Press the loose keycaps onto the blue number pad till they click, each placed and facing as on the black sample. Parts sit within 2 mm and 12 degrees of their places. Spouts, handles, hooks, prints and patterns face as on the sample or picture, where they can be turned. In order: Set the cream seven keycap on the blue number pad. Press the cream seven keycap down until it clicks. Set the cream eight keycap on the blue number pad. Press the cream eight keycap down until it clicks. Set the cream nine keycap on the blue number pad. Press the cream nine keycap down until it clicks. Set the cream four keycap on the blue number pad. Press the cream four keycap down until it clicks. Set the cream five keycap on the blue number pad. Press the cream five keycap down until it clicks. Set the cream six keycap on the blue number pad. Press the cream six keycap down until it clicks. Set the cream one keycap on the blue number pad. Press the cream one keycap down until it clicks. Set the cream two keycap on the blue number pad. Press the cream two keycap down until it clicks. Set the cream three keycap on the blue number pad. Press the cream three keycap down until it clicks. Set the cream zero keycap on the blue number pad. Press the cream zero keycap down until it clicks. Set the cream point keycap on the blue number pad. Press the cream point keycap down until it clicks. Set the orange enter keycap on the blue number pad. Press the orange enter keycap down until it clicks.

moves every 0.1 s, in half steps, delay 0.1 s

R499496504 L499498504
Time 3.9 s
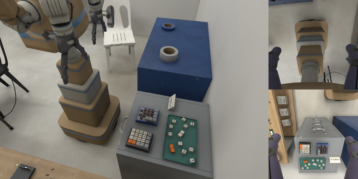C547 R442600373500600500530500595126t500426646i500574647e387523386 L448620471500600500470500404126t500575646i500426647e458542524

R499490504 L499492504
R498478502e504482501 L498478502e498482498
R496460503e504466499 L498460502e497466496
R497450504e504458501 L496450503e498458498
R499450504e506458503 L497450504e498458498
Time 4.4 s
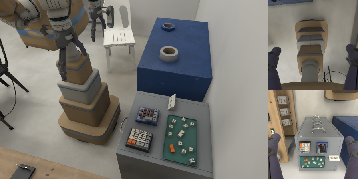C547 R442593373500600500530500596126t500426646i500574647e387517387 L448613471500600500470500404126t500575646i500426647e457536524

R498456502e508460501 L499456504e500460498
R498470502e505470495 L501472504e501472496
hold
hold
hold
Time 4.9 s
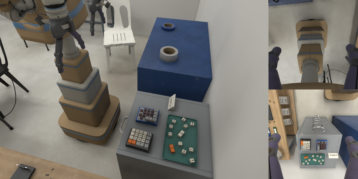C547 R442587373500600500530500595126t500426646i500574647e387511386 L448607471500600500470500404126t500575646i500426647e458530523

hold
hold
B500499501
B500497506
B500492514
R498498502 B499487523
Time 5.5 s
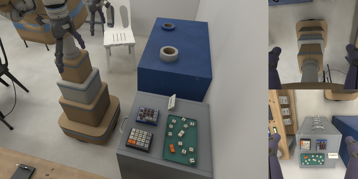C547 R443586373500600500529500596126t500426646i500574647e389511385 L448607472500600500472500404126t500575646i500426647e457529523

B499482532
L496498501 B500477540
B500473547
B500469555
B500465561
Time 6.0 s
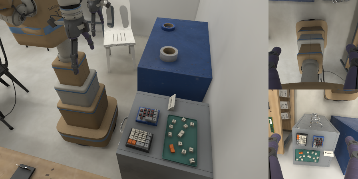C547 R458587371500600500515500599126t500426646i500574647e403511375 L448607470500600500485500401126t500575646i500426647e449530522

B500461567
B500459572
B500457576
B500455580
B501453582
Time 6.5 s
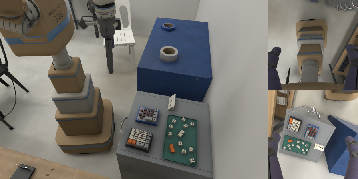C547 R483587374500600500489500599126t500426646i500574647e431511364 L449607467500600500511500401126t500575646i500426647e435530518

B501452583
B501452583
B501452584
B501453582
B501454581
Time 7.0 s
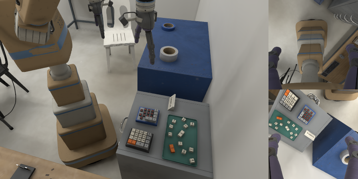C547 R512587386500600500459500591126t500426646i500574647e466511360 L451607464500600500541500409126t500575646i500426647e423530508

B501456577
B500458575
B500461570
B500464564
B500467557
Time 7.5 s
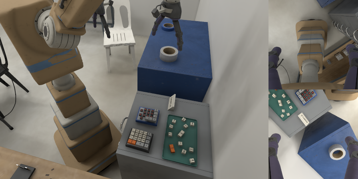C547 R534587404500600500435500576126t500426646i500574647e495510366 L453607462500600500565500424126t500575646i500426647e414530497

B500472549
B500475543
B499479536
B499484527
B500490518
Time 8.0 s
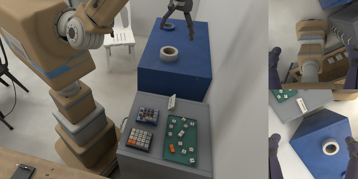C547 R544587417500600500424500565126t500426646i500574647e511510372 L455607461500600500576500435126t500575646i500426647e411529490

B500494510
hold
hold
hold
hold
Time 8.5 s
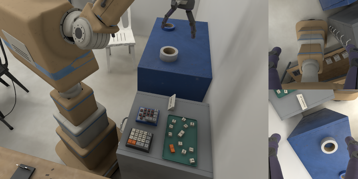C547 R545586419500600500422500563126t500426646i500574647e512510373 L456607461500600500578500437126t500575646i500426647e411529489

hold
hold
hold
hold
hold
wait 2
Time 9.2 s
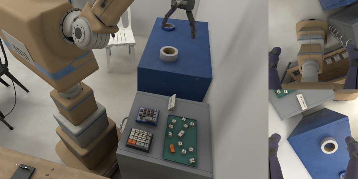C547 R545587419500600500422500563126t500426646i500574647e512511373 L456607461500600500578500437126t500575646i500426647e411529489

hold
R498496498
R505494489500502498500
R516490470501504494500
R529486448501506490500
R541482426500510486500
R548484405500512484500e489496445
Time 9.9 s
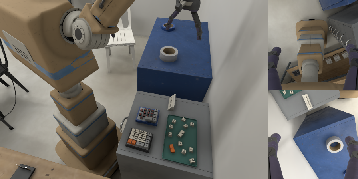C547 R552584409506600501425504566126t500426646i500574647e512510365 L456607461500600500578500437126t500575646i500426647e411529489

R550488387500514484500e485498433
R545496369500514486500e484506421
R534510360498514488500e485518415
R523530350497514490500e486530409
R509550354495510495500
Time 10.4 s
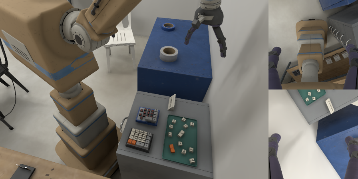C547 R564587374517599500435511575126t500426646i500574647e507514342 L456607461500600500578500437126t500575646i500426647e411530489

R494570364496506501500
R479586386497500504500
R468598409497498506500e497570432
R462598428497502508500e498572442
R460594441499510508500e498568452
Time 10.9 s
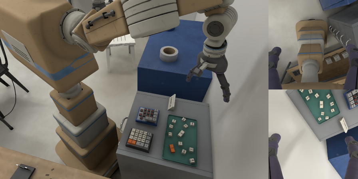C547 R559611346512599499436509576126t500426646i500574647e504531321 L456607461500600500578500437126t500575646i500426647e411530489

R458588457501514508500e497564462
R456584471501512510500e500564470
R458578485501508510500e503558479
R461570497501506508500e506554485
R464562505501502506500e507550489
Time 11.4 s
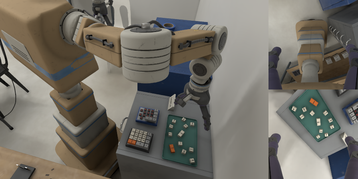C547 R549633339504600500443503582126t500426646i500574647e503546313 L456607461500600500578500437126t500575646i500426647e411530489

R471548508501500506500e510540497
R475538507501500506500e508530499
R481528507e506524499
R487516506e504518499
R490506503
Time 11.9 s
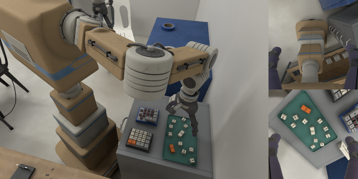C547 R543643341500600500443500582126t500426646i500574647e503554311 L456607461500600500578500437126t500575646i500426647e411530489

R494500501
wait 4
R496494501
hold
R496494501
hold
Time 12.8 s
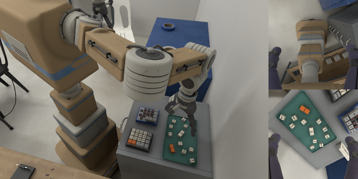C547 R543644341500600500443500582126t500426646i500574647e503554311 L456607461500600500578500437126t500575646i500426647e411530489

hold
R496504501500504502500t500502500i500498500
R494512503500510502500t500512500i500488500
R493524507500518500500e513500510
R493536509500526500500t500511500i500489500e518498514
R491548509500534500500t500507499i500490499e520510514
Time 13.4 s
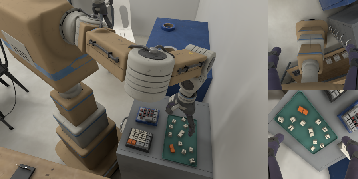C547 R542648342499600500451500587110t500437646i500563647e506554313 L456607461500600500578500437126t500575646i500426647e411530489

R491554509500538500500t500506500i500489500
R493556509500540498500t500505500i500489500
R493558507500540498500t500506500i500488499
R493556509500540500500t500507500i500489496
R491554509500538500500t500508500i500488491
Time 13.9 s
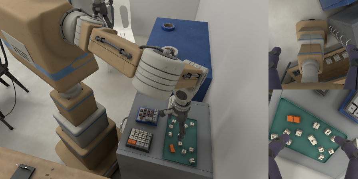C547 R541664345499600500485500599085t500446646i500547646e512559317 L456607461500600500578500437126t500575646i500426647e411530489

R493550507500536498500t500508500i500486485
R493542505500530498500t500508497i500488487
R495532505502522500500t500508494i500490492
R496520503502514500500t500508491i500490497
R496508501t500511488i500495500
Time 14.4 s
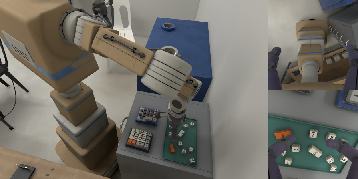C547 R540676346499600500512500599053t500459642i500528631e516563321 L456607461500600500578500437126t500575646i500426647e411530489

R496500501500502498500t500511489i500495500
Rt500509493i500495500
Rt500506497i500495500
Rt500505499
Rt500505500
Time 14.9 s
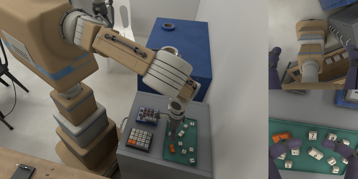C547 R540677347500600500514500599031t500473630i500520631e516563321 L456607461500600500578500437126t500575646i500426647e411530489

R498500498i500499499
R498508498t500507498i500492496
R496516501t500502500i500499500
R496520501t500505498i500492497
R498516500t500501501i500504502
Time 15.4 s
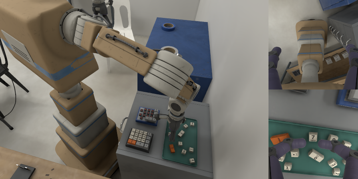C547 R540680347500600500514500599020t500480629i500516629e518565323 L456607461500600500578500437126t500575646i500426647e411530489

R498508500500502500500
Rt500499501
hold
hold
Rt500506500i500495500
Ri500495500
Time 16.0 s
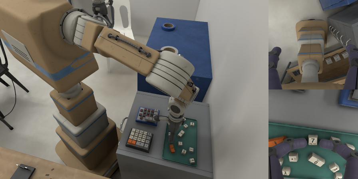C547 R540682346499600500515500599022t500480630i500519630e518566324 L456607461500600500578500437126t500575646i500426647e411530489

Ri500495500
Rt500503500i500496500
Rt500500499i500498499
Rt500501498i500495497
hold
Rt500503499i500495498
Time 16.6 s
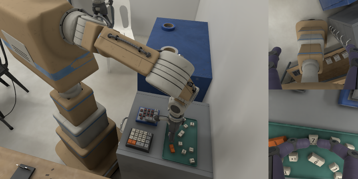C547 R540682346499600500515500599012t500485629i500513630e518566324 L456607461500600500578500437126t500575646i500426647e411530489

R496494501500496498500
R496488501500484498500i500496499
R496480503500468500500
R491472509500448500500i500495498
R486468518500428500500
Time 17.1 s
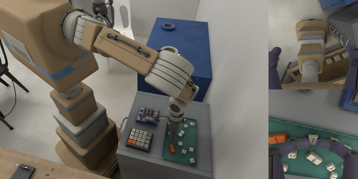C547 R540679347500600500498500600011t500486630i500513631e517564322 L456607461500600500578500437126t500575646i500426647e411530489

R481468525498412500500
R478472533500402500500
R475476538500400500500
R475478538500400500500
R473482538500400500500e507510505
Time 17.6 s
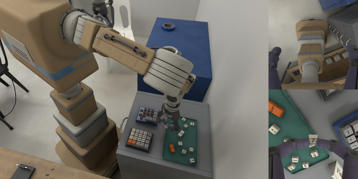C547 R535672355500600500423500564011t500486630i500513631e517562322 L456607461500600500578500437126t500575646i500426647e411530489

R473486540500398500500
R473488542500398500500
R471490542500398500500
R473492542500398500500 L496498501
R473494542500398500500
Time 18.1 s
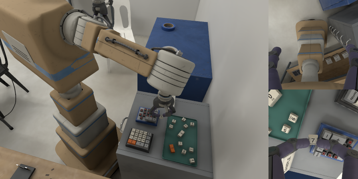C547 R528670366500600500403500475011t500486630i500513631e520565326 L456607461500600500578500437126t500575646i500426647e411530489

R471496540500400500500
R471500540500402500500
R476504535500412500500
R482506529500428500500
R486508518500448500500e515508522
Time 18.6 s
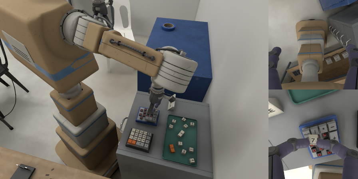C547 R522670376500600500456500410011t500486630i500513631e524571332 L456607461500600500578500437126t500575646i500426647e411530489

R491508507500470500500
R497502504500488500500
hold
hold
R496502499
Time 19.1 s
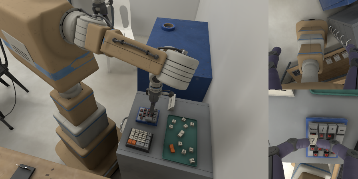C547 R521672378500600500475500403011t500486630i500513631e526571335 L456607461500600500578500437126t500575646i500426647e411530489

R496508499
R496512501
R496512501
R496510501
R498506500
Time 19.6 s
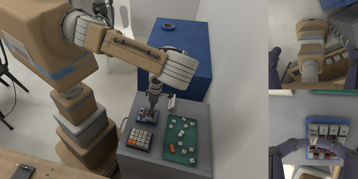C547 R521675378500600500474500403011t500486630i500513631e526572336 L456607461500600500578500437126t500575646i500426647e411530489

R498502500
Rt500503499i500497499
hold
hold
hold
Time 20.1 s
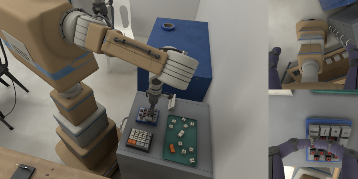C547 R521676379500600500474500403003t500488629i500507628e526573336 L456607461500600500578500437126t500575646i500426647e411530489

R496496497t500501500i500502501
R496490497t500498501i500506502
R497488496t500496501i500508503
R498490498i500507502
hold
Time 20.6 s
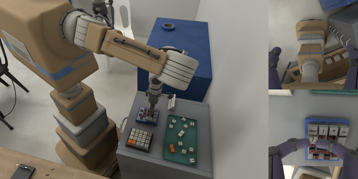C547 R521675378500600500474500403013t500485630i500514630e526572335 L456607461500600500578500437126t500575646i500426647e411529489

hold
hold
hold
Rt500502500i500499500
Rt500506500i500495500
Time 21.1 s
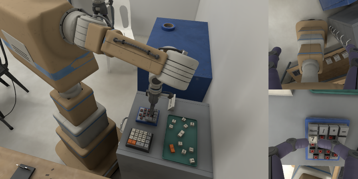C547 R521675378500600500474500403015t500484630i500515631e526572335 L456607461500600500578500437126t500575646i500426647e411530489

R498500500
R498502500i500495500
R498502500t500503500i500495500
R498500500t500503500i500495500
R498500500t500503500i500495500
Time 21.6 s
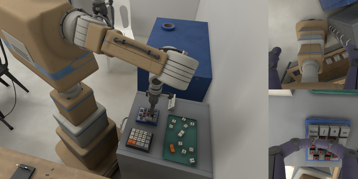C547 R521676378500600500474500403001t500491630i500509631e526572336 L456607461500600500578500437126t500575646i500426647e411530489

R498502498t500504500i500495500
R498504498t500502498i500495497
R498510498t500510493i500483489
R496516499t500517487i500474478
R496518499t500518486i500472476
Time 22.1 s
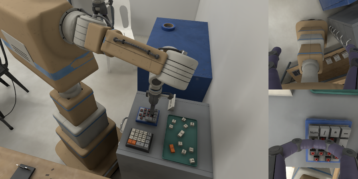C547 R521677379500600500474500403000t500494627i500505628e526573336 L456607461500600500578500437126t500575646i500426647e411530489

R496520499i500472478
Rt500517488
R498518498500500500500
hold
hold
R496498499t500515491i500475483
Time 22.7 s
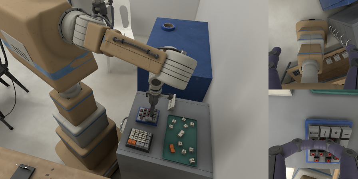C547 R521677379500600500474500403000t500494626i500505627e526573336 L455607461500600500578500437126t500575646i500426647e411530489

R498480498500502500500t500504498i500489494
R504472497500512500500t500491503i500507501
R509470495500528500500t500486503i500515502
R525474491500550500500
R545480486500570498500t500493501
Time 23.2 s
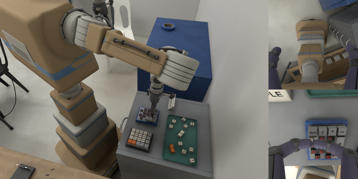C547 R523672378500600500460500408011t500485630i500512629e525570333 L456607461500600500578500437126t500575646i500426647e411529489

R564486482500590500500
R576492478500602500500
R578498476500606498500
R574502478500606498500
R572508479500606500500
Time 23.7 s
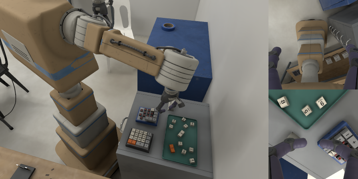C547 R542671372500600500404500472023t500480630i500519631e524569332 L456607461500600500578500437126t500575646i500426647e411529489

R572516479500604500500
R564524480498598498500
R550528483498584498500
R529526490500558498500
R514522496500536498500
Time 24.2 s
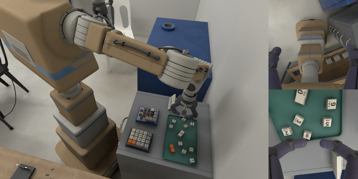C547 R559677367499600500417499555023t500480630i500519631e527574339 L456607461500600500578500437126t500575646i500426647e411529489

R502520498500518498500
R498518498
R496510499
hold
hold
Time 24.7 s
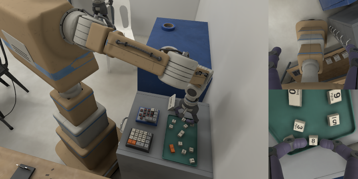C547 R560682367500600500424500565023t500480630i500519631e528576340 L456607461500600500578500437126t500575646i500426647e411529489

hold
Rt500507500i500495500
hold
Ri500495500
Ri500495500
Rt500500499i500497499
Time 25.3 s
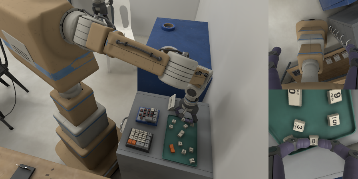C547 R560682367500600500424500565012t500487631i500515631e528576340 L456607461500600500578500437126t500575646i500426647e411529489

Rt500501497i500495497
hold
Rt500504498i500495498
R496490501500494500500
R492480501500482500500
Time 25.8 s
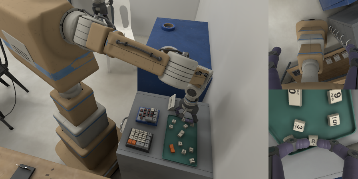C547 R560682367500600500423500564012t500486630i500514630e528576340 L456607461500600500578500437126t500575646i500426647e411530489

R482468502500462498500
R466460504500440498500i500494497
R446458507500418500500
R431462511500402502500
R421470512500394502500
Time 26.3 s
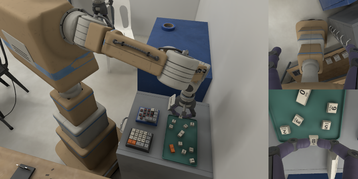C547 R552674368501600500402501517012t500486630i500514631e525570333 L456607461500600500578500437126t500575646i500426647e411529489

R417478513500392500500
R415484513500392500500
R413488513500392502500
R419494513500398502500
R427500512500408502500
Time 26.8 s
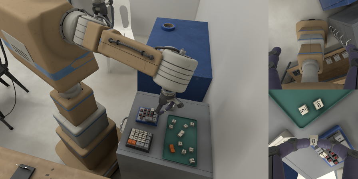C547 R531669372501600500431500427012t500486630i500514631e522567329 L456607461500600500578500437126t500575646i500426647e411530489

R443506509500426502500
R462512505500452500500
R478510503500474500500
hold
R496498501500498500500
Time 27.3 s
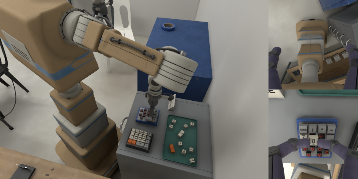C547 R520672374500600500474500403012t500486630i500514631e523569330 L456607461500600500578500437126t500575646i500426647e411530489

hold
hold
R498502500
R500508502
R498510502
R498510500
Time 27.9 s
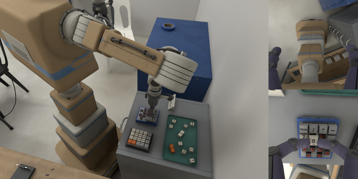C547 R520674374500600500474500403012t500486630i500514631e524570331 L456607461500600500578500437126t500575646i500426647e411530489

R498508500
R496506501t500503499i500494496
hold
hold
hold
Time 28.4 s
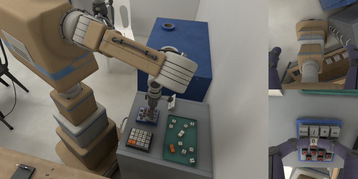C547 R520676374500600500474500403012t500486630i500514630e524571332 L456607461500600500578500437126t500575646i500426647e411530489

Rt500502499i500495497
R498496500t500501500i500498500
R498492500t500499500i500501500
R498490498t500498500i500502500
hold
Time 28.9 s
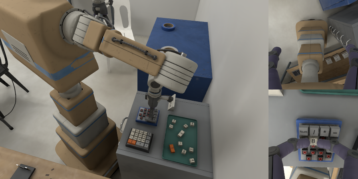C547 R520675374500600500474500403012t500486630i500514630e524571332 L456607461500600500578500437126t500575646i500426647e411530489

Ri500501500
hold
hold
hold
R496498501t500506500i500495500
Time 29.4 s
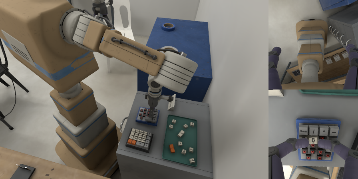C547 R520675374500600500474500403015t500484630i500516630e524571332 L456607461500600500578500437126t500575646i500426647e411530489

hold
R496500501i500495500
R496502499t500504500i500495500
R496502499t500503500i500495500
Rt500503500i500495500
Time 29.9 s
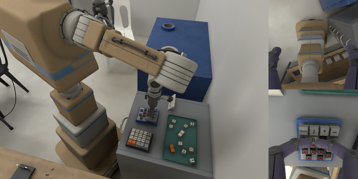C547 R520676374500600500474500403002t500491630i500510630e524571332 L456607461500600500578500437126t500575646i500426647e411530489

R496502499t500504500i500495500
R498506498t500503498i500494497
R498512498t500511492i500483488
R498516498t500517486i500474478
R498518498t500518486i500472477
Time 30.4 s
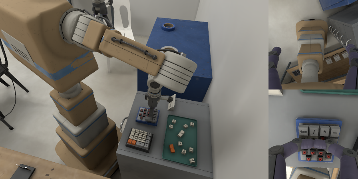C547 R520676374500600500474500403000t500495627i500506628e524572332 L456607461500600500578500437126t500575646i500426647e411530489

R498520498
R498520498t500517488i500472479
hold
hold
R498500498t500515491i500475483
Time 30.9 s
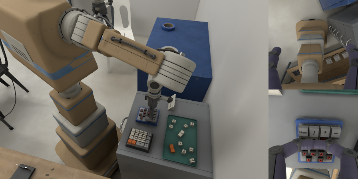C547 R520677374500600500474500403000t500495626i500506627e524572332 L455607461500600500578500437126t500575646i500426647e411530489

R497480496t500504497i500488493
R507468491500502500500t500490502i500507501
R520462481500506500500t500486502i500514502
R546472464500508500500
R571486442500510500500
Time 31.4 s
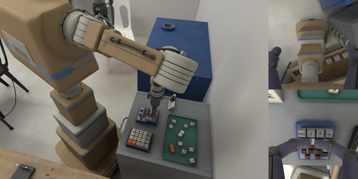C547 R525671370500600500471500404016t500483630i500515630e522566328 L456607461500600500578500437126t500575646i500426647e411529489

R584508435500512500500
R579526439500512498500
R555538457500510498500
R523538479500506498500
R507530491
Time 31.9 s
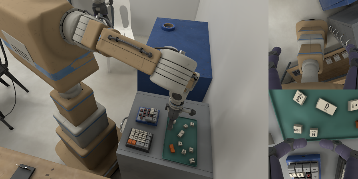C547 R542678357499600500462500407022t500481630i500519630e521566327 L456607461500600500578500437126t500575646i500426647e411530489

R500520498
R496510501
R496502501
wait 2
Rt500507500i500495500
R498498500
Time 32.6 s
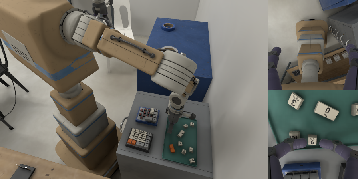C547 R543682356500600500462500407022t500481630i500519630e522568328 L456607461500600500578500437126t500575646i500426647e411530489

hold
R496498501t500499500i500499500
Rt500500499i500497499
Rt500501499i500495498
R498496500
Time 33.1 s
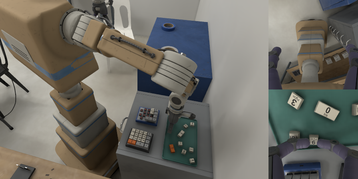C547 R542682356500600500462500407011t500486629i500513630e522568328 L456607461500600500578500437126t500575646i500426647e411530489

Rt500503499
Ri500496498
R498496500500502500500
R496492501500512500500i500495498
R496486501500524500500
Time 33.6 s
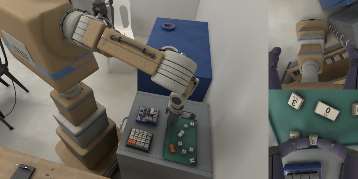C547 R543681357500600500459500409011t500486630i500513630e522568328 L456607461500600500578500437126t500575646i500426647e411530489

R492478501500546500500
R488472504500568500500
R483470508500586500500
R477470511500594500500
R472472514500600500500
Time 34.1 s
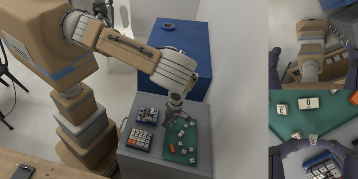C547 R539675358500600500413500452011t500486630i500513630e520565326 L456607461500600500578500437126t500575646i500426647e411530489

R470476516500602500500
R466478517500604500500
R466482517500602500500
R464486517500602500500
R464488519500602500500
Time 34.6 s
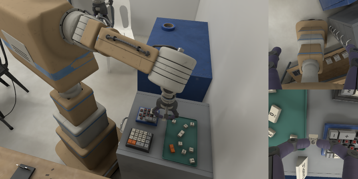C547 R531670363501600500409501542011t500486630i500513630e519563325 L456607461500600500578500437126t500575646i500426647e411530489

R464490519500602500500
R464494517500604500500
R464496517502602500500
R464500517502598502500
R468504516500590502500
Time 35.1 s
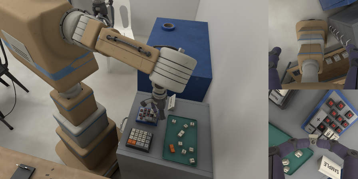C547 R522670367500600500479500598011t500486630i500513630e520564326 L456607461500600500578500437126t500575646i500426647e411530489

R474506514500580500500
R481508509500558500500
R488508504500536500500
R494504501500518500500
hold
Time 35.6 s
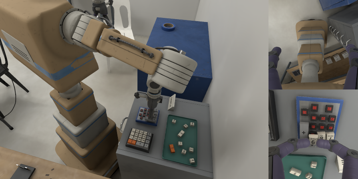C547 R519672370500600500526500597011t500486630i500513630e522567328 L456607461500600500578500437126t500575646i500426647e411530489

hold
R498502498
R498508498
R498510498
R498508500
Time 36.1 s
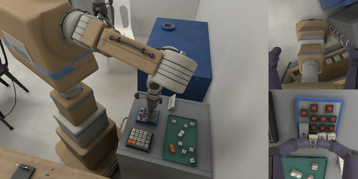C547 R519674369500600500526500597011t500486630i500513630e522568329 L456607461500600500578500437126t500575646i500426647e411530489

R496508501
R496506501
Rt500504497
hold
hold
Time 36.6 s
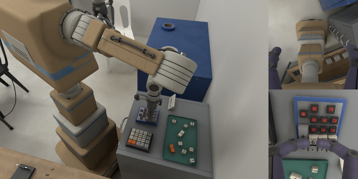C547 R519676369500600500526500597011t500486630i500513630e522569329 L456607461500600500578500437126t500575646i500426647e411530489

Rt500502499i500498499
R498494500t500500501i500499500
R498492500t500498500i500502500
R498490500
hold
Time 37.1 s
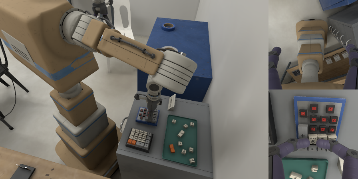C547 R519675369500600500525500597013t500485630i500514630e522568329 L456607461500600500578500437126t500575646i500426647e411530489

Rt500499500
Ri500501500
hold
hold
R496498499t500505500i500495500
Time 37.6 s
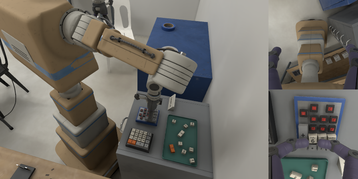C547 R519675369500600500526500597015t500484630i500515630e522568329 L456607461500600500578500437126t500575646i500426647e411530489

R496500501
R496500501t500505500
R498502500t500504500i500495500
R498502498i500495500
Rt500503500i500495500
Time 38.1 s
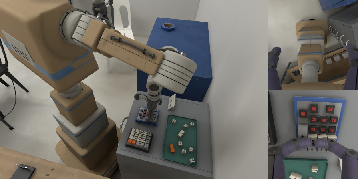C547 R519676369500600500526500597002t500491630i500509630e522569329 L456607461500600500578500437126t500575646i500426647e411530489

R496502501t500503500i500495500
R496506501t500503500
R498510498t500502499i500495498
R498516498t500509494i500484489
R498522498t500516488i500475479
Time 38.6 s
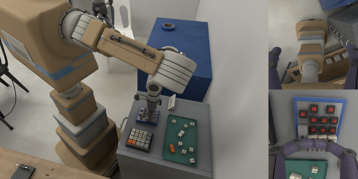C547 R519676370500600500526500597000t500493628i500505628e522569329 L455607461500600500578500437126t500575646i500426647e411530489

R498522498t500518487i500472477
R498520498i500473479
Rt500517489
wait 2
R498500498t500515491i500476483
R497480496t500504498i500489494
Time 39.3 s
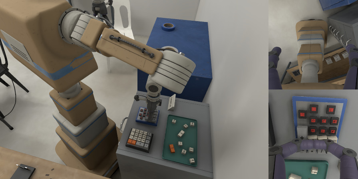C547 R519677370500600500525500597000t500494626i500505627e522569329 L455607461500600500578500437126t500575646i500426647e411530489

R504470487500490500500t500491503i500507501
R513468476500474500500t500486504i500515503
R528474454500452500500
R546480434500430500500t500493501
R563486413500412500500
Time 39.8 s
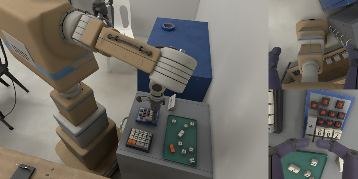C547 R524671362500600500500500600019t500481631i500517630e518560323 L456607461500600500578500437126t500575646i500426647e411529489

R570492402500402500500
R573498396500398498500
R575502395502394498500
R573508396500394498500
R570514402500398498500
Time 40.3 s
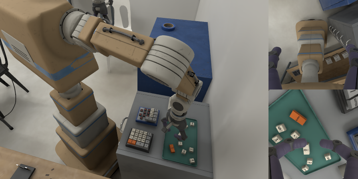C547 R544671335499600501421499561023t500480630i500519631e515555321 L456607461500600500578500437126t500575646i500426647e411530489

R565520411500406498500
R553524425500420498500
R534528449498442498500
R518528469498460498500
R506524487
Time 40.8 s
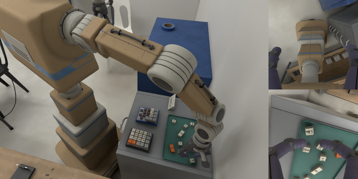C547 R558678316499600501400499494023t500480630i500519631e520566326 L456607461500600500578500437126t500575646i500426647e410530489

R499520496500494498500
R496510501
hold
R496498501
hold
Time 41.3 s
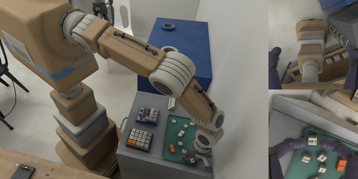C547 R558682315500600500401500488023t500480630i500519631e521568327 L456607461500600500578500437126t500575646i500426647e411530489

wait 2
Rt500507500i500495500
hold
Ri500495500
Rt500499499i500499499
Rt500500499i500496498
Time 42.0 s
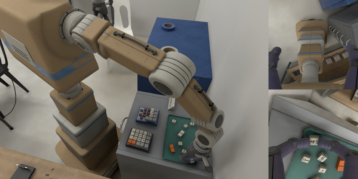C547 R558682315500600500401500489012t500486630i500515631e521569327 L456607461500600500578500437126t500575646i500426647e411530489

Rt500502498i500495497
Ri500495498
hold
R495490505500502498500
R489476511500504498500
R479464527500506500500t500503499
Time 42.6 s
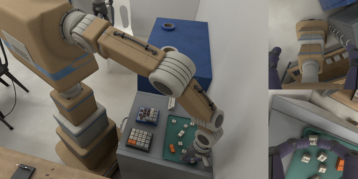C547 R558681316500600500401500490011t500486630i500514630e520566326 L456607461500600500578500437126t500575646i500426647e411530489

R464460551500510500500
R449464573500512500500e481460480
R437468589500514500500e482470482
R432474598500516502500
R430480600500516502500
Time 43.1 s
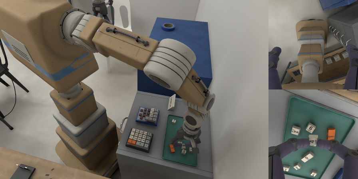C547 R547672333501600499400501500011t500486630i500514630e516555322 L456607461500600500578500437126t500575646i500426647e411530489

R431484602502516502500
R429488604502516502500
R431492602500516502500
R429494604500518502500
R432498598500516500500
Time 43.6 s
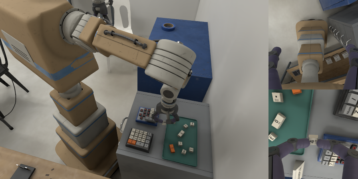C547 R529670361500600500401500515011t500486630i500514630e519561325 L456607461500600500578500437126t500575646i500426647e411530489

R439502587500514500500
R452506567500512500500
R468510545500508500500
R479510527500504502500
hold
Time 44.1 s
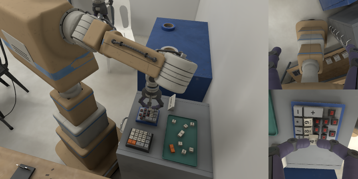C547 R517672379501600500403501525011t500486630i500514630e525575335 L456607461500600500578500437126t500575646i500426647e411529489

hold
hold
R498502498
R500508498
R498510500
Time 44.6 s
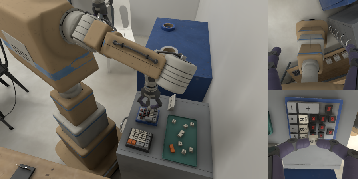C547 R516673380500600500403500526011t500486630i500514630e525575335 L456607461500600500578500437126t500575646i500426647e411529489

R498510500
R498508500
R498506500
hold
hold
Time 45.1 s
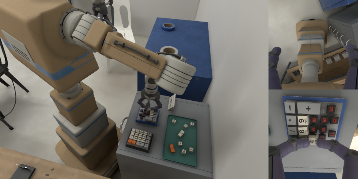C547 R516676380500600500403500526011t500486630i500514630e525577336 L456607461500600500578500437126t500575646i500426647e411529489

hold
Rt500502499i500497499
R496496499t500499500i500499500
R496492499t500498500i500502500
R498490500
R498492500i500502500
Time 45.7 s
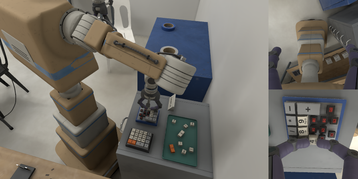C547 R516675379500600500403500526013t500485630i500514630e525576335 L456607461500600500578500437126t500575646i500426647e411530489

hold
hold
hold
Rt500505500i500496500
R496498503i500495500
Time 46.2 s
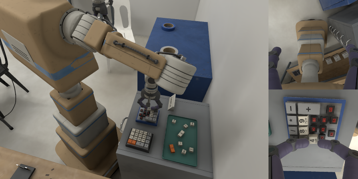C547 R516675379500600500403500526015t500484630i500515630e525576335 L456607461500600500578500437126t500575646i500426647e411530489

R496502503t500505500
Rt500504500i500495500
R498500500i500495500
R498500498t500503500i500495500
R496502499t500503500i500495500
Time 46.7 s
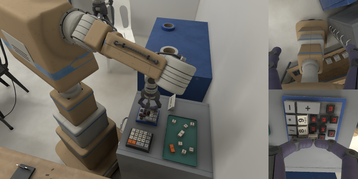C547 R516676380500600500403500526001t500491630i500508630e525577336 L456607461500600500578500437126t500575646i500426647e411529489

R496506499t500503500
R498512498t500499500i500500501
R498518498t500506496i500488493
R498522498t500513491i500478484
R498522498t500519487i500472477
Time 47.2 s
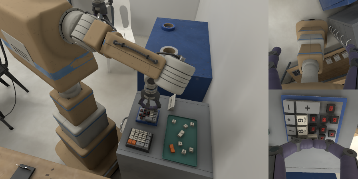C547 R516677380500600500403500526000t500493627i500505627e525577336 L455607461500600500578500437126t500575646i500426647e411530489

R498522498t500518489i500473480
Rt500517490
hold
hold
R498498498t500515492i500476484
R499478496500502500500t500504499i500489495
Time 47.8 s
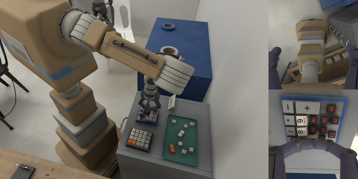C547 R516677380500600500403500525000t500494626i500505626e525577336 L455607461500600500578500437126t500575646i500426647e411530489

R513466490500504500500t500491503i500508501
R530462482500506498500t500486504i500515503
R562472466500510498500
R594488451500514500500t500493501i500510502
R612510443500518500500
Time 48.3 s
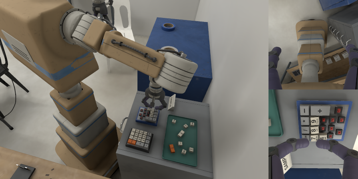C547 R527671374500600500405500531019t500481631i500517630e523568330 L455607461500600500578500437126t500575646i500426647e411529489

R606528446500516500500
R574538462500512498500
R538538479500508498500
R511532492
R500524498
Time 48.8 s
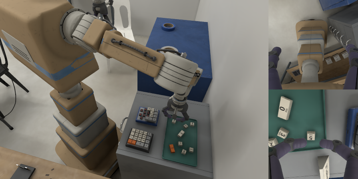C547 R547679364499600500409499542022t500480630i500519630e524572332 L456607461500600500578500437126t500575646i500426647e411529489

hold
hold
hold
R496498501t500507500i500495500
hold
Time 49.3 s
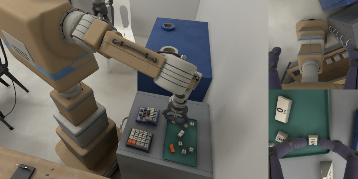C547 R547682364500600500409500542021t500481630i500518630e524573333 L456607461500600500578500437126t500575646i500426647e411529489

hold
R498498500t500500499
Rt500500499i500497499
Rt500501498i500495497
Ri500496498
Rt500503499i500495498
hold
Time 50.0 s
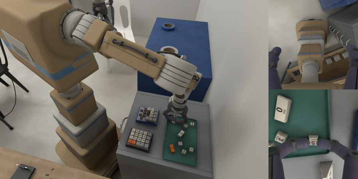C547 R547682364500600500409500542012t500485630i500514630e524573333 L456607461500600500578500437126t500575646i500426647e411529489

R496494501500502500500
R494484501500510500500
R490474501500522500500t500503498
R475462507500542500500
R457456514500562500500
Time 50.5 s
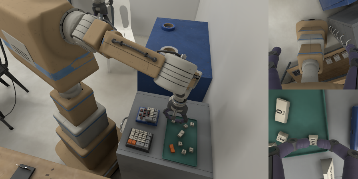C547 R546679365500600500415500552012t500486630i500514630e524570331 L456607461500600500578500437126t500575646i500426647e411529489

R438456520500578500500
R424464524500588500500
R417474527500594500500
R417484527500592502500
R421494526500586502500
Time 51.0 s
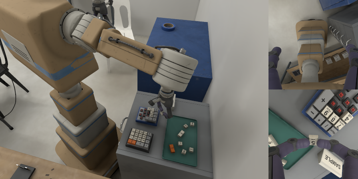C547 R528670371501600500474501597012t500486630i500514630e522567329 L456607461500600500578500437126t500575646i500426647e411530489

R430502523500576502500
R449508515500556500500
R471512508500534500500
R484508504500516502500
hold
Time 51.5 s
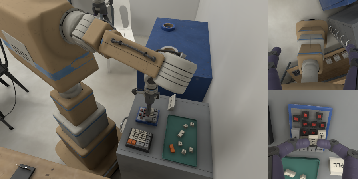C547 R515672375500600500525500597012t500486630i500514630e524572332 L456607461500600500578500437126t500575646i500426647e411530489

hold
hold
R498502500500500498500
R498508498
R496510499
R498510498
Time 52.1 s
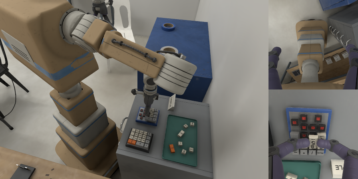C547 R515674375500600499526501597012t500486630i500514630e524573332 L456607461500600500578500437126t500575646i500426647e411530489

R498508500
R496504501
hold
hold
R498498500
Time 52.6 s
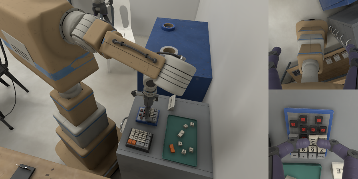C547 R515676375500600499526501597012t500486630i500514630e524574333 L456607461500600500578500437126t500575646i500426647e411530489

hold
Ri500497499
Rt500501500i500499500
R498496500t500499500i500501500
R498492500i500502500
R498490498
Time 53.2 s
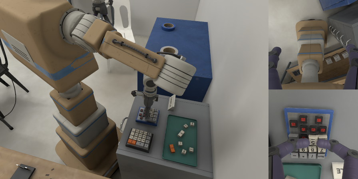C547 R515676375500600499526500597012t500485630i500514630e524574333 L456607461500600500578500437126t500575646i500426647e411530489

R496492499t500499500i500501500
hold
hold
hold
hold
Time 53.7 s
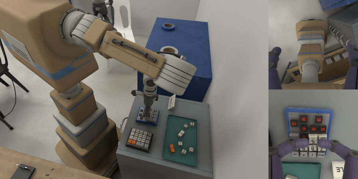C547 R515675375500600499526501597015t500484630i500515630e524574332 L456607461500600500578500437126t500575646i500426647e411530489

R498498500t500505500i500495500
R498500500
R498502500t500505500
Rt500504500i500495500
R498500500t500503500i500495500
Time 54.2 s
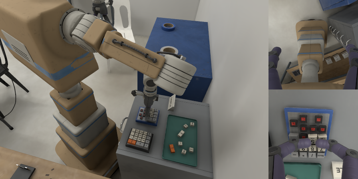C547 R515676375500600499526501597005t500489630i500511630e524574333 L456607461500600500578500437126t500575646i500426647e411530489

R498500500t500503500i500495500
R496502501t500503500i500495500
R496506499t500503500
R498512498t500502498i500495497
R498518498t500510493i500483488
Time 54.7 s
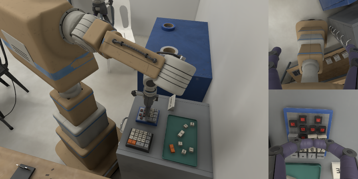C547 R515676375500600500526500597000t500493629i500506629e524574333 L456607461500600500578500437126t500575646i500426647e411529489

R498522498t500516488i500474479
R498522498t500518488i500473478
R498522498i500473480
hold
hold
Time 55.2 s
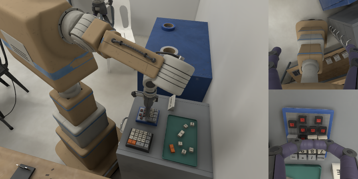C547 R515677375501600500526500597000t500494626i500505626e524575333 L455607461500600500578500437126t500575646i500426647e411530489

R498500498t500515491i500476483
R497480496t500504498i500489494
R505470489500502500500t500491503i500507501
R511468478500504500500t500486504i500515503
R525474458500506500500
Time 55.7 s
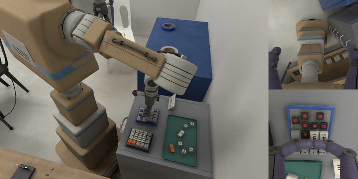C547 R517673373500600500527500596005t500487629i500509628e523570330 L456607461500600500578500437126t500575646i500426647e411530489

R542480438500508500500t500493501
R558486420500510500500e473442465
R565492409502512500500e472452469
R568498404502514500500e477464477
R570502402500514498500
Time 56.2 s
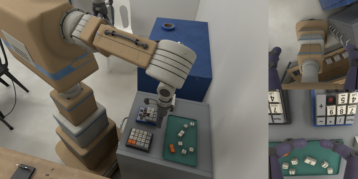C547 R533670352500600500537500593023t500480630i500519631e517556322 L456607461500600500578500437126t500575646i500426647e411529489

R566508407500512498500
R566512407500512498500
R558520416500512500500
R549526429498510500500
R532528453498506498500
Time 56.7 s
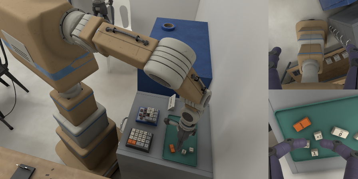C547 R550676328499600500546500589023t500480630i500519631e518559323 L456607461500600500578500437126t500575646i500426647e411529489

R517526474500504498500
R505524489
R497520496
R498510500
R498502500
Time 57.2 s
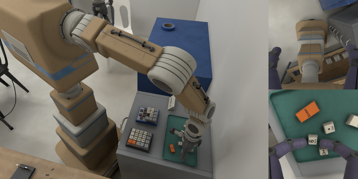C547 R552682325500600500548500588023t500480630i500519631e520564325 L456607461500600500578500437126t500575646i500426647e411529489

hold
hold
Rt500507500i500495500
hold
Ri500495500
Rt500499500i500499500
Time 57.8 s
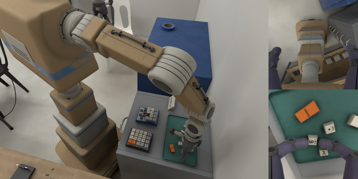C547 R552682325500600500548500588013t500486630i500516631e520565325 L456607461500600500578500437126t500575646i500426647e411529489

Rt500500499i500496498
Rt500502498i500495497
Ri500495497
hold
Ri500495498
hold
R496494501
R493482505500490498500
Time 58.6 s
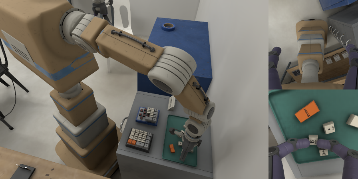C547 R552682325500600500548500588012t500486630i500514630e520564325 L456607461500600500578500437126t500575646i500426647e411529489

R486470514500476498500
R470462530500456500500
R452458551500436500500
R438462569500420500500
R428468582500408500500
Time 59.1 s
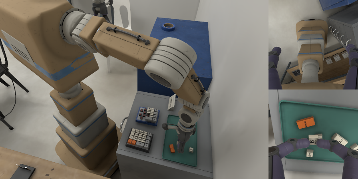C547 R543673336501600500503500600012t500486630i500513630e516555322 L456607461500600500578500437126t500575646i500426647e411529489

R424478585500404502500
R423484587500402502500
R423488589500404502500
R424492585500408500500
R429498578500414500500
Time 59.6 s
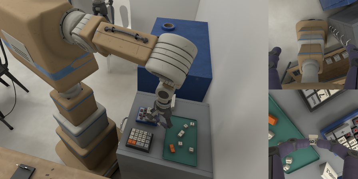C547 R524670359501600500424501565012t500486630i500513630e518557324 L456607461500600500578500437126t500575646i500426647e411529489

R440504566500426502500
R456510548500446502500
R470512532500466500500
R484506516500484500500
hold
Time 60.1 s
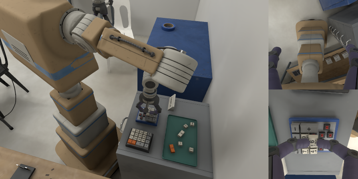C547 R514672371500600500403500526012t500486630i500513630e522568329 L456607461500600500578500437126t500575646i500426647e411529489

R498498498
R498498498
hold
R498502498
R500508498
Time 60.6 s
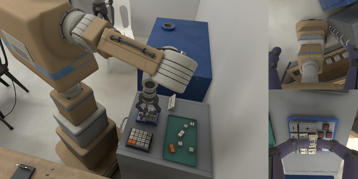C547 R514673371500600500403500526012t500486630i500513630e522568329 L456607461500600500578500437126t500575646i500426647e411529489

R500510498
R498510498
R498508500
R498506500
R498502500
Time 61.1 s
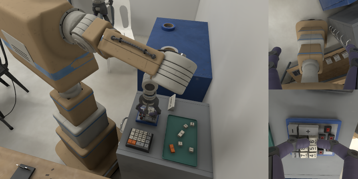C547 R514676370500600500403500526011t500486630i500513630e523570330 L456607461500600500578500437126t500575646i500426647e411529489

hold
hold
Rt500502499i500498499
R496496501t500499500i500499500
R496492501t500498500i500501500
R498490500
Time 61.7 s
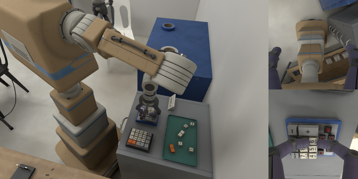C547 R514676370500600500403500526012t500485630i500513630e523570330 L456607461500600500578500437126t500575646i500426647e411529489

R498492498t500499500i500502500
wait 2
R498496500
hold
Rt500503500i500498500
R496498501t500505500i500495500
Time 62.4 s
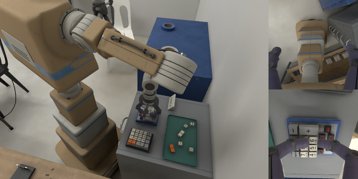C547 R514675370500600500403500526015t500484630i500515630e522569329 L456607461500600500578500437126t500575646i500426647e411529489

R496500503
R496502503t500504500i500495500
R498502500t500503500i500495500
R498502498t500503500i500495500
Rt500503500i500495500
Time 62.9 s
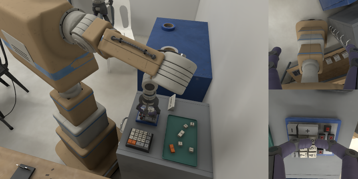C547 R514676371500600500403500526002t500490630i500509630e523570330 L456607461500600500578500437126t500575646i500426647e411529489

R498502498t500503501
R498504498t500503501
R498510498t500503498i500493496
R498516498t500511492i500481487
R496520501t500517486i500472476
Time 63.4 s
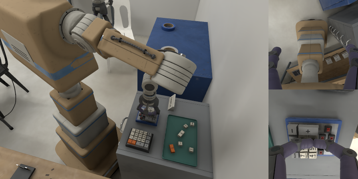C547 R514676371500600500403500526000t500493628i500506629e523570330 L456607461500600500578500437126t500575646i500426647e411529489

R496522501t500518487i500472477
R496522501500500500500i500472479
Rt500517489
hold
hold
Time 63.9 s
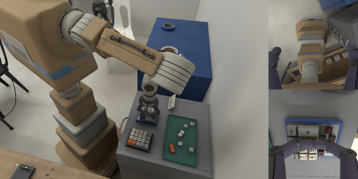C547 R514677371500600500403500526000t500494626i500505626e523571330 L455607461500600500578500437126t500575646i500426647e411530489

R496500499t500516490i500473481
R498482498500502500500t500508496i500484491
R507472491500510500500t500495501i500503499
R516468482500520498500t500487503i500515502
R534474463500538498500t500487503
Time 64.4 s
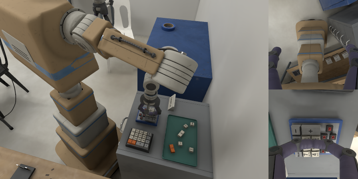C547 R516673369500600500406500533001t500489628i500507628e522566328 L456607461500600500578500437126t500575646i500426647e411529489

R554480447500556500500t500491502e481452474
R573486428500572500500e479456479
R584492420500582500500
R588498416500584500500
R588502418500584498500
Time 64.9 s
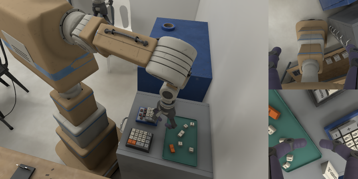C547 R536671350500600500446500584022t500480630i500519630e517555323 L456607461500600500578500437126t500575646i500426647e411530489

R586508418500584498500
R582514421500582498500
R574522430500574498500
R563526439500564498500
R541526458498546498500
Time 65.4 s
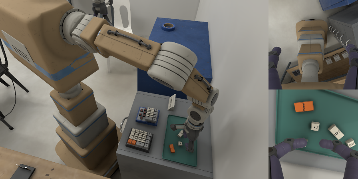C547 R557676330500600501514499599022t500480630i500519630e520563326 L456607461500600500578500437126t500575646i500426647e410530489

R521526475498530498500
R507524489498514498500
R500520498
R496510501
R498502500
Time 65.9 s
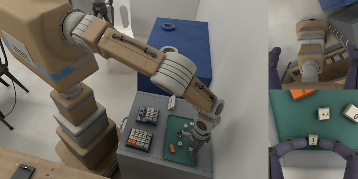C547 R561682327500600499528500596022t500480630i500519630e522570328 L456607461500600500578500437126t500575646i500426647e410530489

hold
hold
R496496501t500506500i500495501
hold
Ri500495500
Rt500503500i500496500
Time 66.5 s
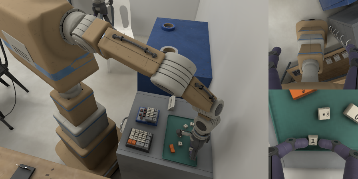C547 R561682327500600499528500596014t500485630i500515631e522570328 L456607461500600500578500437126t500575646i500426647e410530489

Rt500500499i500497498
Rt500501498i500495497
hold
Rt500503498i500494497
R496494501502498500500i500495498
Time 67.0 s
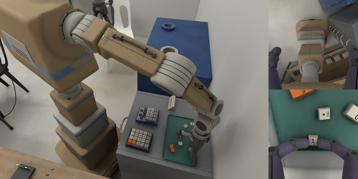C547 R561682327500600499528501596012t500485630i500513630e522570328 L456607461500600500578500437126t500575646i500426647e411530489

R492486503502488500500
R487476508500474500500
R477468521500452500500
R464464537500430500500
R452466551500410500500
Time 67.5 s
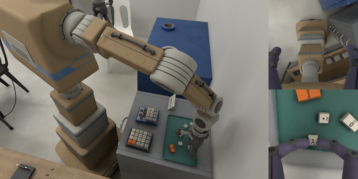C547 R558678330500600500502500600012t500485630i500513631e520563326 L456607461500600500578500437126t500575646i500426647e410530489

R443472558500400500500
R438476563500394502500
R438480563500394502500
R438484565500392500500
R440486562500394500500e500504498
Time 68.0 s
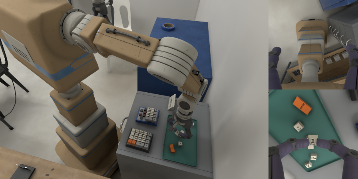C547 R543672346500600500420500560012t500485630i500513631e518556325 L456607461500600500578500437126t500575646i500426647e411530489

R440488562500396502500
R438490565502394502500
R438494565500394502500
R440494564500394500500
R438496565500394500500
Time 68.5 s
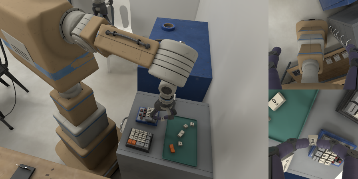C547 R528670364500600500405500468012t500485630i500513631e521561327 L456607461500600500578500437126t500575646i500426647e411529489

R438498563500396500500
R443502558500404500500
R452506551500418500500
R464508537500440502500
R477508523500462502500
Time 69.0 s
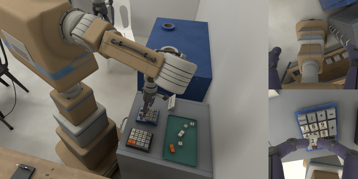C547 R514671379500600500463500407012t500485630i500513631e525576334 L456607461500600500578500437126t500575646i500426647e411529489

R487506510500484500500
R494500501500496498500
hold
hold
R498504500
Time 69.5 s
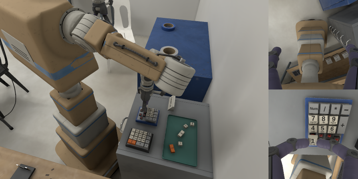C547 R512672381500600500474500403012t500485630i500513631e525578336 L456607461500600500578500437126t500575646i500426647e411529489

R498510502
R496512501
R496512499
R498510498
R498508500
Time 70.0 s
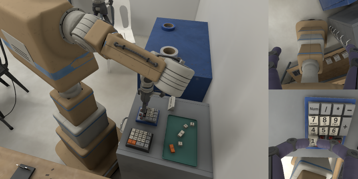C547 R512676381500600500474500403012t500485630i500513631e525580336 L456607461500600500578500437126t500575646i500426647e411529489

hold
hold
hold
Rt500502499i500497499
R498494500t500499500i500499500
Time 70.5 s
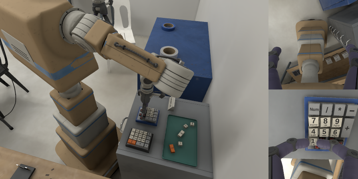C547 R512677381500600500474500403012t500485630i500513631e525580336 L456607461500600500578500437126t500575646i500426647e411529489

R498488500i500501500
R498486500
R498490498i500502500
hold
R496496501
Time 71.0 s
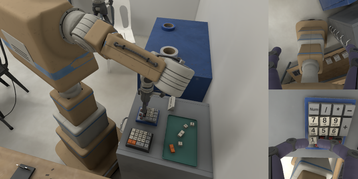C547 R512675381500600500474500403014t500484630i500515631e525579336 L456607461500600500578500437126t500575646i500426647e411529489

hold
hold
hold
Rt500498501i500502500
hold
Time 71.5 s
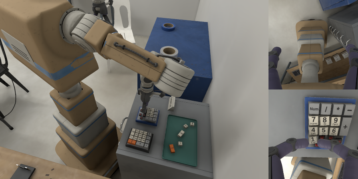C547 R512675381500600500474500403016t500483630i500516631e525579336 L456607461500600500578500437126t500575646i500426647e411529489

Rt500498500i500502500
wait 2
R498500500
R498504500
hold
R498500498
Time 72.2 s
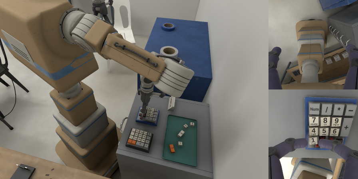C547 R512676381500600500474500403019t500482630i500517631e525580336 L456607461500600500578500437126t500575646i500426647e411529489

hold
hold
Rt500504500i500496500
Rt500506500i500495500
Ri500495500
Rt500504500i500495500
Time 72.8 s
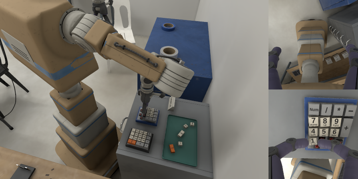C547 R512676381500600500474500403012t500486630i500514631e525580336 L456607461500600500578500437126t500575646i500426647e411529489

Rt500499500i500498499
Rt500501498i500495497
Ri500494496
Rt500503498i500494497
Rt500504498
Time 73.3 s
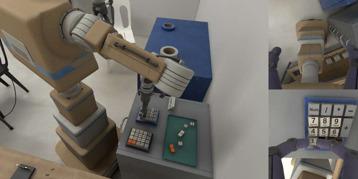C547 R512676381500600500474500403011t500485630i500513630e525580336 L456607461500600500578500437126t500575646i500426647e411529489

Ri500495498
hold
Rt500503499i500495498
Rt500501499i500498499
Rt500499500i500501500
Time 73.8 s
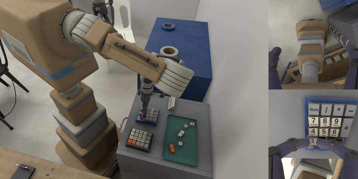C547 R512676381500600500474500403011t500486630i500513631e525580336 L456607461500600500578500437126t500575646i500426647e411529489

Rt500497500i500502500
Rt500498500
Rt500499500i500502500
R498496500
R498492500
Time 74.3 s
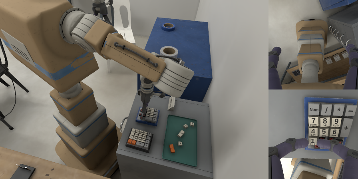C547 R512676381500600500474500403015t500483630i500515631e525580336 L456607461500600500578500437126t500575646i500426647e411529489

R498490500
R496490501
hold
R498496500
hold
Rt500504500i500496499
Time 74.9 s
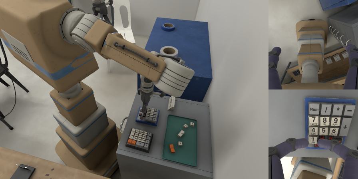C547 R512675381500600500474500403015t500484630i500515631e525579336 L456607461500600500578500437126t500575646i500426647e411529489

Rt500506500i500495499
R496500499i500495500
R496502499t500504500i500495500
R498502500t500503500i500495500
R498502500t500503500i500495500
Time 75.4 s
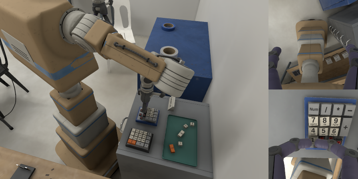C547 R512676381500600500474500403002t500490630i500509631e525580336 L456607461500600500578500437126t500575646i500426647e411529489

Rt500503500i500495500
R496502499t500503500
R498504498t500501500i500500501
R498510498t500505496i500490494
R498516498t500513490i500479484
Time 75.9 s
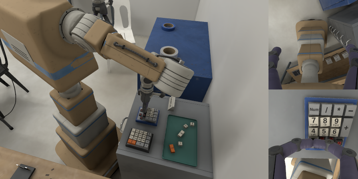C547 R512676381500600500474500403000t500493629i500506629e525580336 L456607461500600500578500437126t500575646i500426647e411529489

R498520500t500519485i500471474
R498522498t500518487i500472477
R498522498t500517489i500472479
R498522498500500502500
hold
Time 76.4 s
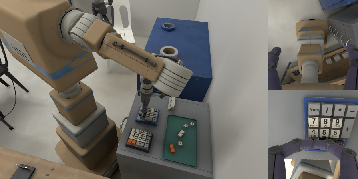C547 R512677381500600500474500403000t500494626i500505626e525580336 L455607461500600500578500437126t500575646i500426647e411529489

hold
R498500498t500516490i500474481
R498480498500502500500t500507496i500485491
R508472497500510500500t500493502i500505500
R519468491500520500500t500486503i500515502
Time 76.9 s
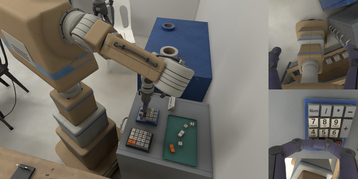C547 R513674380499600500471500404000t500493628i500504628e525578335 L456607461499600500578500437126t500575646i500426647e411529489

R542474482500536500500
R569480475500554498500
R592486466500570498500i500505501
R602492462500578500500
R610498459500582500500
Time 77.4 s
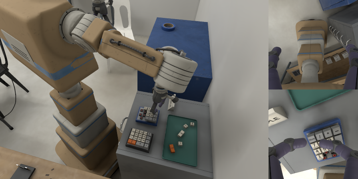C547 R533670373499600500427499432023t500480631i500519630e523569331 L456607461500600500578500437126t500575646i500426647e411529489

R608502462500580498500
R606508460500580498500
R604514460500582498500
R592520466500574498500
R577526470500564498500
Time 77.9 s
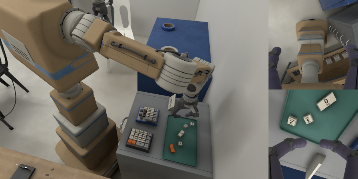C547 R561674363499600501400499499023t500480631i500519630e525575335 L456607461500600500578500437126t500575646i500426647e411529489

R552528479498546498500
R525528491498528498500
R508524497
R498520498
R496510499500500498500
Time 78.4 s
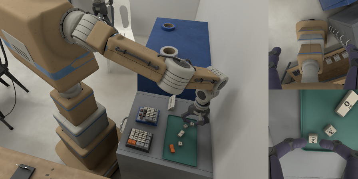C547 R569681360499600500403499523023t500480631i500519630e527583342 L456607461500600500578500437126t500575646i500426647e411529489

hold
hold
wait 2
Rt500506499i500495500
hold
hold
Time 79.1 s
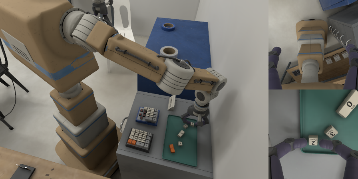C547 R570682360500600500403500523016t500484630i500516630e527583342 L456607461500600500578500437126t500575646i500426647e411529489

Rt500503500i500496500
Rt500502500
Rt500499500
R496498501t500501498i500495497
hold
Rt500503499i500494498
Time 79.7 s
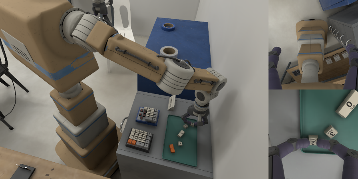C547 R570682360500600500403500523012t500485629i500513630e527583342 L456607461500600500578500437126t500575646i500426647e411529489

Ri500495498
R494494501
R488482502500510500500
R478470503500522500500
R455460510500540498500
R430458517500556500500
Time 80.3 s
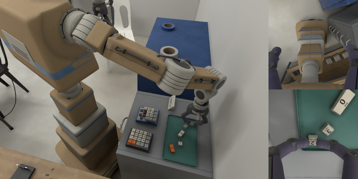C547 R567678361500600500406500533011t500485630i500513630e526578337 L456607461500600500578500437126t500575646i500426647e411529489

R404462525500572500500
R391468530500582500500
R383476533500586502500
R381482532502588502500
R381488532502588502500
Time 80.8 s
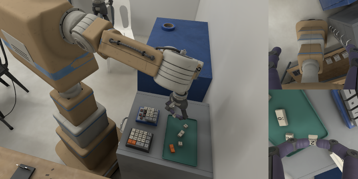C547 R541671368501600499450501586011t500485630i500513630e523566330 L456607461500600500578500437126t500575646i500426647e411529489

R385492531502584502500
R395498528500576502500
R410504524500566502500
R434510519500550502500
R459512511500532502500
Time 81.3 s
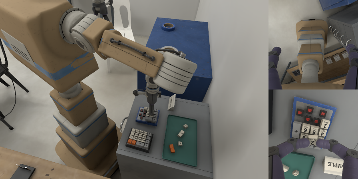C547 R514671376501600500516500599011t500485630i500513630e523573332 L456607461500600500578500437126t500575646i500426647e411529489

R478508505
R490500501500504500500
R496496501
hold
R498498500
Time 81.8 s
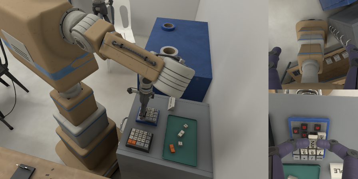C547 R510672377500600500526500597011t500485630i500513630e523576332 L456607461500600500578500437126t500575646i500426647e411529489

R498504500
R498508498
R498510498
R498510500
R498508500
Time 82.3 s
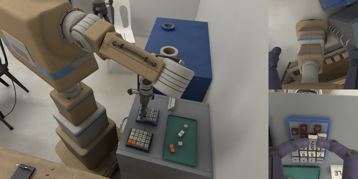C547 R511675377500600500526500597011t500485630i500513630e523577333 L456607461500600500578500437126t500575646i500426647e411529489

R498504500
R496500501
Rt500503498i500497499
Rt500502500i500503502
R498498502
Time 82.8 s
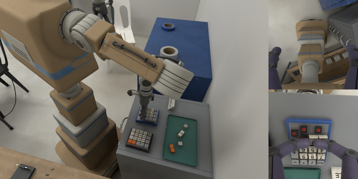C547 R510676376500600499526501597005t500487629i500508628e523578333 L456607461500600500578500437126t500575646i500426647e411529489

Rt500502501
hold
R498498500i500502502
hold
Rt500502500
hold
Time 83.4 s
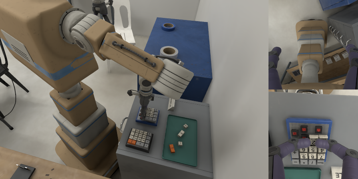C547 R510676376500600500526500597007t500487631i500511630e523578332 L456607461500600500578500437126t500575646i500426647e411529489

Ri500502502
Rt500498499i500506501
R498498502t500497499i500507501
R498496502t500496499i500508501
R498492500
R498492500t500499500i500501500
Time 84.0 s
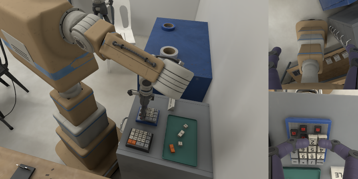C547 R511675377500600500526500597018t500484630i500518631e523578333 L456607461500600500578500437126t500575646i500426647e411529489

Ri500498500
R496496501
hold
hold
R498498500t500504500i500494499
R498500500
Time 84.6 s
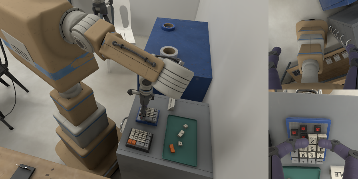C547 R511675377500600500526500597015t500484630i500515631e523578333 L456607461500600500578500437126t500575646i500426647e411529489

R498502498t500504500i500495500
R498502498t500503500i500495500
Rt500503500i500495500
R496502501t500503500
R496504501t500503500i500495500
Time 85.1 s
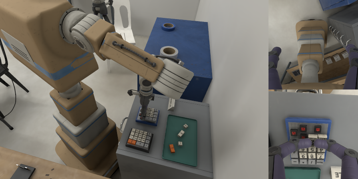C547 R511676377500600500526500597001t500490629i500508630e523578333 L456607461500600500578500437126t500575646i500426647e411529489

R496506499t500503501
R497512496t500503501
R498518498
R498522498
R498526498
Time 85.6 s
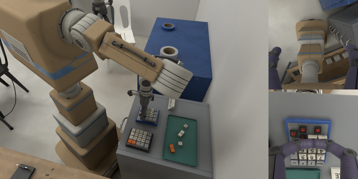C547 R511677377500600500525500597000t500493627i500506628e523578333 L455607461500600500578500437126t500575646i500426647e411529489

Rt500497502i500502502
Rt500504499i500490496
Rt500512494i500480488
Rt500517491i500474482
R498516498t500516492i500475483
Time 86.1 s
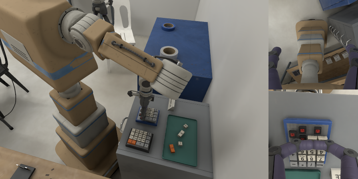C547 R511677377500600500526500597000t500493624i500505625e523579333 L455607461500600500578500437126t500575646i500426647e411530489

R498498498500500500500t500510497i500483491
R498480498500498500500t500497503i500499501
R503472496500488500500t500488504i500513504
R511470494500474500500t500487503i500515503
R528474486500450500500i500513503
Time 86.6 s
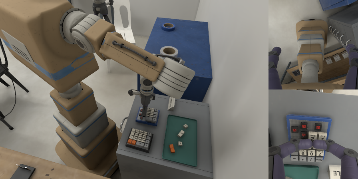C547 R513673376500600500516500599012t500485629i500513629e523575332 L456607461500600500578500437126t500575646i500426647e411529489

R548480480500428500500
R565486475500408500500
R577490472500396500500
R579494470500390500500
R580498467500388498500
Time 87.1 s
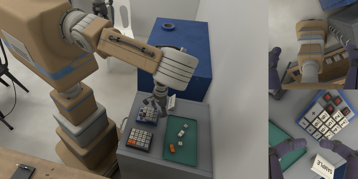C547 R530670369499600500438500579022t500480630i500519630e522565329 L456607461500600500578500437126t500575646i500426647e411529489

R580502467502386498500
R578506468500388500500
R577512470500390498500
R575516470500390498500
R565520473500400498500
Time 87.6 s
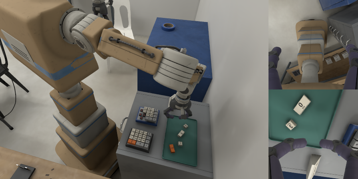C547 R552673361499600500401499489022t500480630i500519630e523568330 L456607461500600500578500437126t500575646i500426647e411529489

R554524479500412498500
R530526486500438498500
R513524492500460498500
R503522496500480498500
R500518498
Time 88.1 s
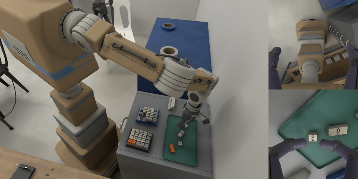C547 R561681357499600500419500441022t500480630i500519630e524577334 L456607461500600500578500437126t500575646i500426647e411529489

R498508500
R496500501
hold
hold
hold
hold
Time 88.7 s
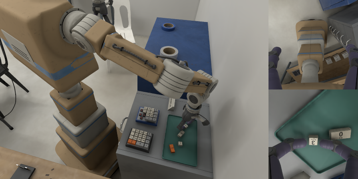C547 R561682357500600500419500441022t500480630i500519630e524579334 L456607461500600500578500437126t500575646i500426647e411529489

Rt500506500i500495500
hold
hold
Rt500503500i500496500
Rt500499499i500498499
Rt500501499i500495498
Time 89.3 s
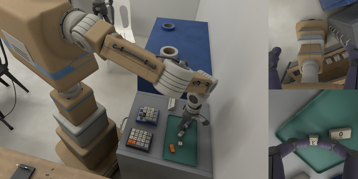C547 R561682357500600500419500441012t500486630i500514631e524578334 L456607461500600500578500437126t500575646i500426647e411529489

hold
R496498501500498498500t500503499i500495498
R494492501500506498500
R490480501500518500500
R478468505500538500500
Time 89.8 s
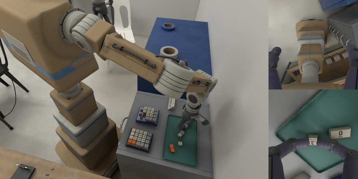C547 R560681358500600500416500446012t500485630i500513630e524577333 L456607461500600500578500437126t500575646i500426647e411529489

R461462509500562500500t500504498
R443462513500582500500
R428466518500598500500
R418472521500608502500
R414476523500612502500
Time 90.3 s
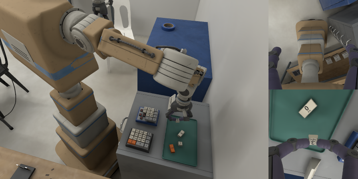C547 R545672362501600500402501520012t500485630i500514631e522564329 L456607461500600500578500437126t500575646i500426647e411529489

R414482523500612502500
R412486524500612502500
R412490524500612500500
R410494524500614500500
R418498521502604502500
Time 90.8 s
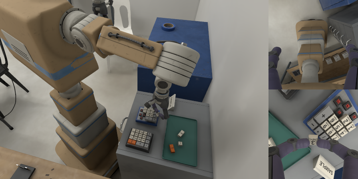C547 R523670368500600499466501594012t500485630i500514631e522563329 L456607461500600500578500437126t500575646i500426647e411529489

R426502520502594502500
R442506516500576500500
R461510511500550500500
R477510507500530502500
R488504502
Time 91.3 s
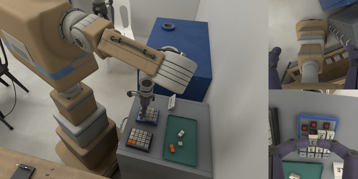C547 R509672372500600500524500597012t500486630i500514631e523570330 L456607461500600500578500437126t500575646i500426647e411529489

hold
hold
hold
R500502500500500498500
R500508498500502498500
R498512498
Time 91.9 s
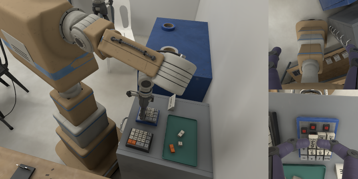C547 R510673372500600500526500597012t500486630i500514631e523571330 L456607461500600500578500437126t500575646i500426647e411529489

R496510501
R498508500
R498506500
hold
hold
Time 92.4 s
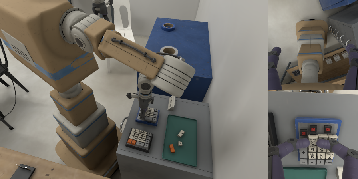C547 R510676372500600500526500596012t500485630i500513630e522573330 L456607461500600500578500437126t500575646i500426647e411529489

Rt500502499i500496499
R496496501t500501500i500499500
R496492501t500499500i500501500
R498490500t500498500i500502500
Rt500498500
Rt500499500
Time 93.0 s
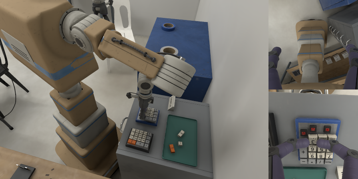C547 R510675372500600500526500597014t500484630i500514630e522572330 L456607461500600500578500437126t500575646i500426647e411529489

R498496498
hold
hold
Rt500498500i500502500
hold
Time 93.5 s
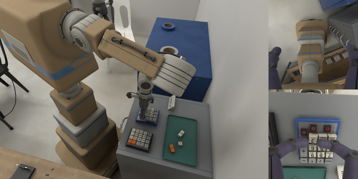C547 R510675372500600500526500597015t500484630i500515631e522572330 L456607461500600500578500437126t500575646i500426647e411529489

Ri500502500
hold
hold
R496500501
R496504501
R496504499
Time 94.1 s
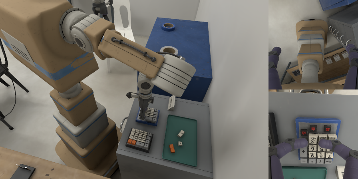C547 R509676372500600500526500596019t500482630i500517631e522573330 L456607461500600500578500437126t500575646i500426647e411529489

hold
hold
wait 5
Rt500506500i500495500
hold
hold
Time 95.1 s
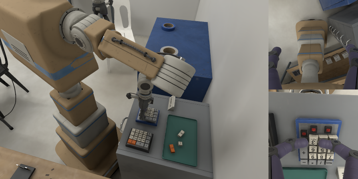C547 R509676372500600500526500596013t500486630i500515630e522573330 L456607461500600500578500437126t500575646i500426647e411529489

Rt500503500i500495500
Rt500499499i500499499
Rt500501498i500496498
Ri500495497
Rt500503498i500495498
hold
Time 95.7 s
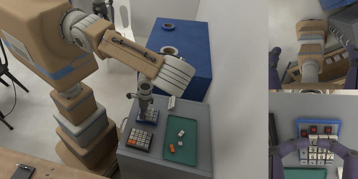C547 R509676372500600500526500596011t500486630i500513630e522573330 L456607461500600500578500437126t500575646i500426647e411529489

hold
Rt500502499i500497499
Rt500501500i500499500
Rt500498500i500502500
hold
hold
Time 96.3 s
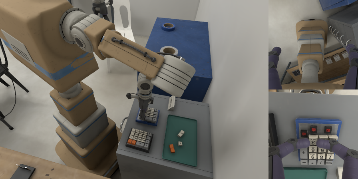C547 R509676372500600500526500597012t500485630i500513630e522573330 L456607461500600500578500437126t500575646i500426647e411529489

hold
hold
R496492501
R496490501
hold
hold
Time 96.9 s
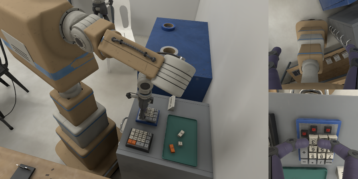C547 R509675372500600500526500597014t500484630i500515630e522572330 L456607461500600500578500437126t500575646i500426647e411529489

hold
R500498500t500506500i500496500
R500500500
R498502500i500495500
R498502500t500503500i500495500
R498500500t500503500i500495500
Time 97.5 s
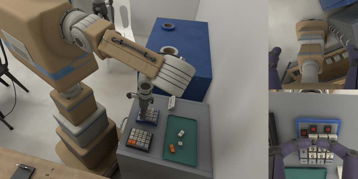C547 R509676372500600500526500596005t500490630i500511630e522573330 L456607461500600500578500437126t500575646i500426647e411529489

R498502500
R496504501t500503501i500496501
R496506501t500503501i500497501
R498512498t500500501i500500501
R498520498t500505497i500489494
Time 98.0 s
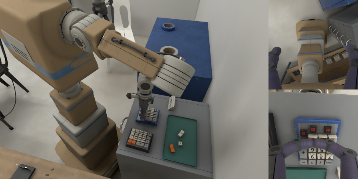C547 R510676372500600500526500597000t500494629i500506629e522573330 L456607461500600500578500437126t500575646i500426647e411529489

R498524498t500512491i500478484
R498526498t500518487i500472477
Rt500517489i500473480
Rt500517490i500473481
hold
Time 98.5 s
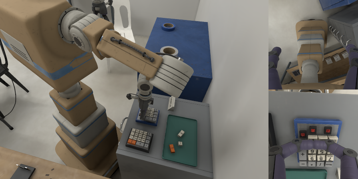C547 R510677372500600500526500597000t500494625i500505626e522574330 L455607461500600500578500437126t500575646i500426647e411530489

hold
R498500498t500514492i500476484
R499482496498498500500t500504499i500490495
R507472493500492500500t500491503i500507502
R517468488500482500500t500486504i500515503
R539472475500466500500
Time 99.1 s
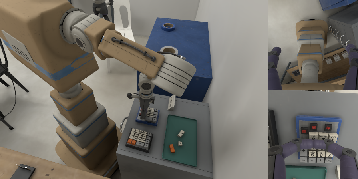C547 R511674371500600500522500597000t500490628i500506628e522568329 L456607461500600500578500437126t500575646i500426647e411529489

R566478461500452500500t500493501i500510502
R588488448500440500500
R599498443500434500500e493466495
R605506438500430498500e495490495
R599512441500430498500
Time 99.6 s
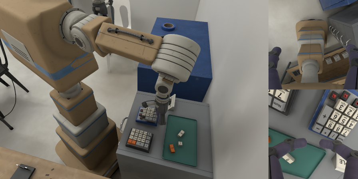C547 R533671359499600500473500596022t500480630i500519631e521557327 L456607461500600500578500437126t500575646i500426647e411529489

R588520448500436498500
R573528458500444500500
R547530472500458498500
R524530485500474498500
R507526493
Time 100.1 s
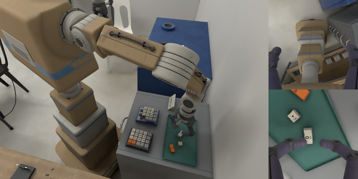C547 R552678348499600501430499572022t500480630i500519631e522566329 L456607461500600500578500437126t500575646i500426647e411529489

R500520498500496498500
R496510499
hold
hold
hold
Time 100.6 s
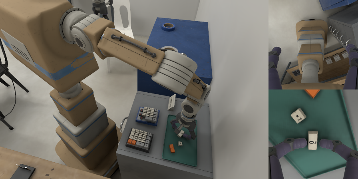C547 R553682347500600500428500569022t500480630i500519631e522569329 L456607461500600500578500437126t500575646i500426647e411529489

R498496500t500507500i500495500
hold
R498496500i500495500
Rt500499500i500499500
Rt500500499i500496498
Rt500501498i500495497
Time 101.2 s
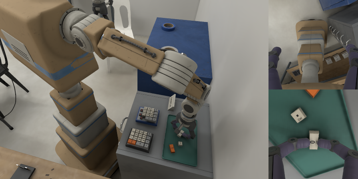C547 R553682347500600500428500569013t500485630i500515631e522569329 L456607461500600500578500437126t500575646i500426647e411529489

Rt500503498i500495497
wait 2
R496494501
R492482503498496500500
R483470508498492500500
R465462523500488500500
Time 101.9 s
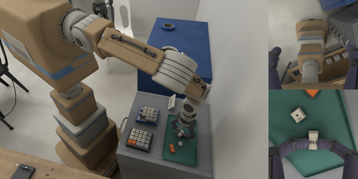C547 R552680348500600500427500568012t500485630i500514630e522566329 L456607461500600500578500437126t500575646i500426647e411529489

R444458536500482500500
R426462548500478500500
R413468558502474500500
R409476560502474500500
R407482563500474502500
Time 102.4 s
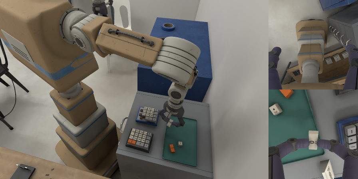C547 R535672359501600500415501553012t500485630i500514630e521558328 L456607461500600500578500437126t500575646i500426647e411529489

R406488565500474502500
R407494563500474502500
R414498556500476500500
R428502548500480500500
R446508535500484500500
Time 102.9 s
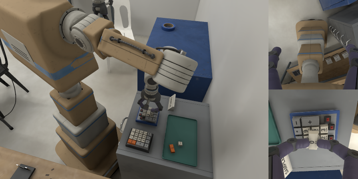C547 R512670376501600500405500532012t500485630i500514630e523575332 L456607461500600500578500437126t500575646i500426647e411529489

R467512523500490500500
R481508511
hold
hold
R498504498
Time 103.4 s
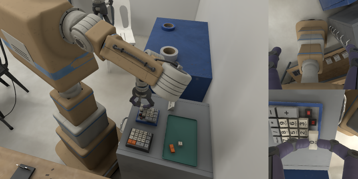C547 R506672380500600500403500526012t500485630i500514630e523582334 L456607461500600500578500437126t500575646i500426647e411529489

R498508498
R498510498
R498510498500498500500
R498508498
R496506501500500500500
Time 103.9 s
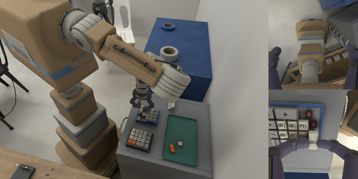C547 R507675379500600500403500525012t500485630i500514630e523583334 L456607461500600500578500437126t500575646i500426647e411529489

hold
hold
Rt500502499i500496498
R496496501t500501500i500499500
R496492501t500499500i500501500
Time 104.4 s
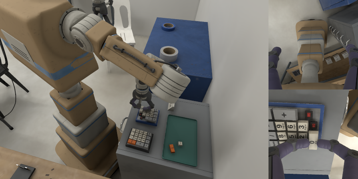C547 R506676380500600500403500526012t500485629i500514630e523584334 L456607461500600500578500437126t500575646i500426647e411529489

R498490500
hold
R498494500
hold
hold
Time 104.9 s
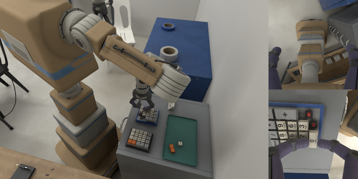C547 R507675380500600500403500526014t500485629i500515630e523583334 L456607461500600500578500437126t500575646i500426647e411529489

hold
R496498501t500505501i500496501
R496500503
R496502501i500495500
R498502500t500504500i500495500
R498502500t500504500i500495500
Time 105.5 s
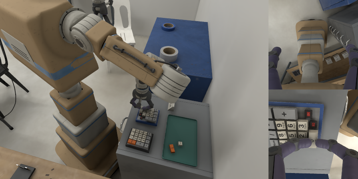C547 R506676380500600500403500526004t500490630i500510631e523584334 L456607461500600500578500437126t500575646i500426647e411529489

Ri500495500
R496504501t500503500i500495500
R498506500t500499500i500499500
R498512498t500507495i500488492
R498520498t500514490i500478483
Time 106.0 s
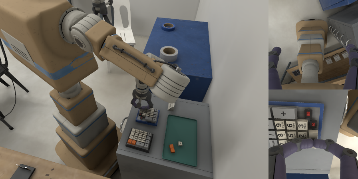C547 R506676380500600500403500526000t500493628i500506628e522584334 L455607461500600500578500437126t500575646i500426647e411529489

R498522498t500519486i500472476
R496522499t500518488i500473479
R496522499t500517489i500473480
hold
hold
R496500499t500515492i500476484
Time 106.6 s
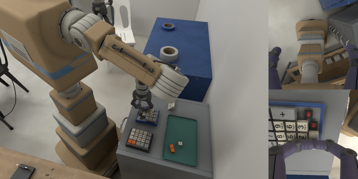C547 R507677380500600500403500525000t500494625i500505626e522584334 L455607461500600500578500437126t500575646i500426647e411529489

R498480498t500504498i500489494
R505472491t500491502i500507501
R514470480500498500500t500486503i500514503
R531474460500496500500i500514503
R551480443500496500500
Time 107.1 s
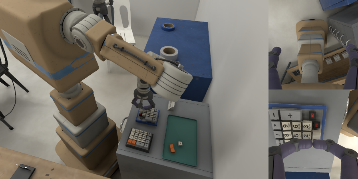C547 R509672377500600500403500525011t500485629i500512629e523574331 L456607461500600500578500437126t500575646i500426647e411529489

R565486429500494500500
R578492417500492500500
R583496412502492498500
R583502412502494498500
R580508415500494500500
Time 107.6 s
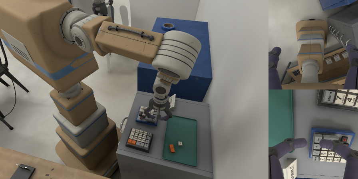C547 R529671356500600500402500519022t500480631i500519631e521552328 L456607461500600500578500437126t500575646i500426647e411529489

R578512415500494500500
R569520424500494498500
R554526438500494498500
R537528457500496498500
R517526478500498498500
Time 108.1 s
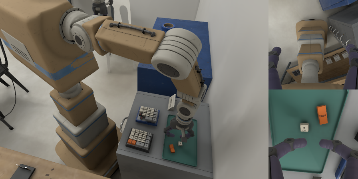C547 R548677336499600500401499513022t500480631i500519631e521557328 L456607461500600500578500437126t500575646i500426647e411529489

R505524491
R500520498
R498510498
hold
R496498501
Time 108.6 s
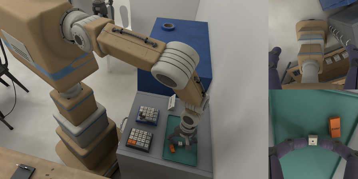C547 R550682334500600500401500513022t500480631i500519631e522562328 L456607461500600500578500437126t500575646i500426647e411529489

hold
Rt500507499i500495500
hold
Ri500495500
Rt500499500i500499500
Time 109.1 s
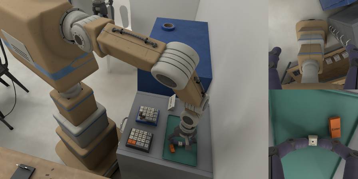C547 R550682334500600500401500513013t500486630i500515631e522563328 L456607461500600500578500437126t500575646i500426647e411529489

Rt500500499i500496498
Rt500501498i500495497
Rt500503499
hold
R496494501500498500500
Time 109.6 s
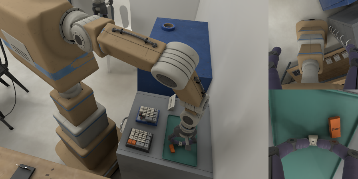C547 R550682334500600500401500513012t500485629i500514630e522563328 L456607461500600500578500437126t500575646i500426647e411529489

R490482503500492500500
R485470510500482500500t500503498i500495498
R467460524500464500500
R447458543500448500500
R429462558500436500500
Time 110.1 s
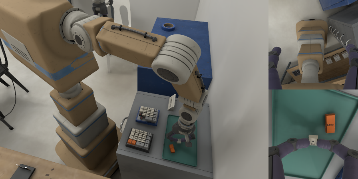C547 R545676338500600500400500494012t500486630i500514630e521554329 L456607461500600500578500437126t500575646i500426647e411529489

R418468567500428500500e496474503
R412476570500424500500e498492500
R411482572500422502500
R409488574500422502500
R413494572502426502500
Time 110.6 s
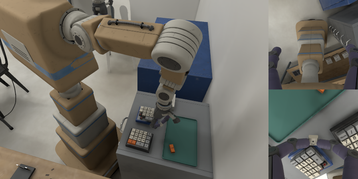C547 R523670357500600499427500432012t500486630i500514630e521553329 L456607461500600500578500437126t500575646i500426647e411529489

R420500567502434502500
R431504557500442500500
R449508541500458500500
R469510526500474500500
R483508512500488500500
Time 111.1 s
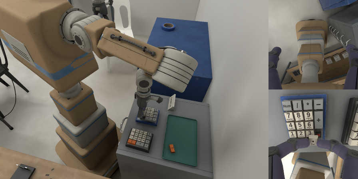C547 R506671372500600500471500404012t500486630i500514630e522572330 L456607461500600500578500437126t500575646i500426647e411529489

R492502503500496500500
hold
hold
R496502501
R496508503500502500500
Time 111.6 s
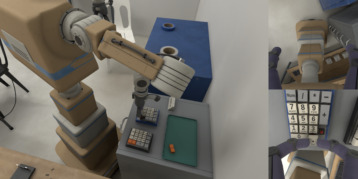C547 R505672373500600500475500403012t500486630i500514630e522574330 L456607461500600500578500437126t500575646i500426647e411529489

R496510501
R498510498
R498508498
R496506501
hold
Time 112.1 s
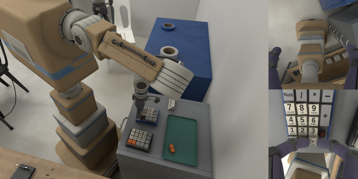C547 R505676373500600500474500403012t500486630i500514630e522576330 L456607461500600500578500437126t500575646i500426647e411529489

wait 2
Rt500502499i500498499
R498496500t500499500i500499500
R498492500i500501500
R498490500
R496492499t500499500
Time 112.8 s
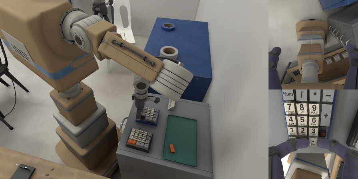C547 R505675373500600500474500404013t500485630i500514630e522576330 L456607461500600500578500437126t500575646i500426647e411529489

Ri500501500
hold
R498496500
hold
Rt500505500i500495500
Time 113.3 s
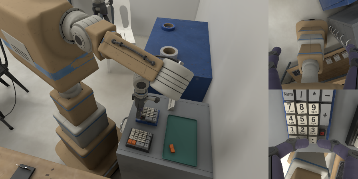C547 R505675373500600500474500403015t500484630i500515630e522575330 L456607461500600500578500437126t500575646i500426647e411529489

R498498500
R498500500i500495500
R496502501t500503500i500495500
R496502501t500503501i500495500
R498502500i500495500
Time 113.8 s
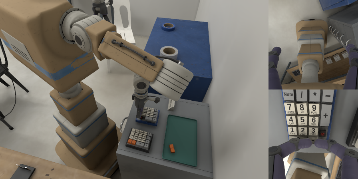C547 R505676373500600500474500403002t500490630i500508631e522576330 L456607461500600500578500437126t500575646i500426647e411529489

Rt500504500i500496500
R498502500t500504500
R498506500t500502499i500495498
R498512498t500510493i500483489
R498518498t500516487i500474478
R498522498t500518486i500472476
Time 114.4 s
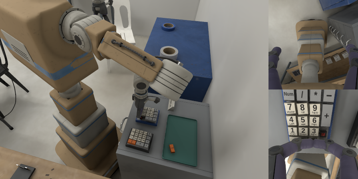C547 R505676373500600501474500403000t500494627i500505628e522577330 L456607461500600500578500437126t500575646i500426647e411529489

R498524498
Rt500517489i500472479
hold
hold
R498500498t500486505i500514504
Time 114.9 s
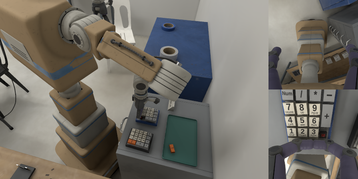C547 R505677373500600500474500403000t500494626i500505626e522577330 L455607461500600500578500437126t500575646i500426647e411530489

R498482498500502500500
R503472494500508500500
R510468483500516500500t500494501
R523474463500528500500
R539480444500542500500
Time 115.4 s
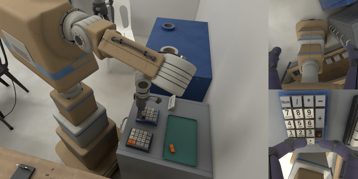C547 R508672368500600500462500407022t500481630i500519630e522566329 L456607461500600500578500437126t500575646i500426647e411529489

R553486429500552500500
R564492417500560500500
R568498415500564498500
R568502415500566498500
R566508415502564498500
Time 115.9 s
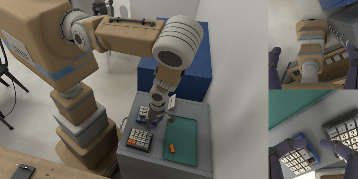C547 R525671347500600499419499441022t500481630i500519630e521547330 L456607461500600500578500437126t500575646i500426647e411529489

R560514418502560500500
R555520426500556500500
R545526440498548498500
R529528458498536498500
R513528478500522498500
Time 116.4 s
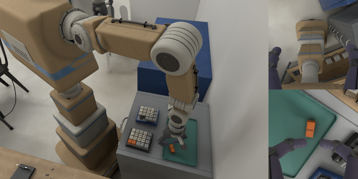C547 R538677330500600500401500484022t500481630i500519630e521553328 L456607461500600500578500437126t500575646i500426647e411529489

R503524492500512498500
R498520498
R498510500
hold
hold
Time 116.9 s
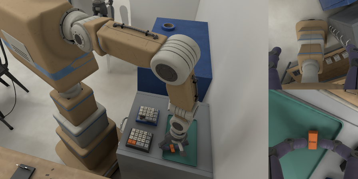C547 R539682329500600500401500489022t500481630i500519630e521558328 L456607461500600500578500437126t500575646i500426647e411529489

hold
Rt500506500i500495500
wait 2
Rt500501500
Rt500500499i500497499
Rt500501498i500495497
Rt500502499i500495498
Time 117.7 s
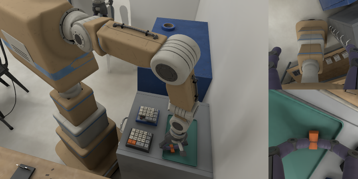C547 R539682329500600500401500489012t500485630i500514630e521558328 L456607461500600500578500437126t500575646i500426647e411529489

Rt500503499
R494488503500494500500
R489474508500486500500t500504498
R477462523500472500500i500495498
R459456544500456500500
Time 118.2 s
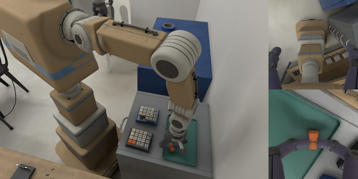C547 R537678331500600500402500478012t500486630i500514630e521553328 L456607461500600500578500437126t500575646i500426647e411529489

R442458564500440500500
R426464582500428500500
R417472591500420502500
R417480591500422502500
R421490587500426502500
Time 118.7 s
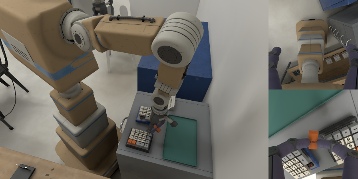C547 R519670352500600499436500424012t500486630i500514631e521548331 L456607461500600500578500437126t500575646i500426647e411529489

R426498580500432502500
R444506562502448500500
R461512543502464500500
R477510523500480500500
R489504509
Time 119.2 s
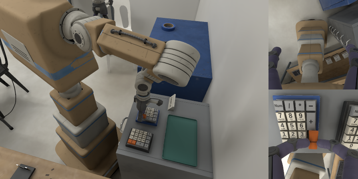C547 R506672367500600500474500403012t500486630i500514631e523565329 L456607461500600500578500437126t500575646i500426647e411529489

hold
hold
hold
R498502500
R496508503
R496512501
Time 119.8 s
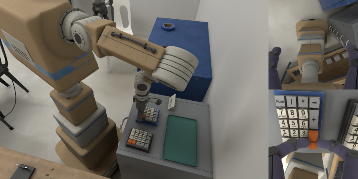C547 R506673368500600500474500403012t500486630i500514631e522567329 L456607461500600500578500437126t500575646i500426647e411529489

R498510500
R498508500
R498506500
hold
hold
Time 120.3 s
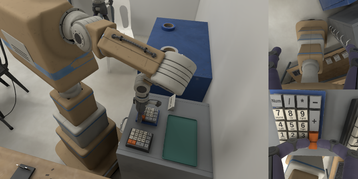C547 R506676368500600500474500403012t500486630i500514631e522569329 L456607461500600500578500437126t500575646i500426647e411529489

hold
Rt500501499i500497498
R496496499t500500501i500499500
R496492499t500498500i500502500
R498490500i500502500
R498492500
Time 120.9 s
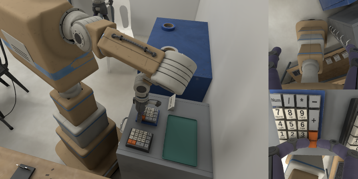C547 R506675368500600500474500403014t500484630i500515631e522569329 L456607461500600500578500437126t500575646i500426647e411529489

hold
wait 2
R498498500t500505500i500495500
R498500500
R498502500t500505500i500495500
R498502498t500504500i500495500
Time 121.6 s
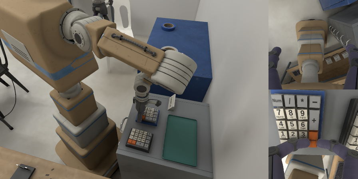C547 R506675368500600500474500403008t500488630i500512631e522569329 L456607461500600500578500437126t500575646i500426647e411529489

Ri500495500
R498500500t500503500i500495500
R498504500t500503500i500495500
R498506500t500503500
R498512500t500503501
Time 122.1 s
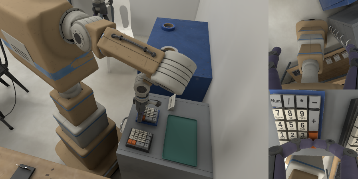C547 R506676368500600500474500403000t500492629i500506630e522569329 L456607461500600500578500437126t500575646i500426647e411529489

R496518499t500502499i500495498
R496522499t500509494i500483489
R498524498t500516488i500473479
R498522498t500517488i500472478
Rt500517490i500473481
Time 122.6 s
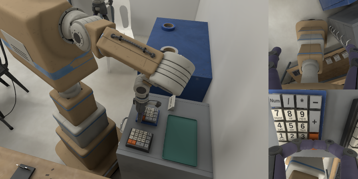C547 R506677368500600500474500403000t500494625i500505626e522570329 L455607461500600500578500437126t500575646i500426647e411530489

hold
hold
R498500498t500512497i500476489
R498478498t500489517i500504516
R500464502t500450523i500552523
R503452506t500437516i500570515
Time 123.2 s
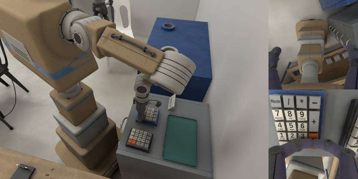C547 R506674367500600500474500403000t500491635i500505636e522566329 L456607461500600500578500437126t500575646i500426647e411529489

R518438518t500436504i500570504
R538428529t500456492i500536494
R553424535t500486496i500511496
R555434537t500499500
R549450532t500506502
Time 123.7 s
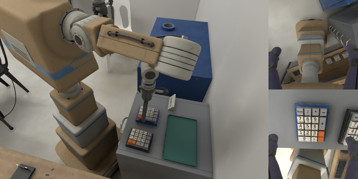C547 R516658374500600500474500403126t500420644i500575646e523558330 L456607461500600500578500437126t500575646i500426647e411529489

R533466524
R518482512
hold
hold
R496498501
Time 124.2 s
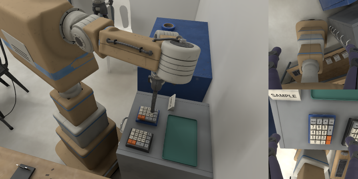C547 R522652378500600500474500403126t500425646i500574646e523561330 L456607461500600500578500437126t500575646i500426647e411529489

hold
hold
hold
hold
hold
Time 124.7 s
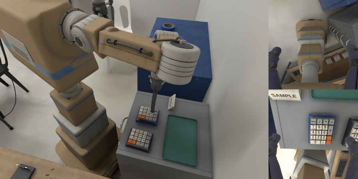C547 R522652378500600500474500403126t500425646i500574646e523561330 L456607461500600500578500437126t500575646i500426647e411529489

hold
hold
hold
hold
hold
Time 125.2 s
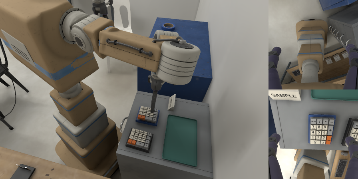C547 R522652378500600500474500403126t500425646i500574646e523561330 L456607461500600500578500437126t500575646i500426647e411529489

done
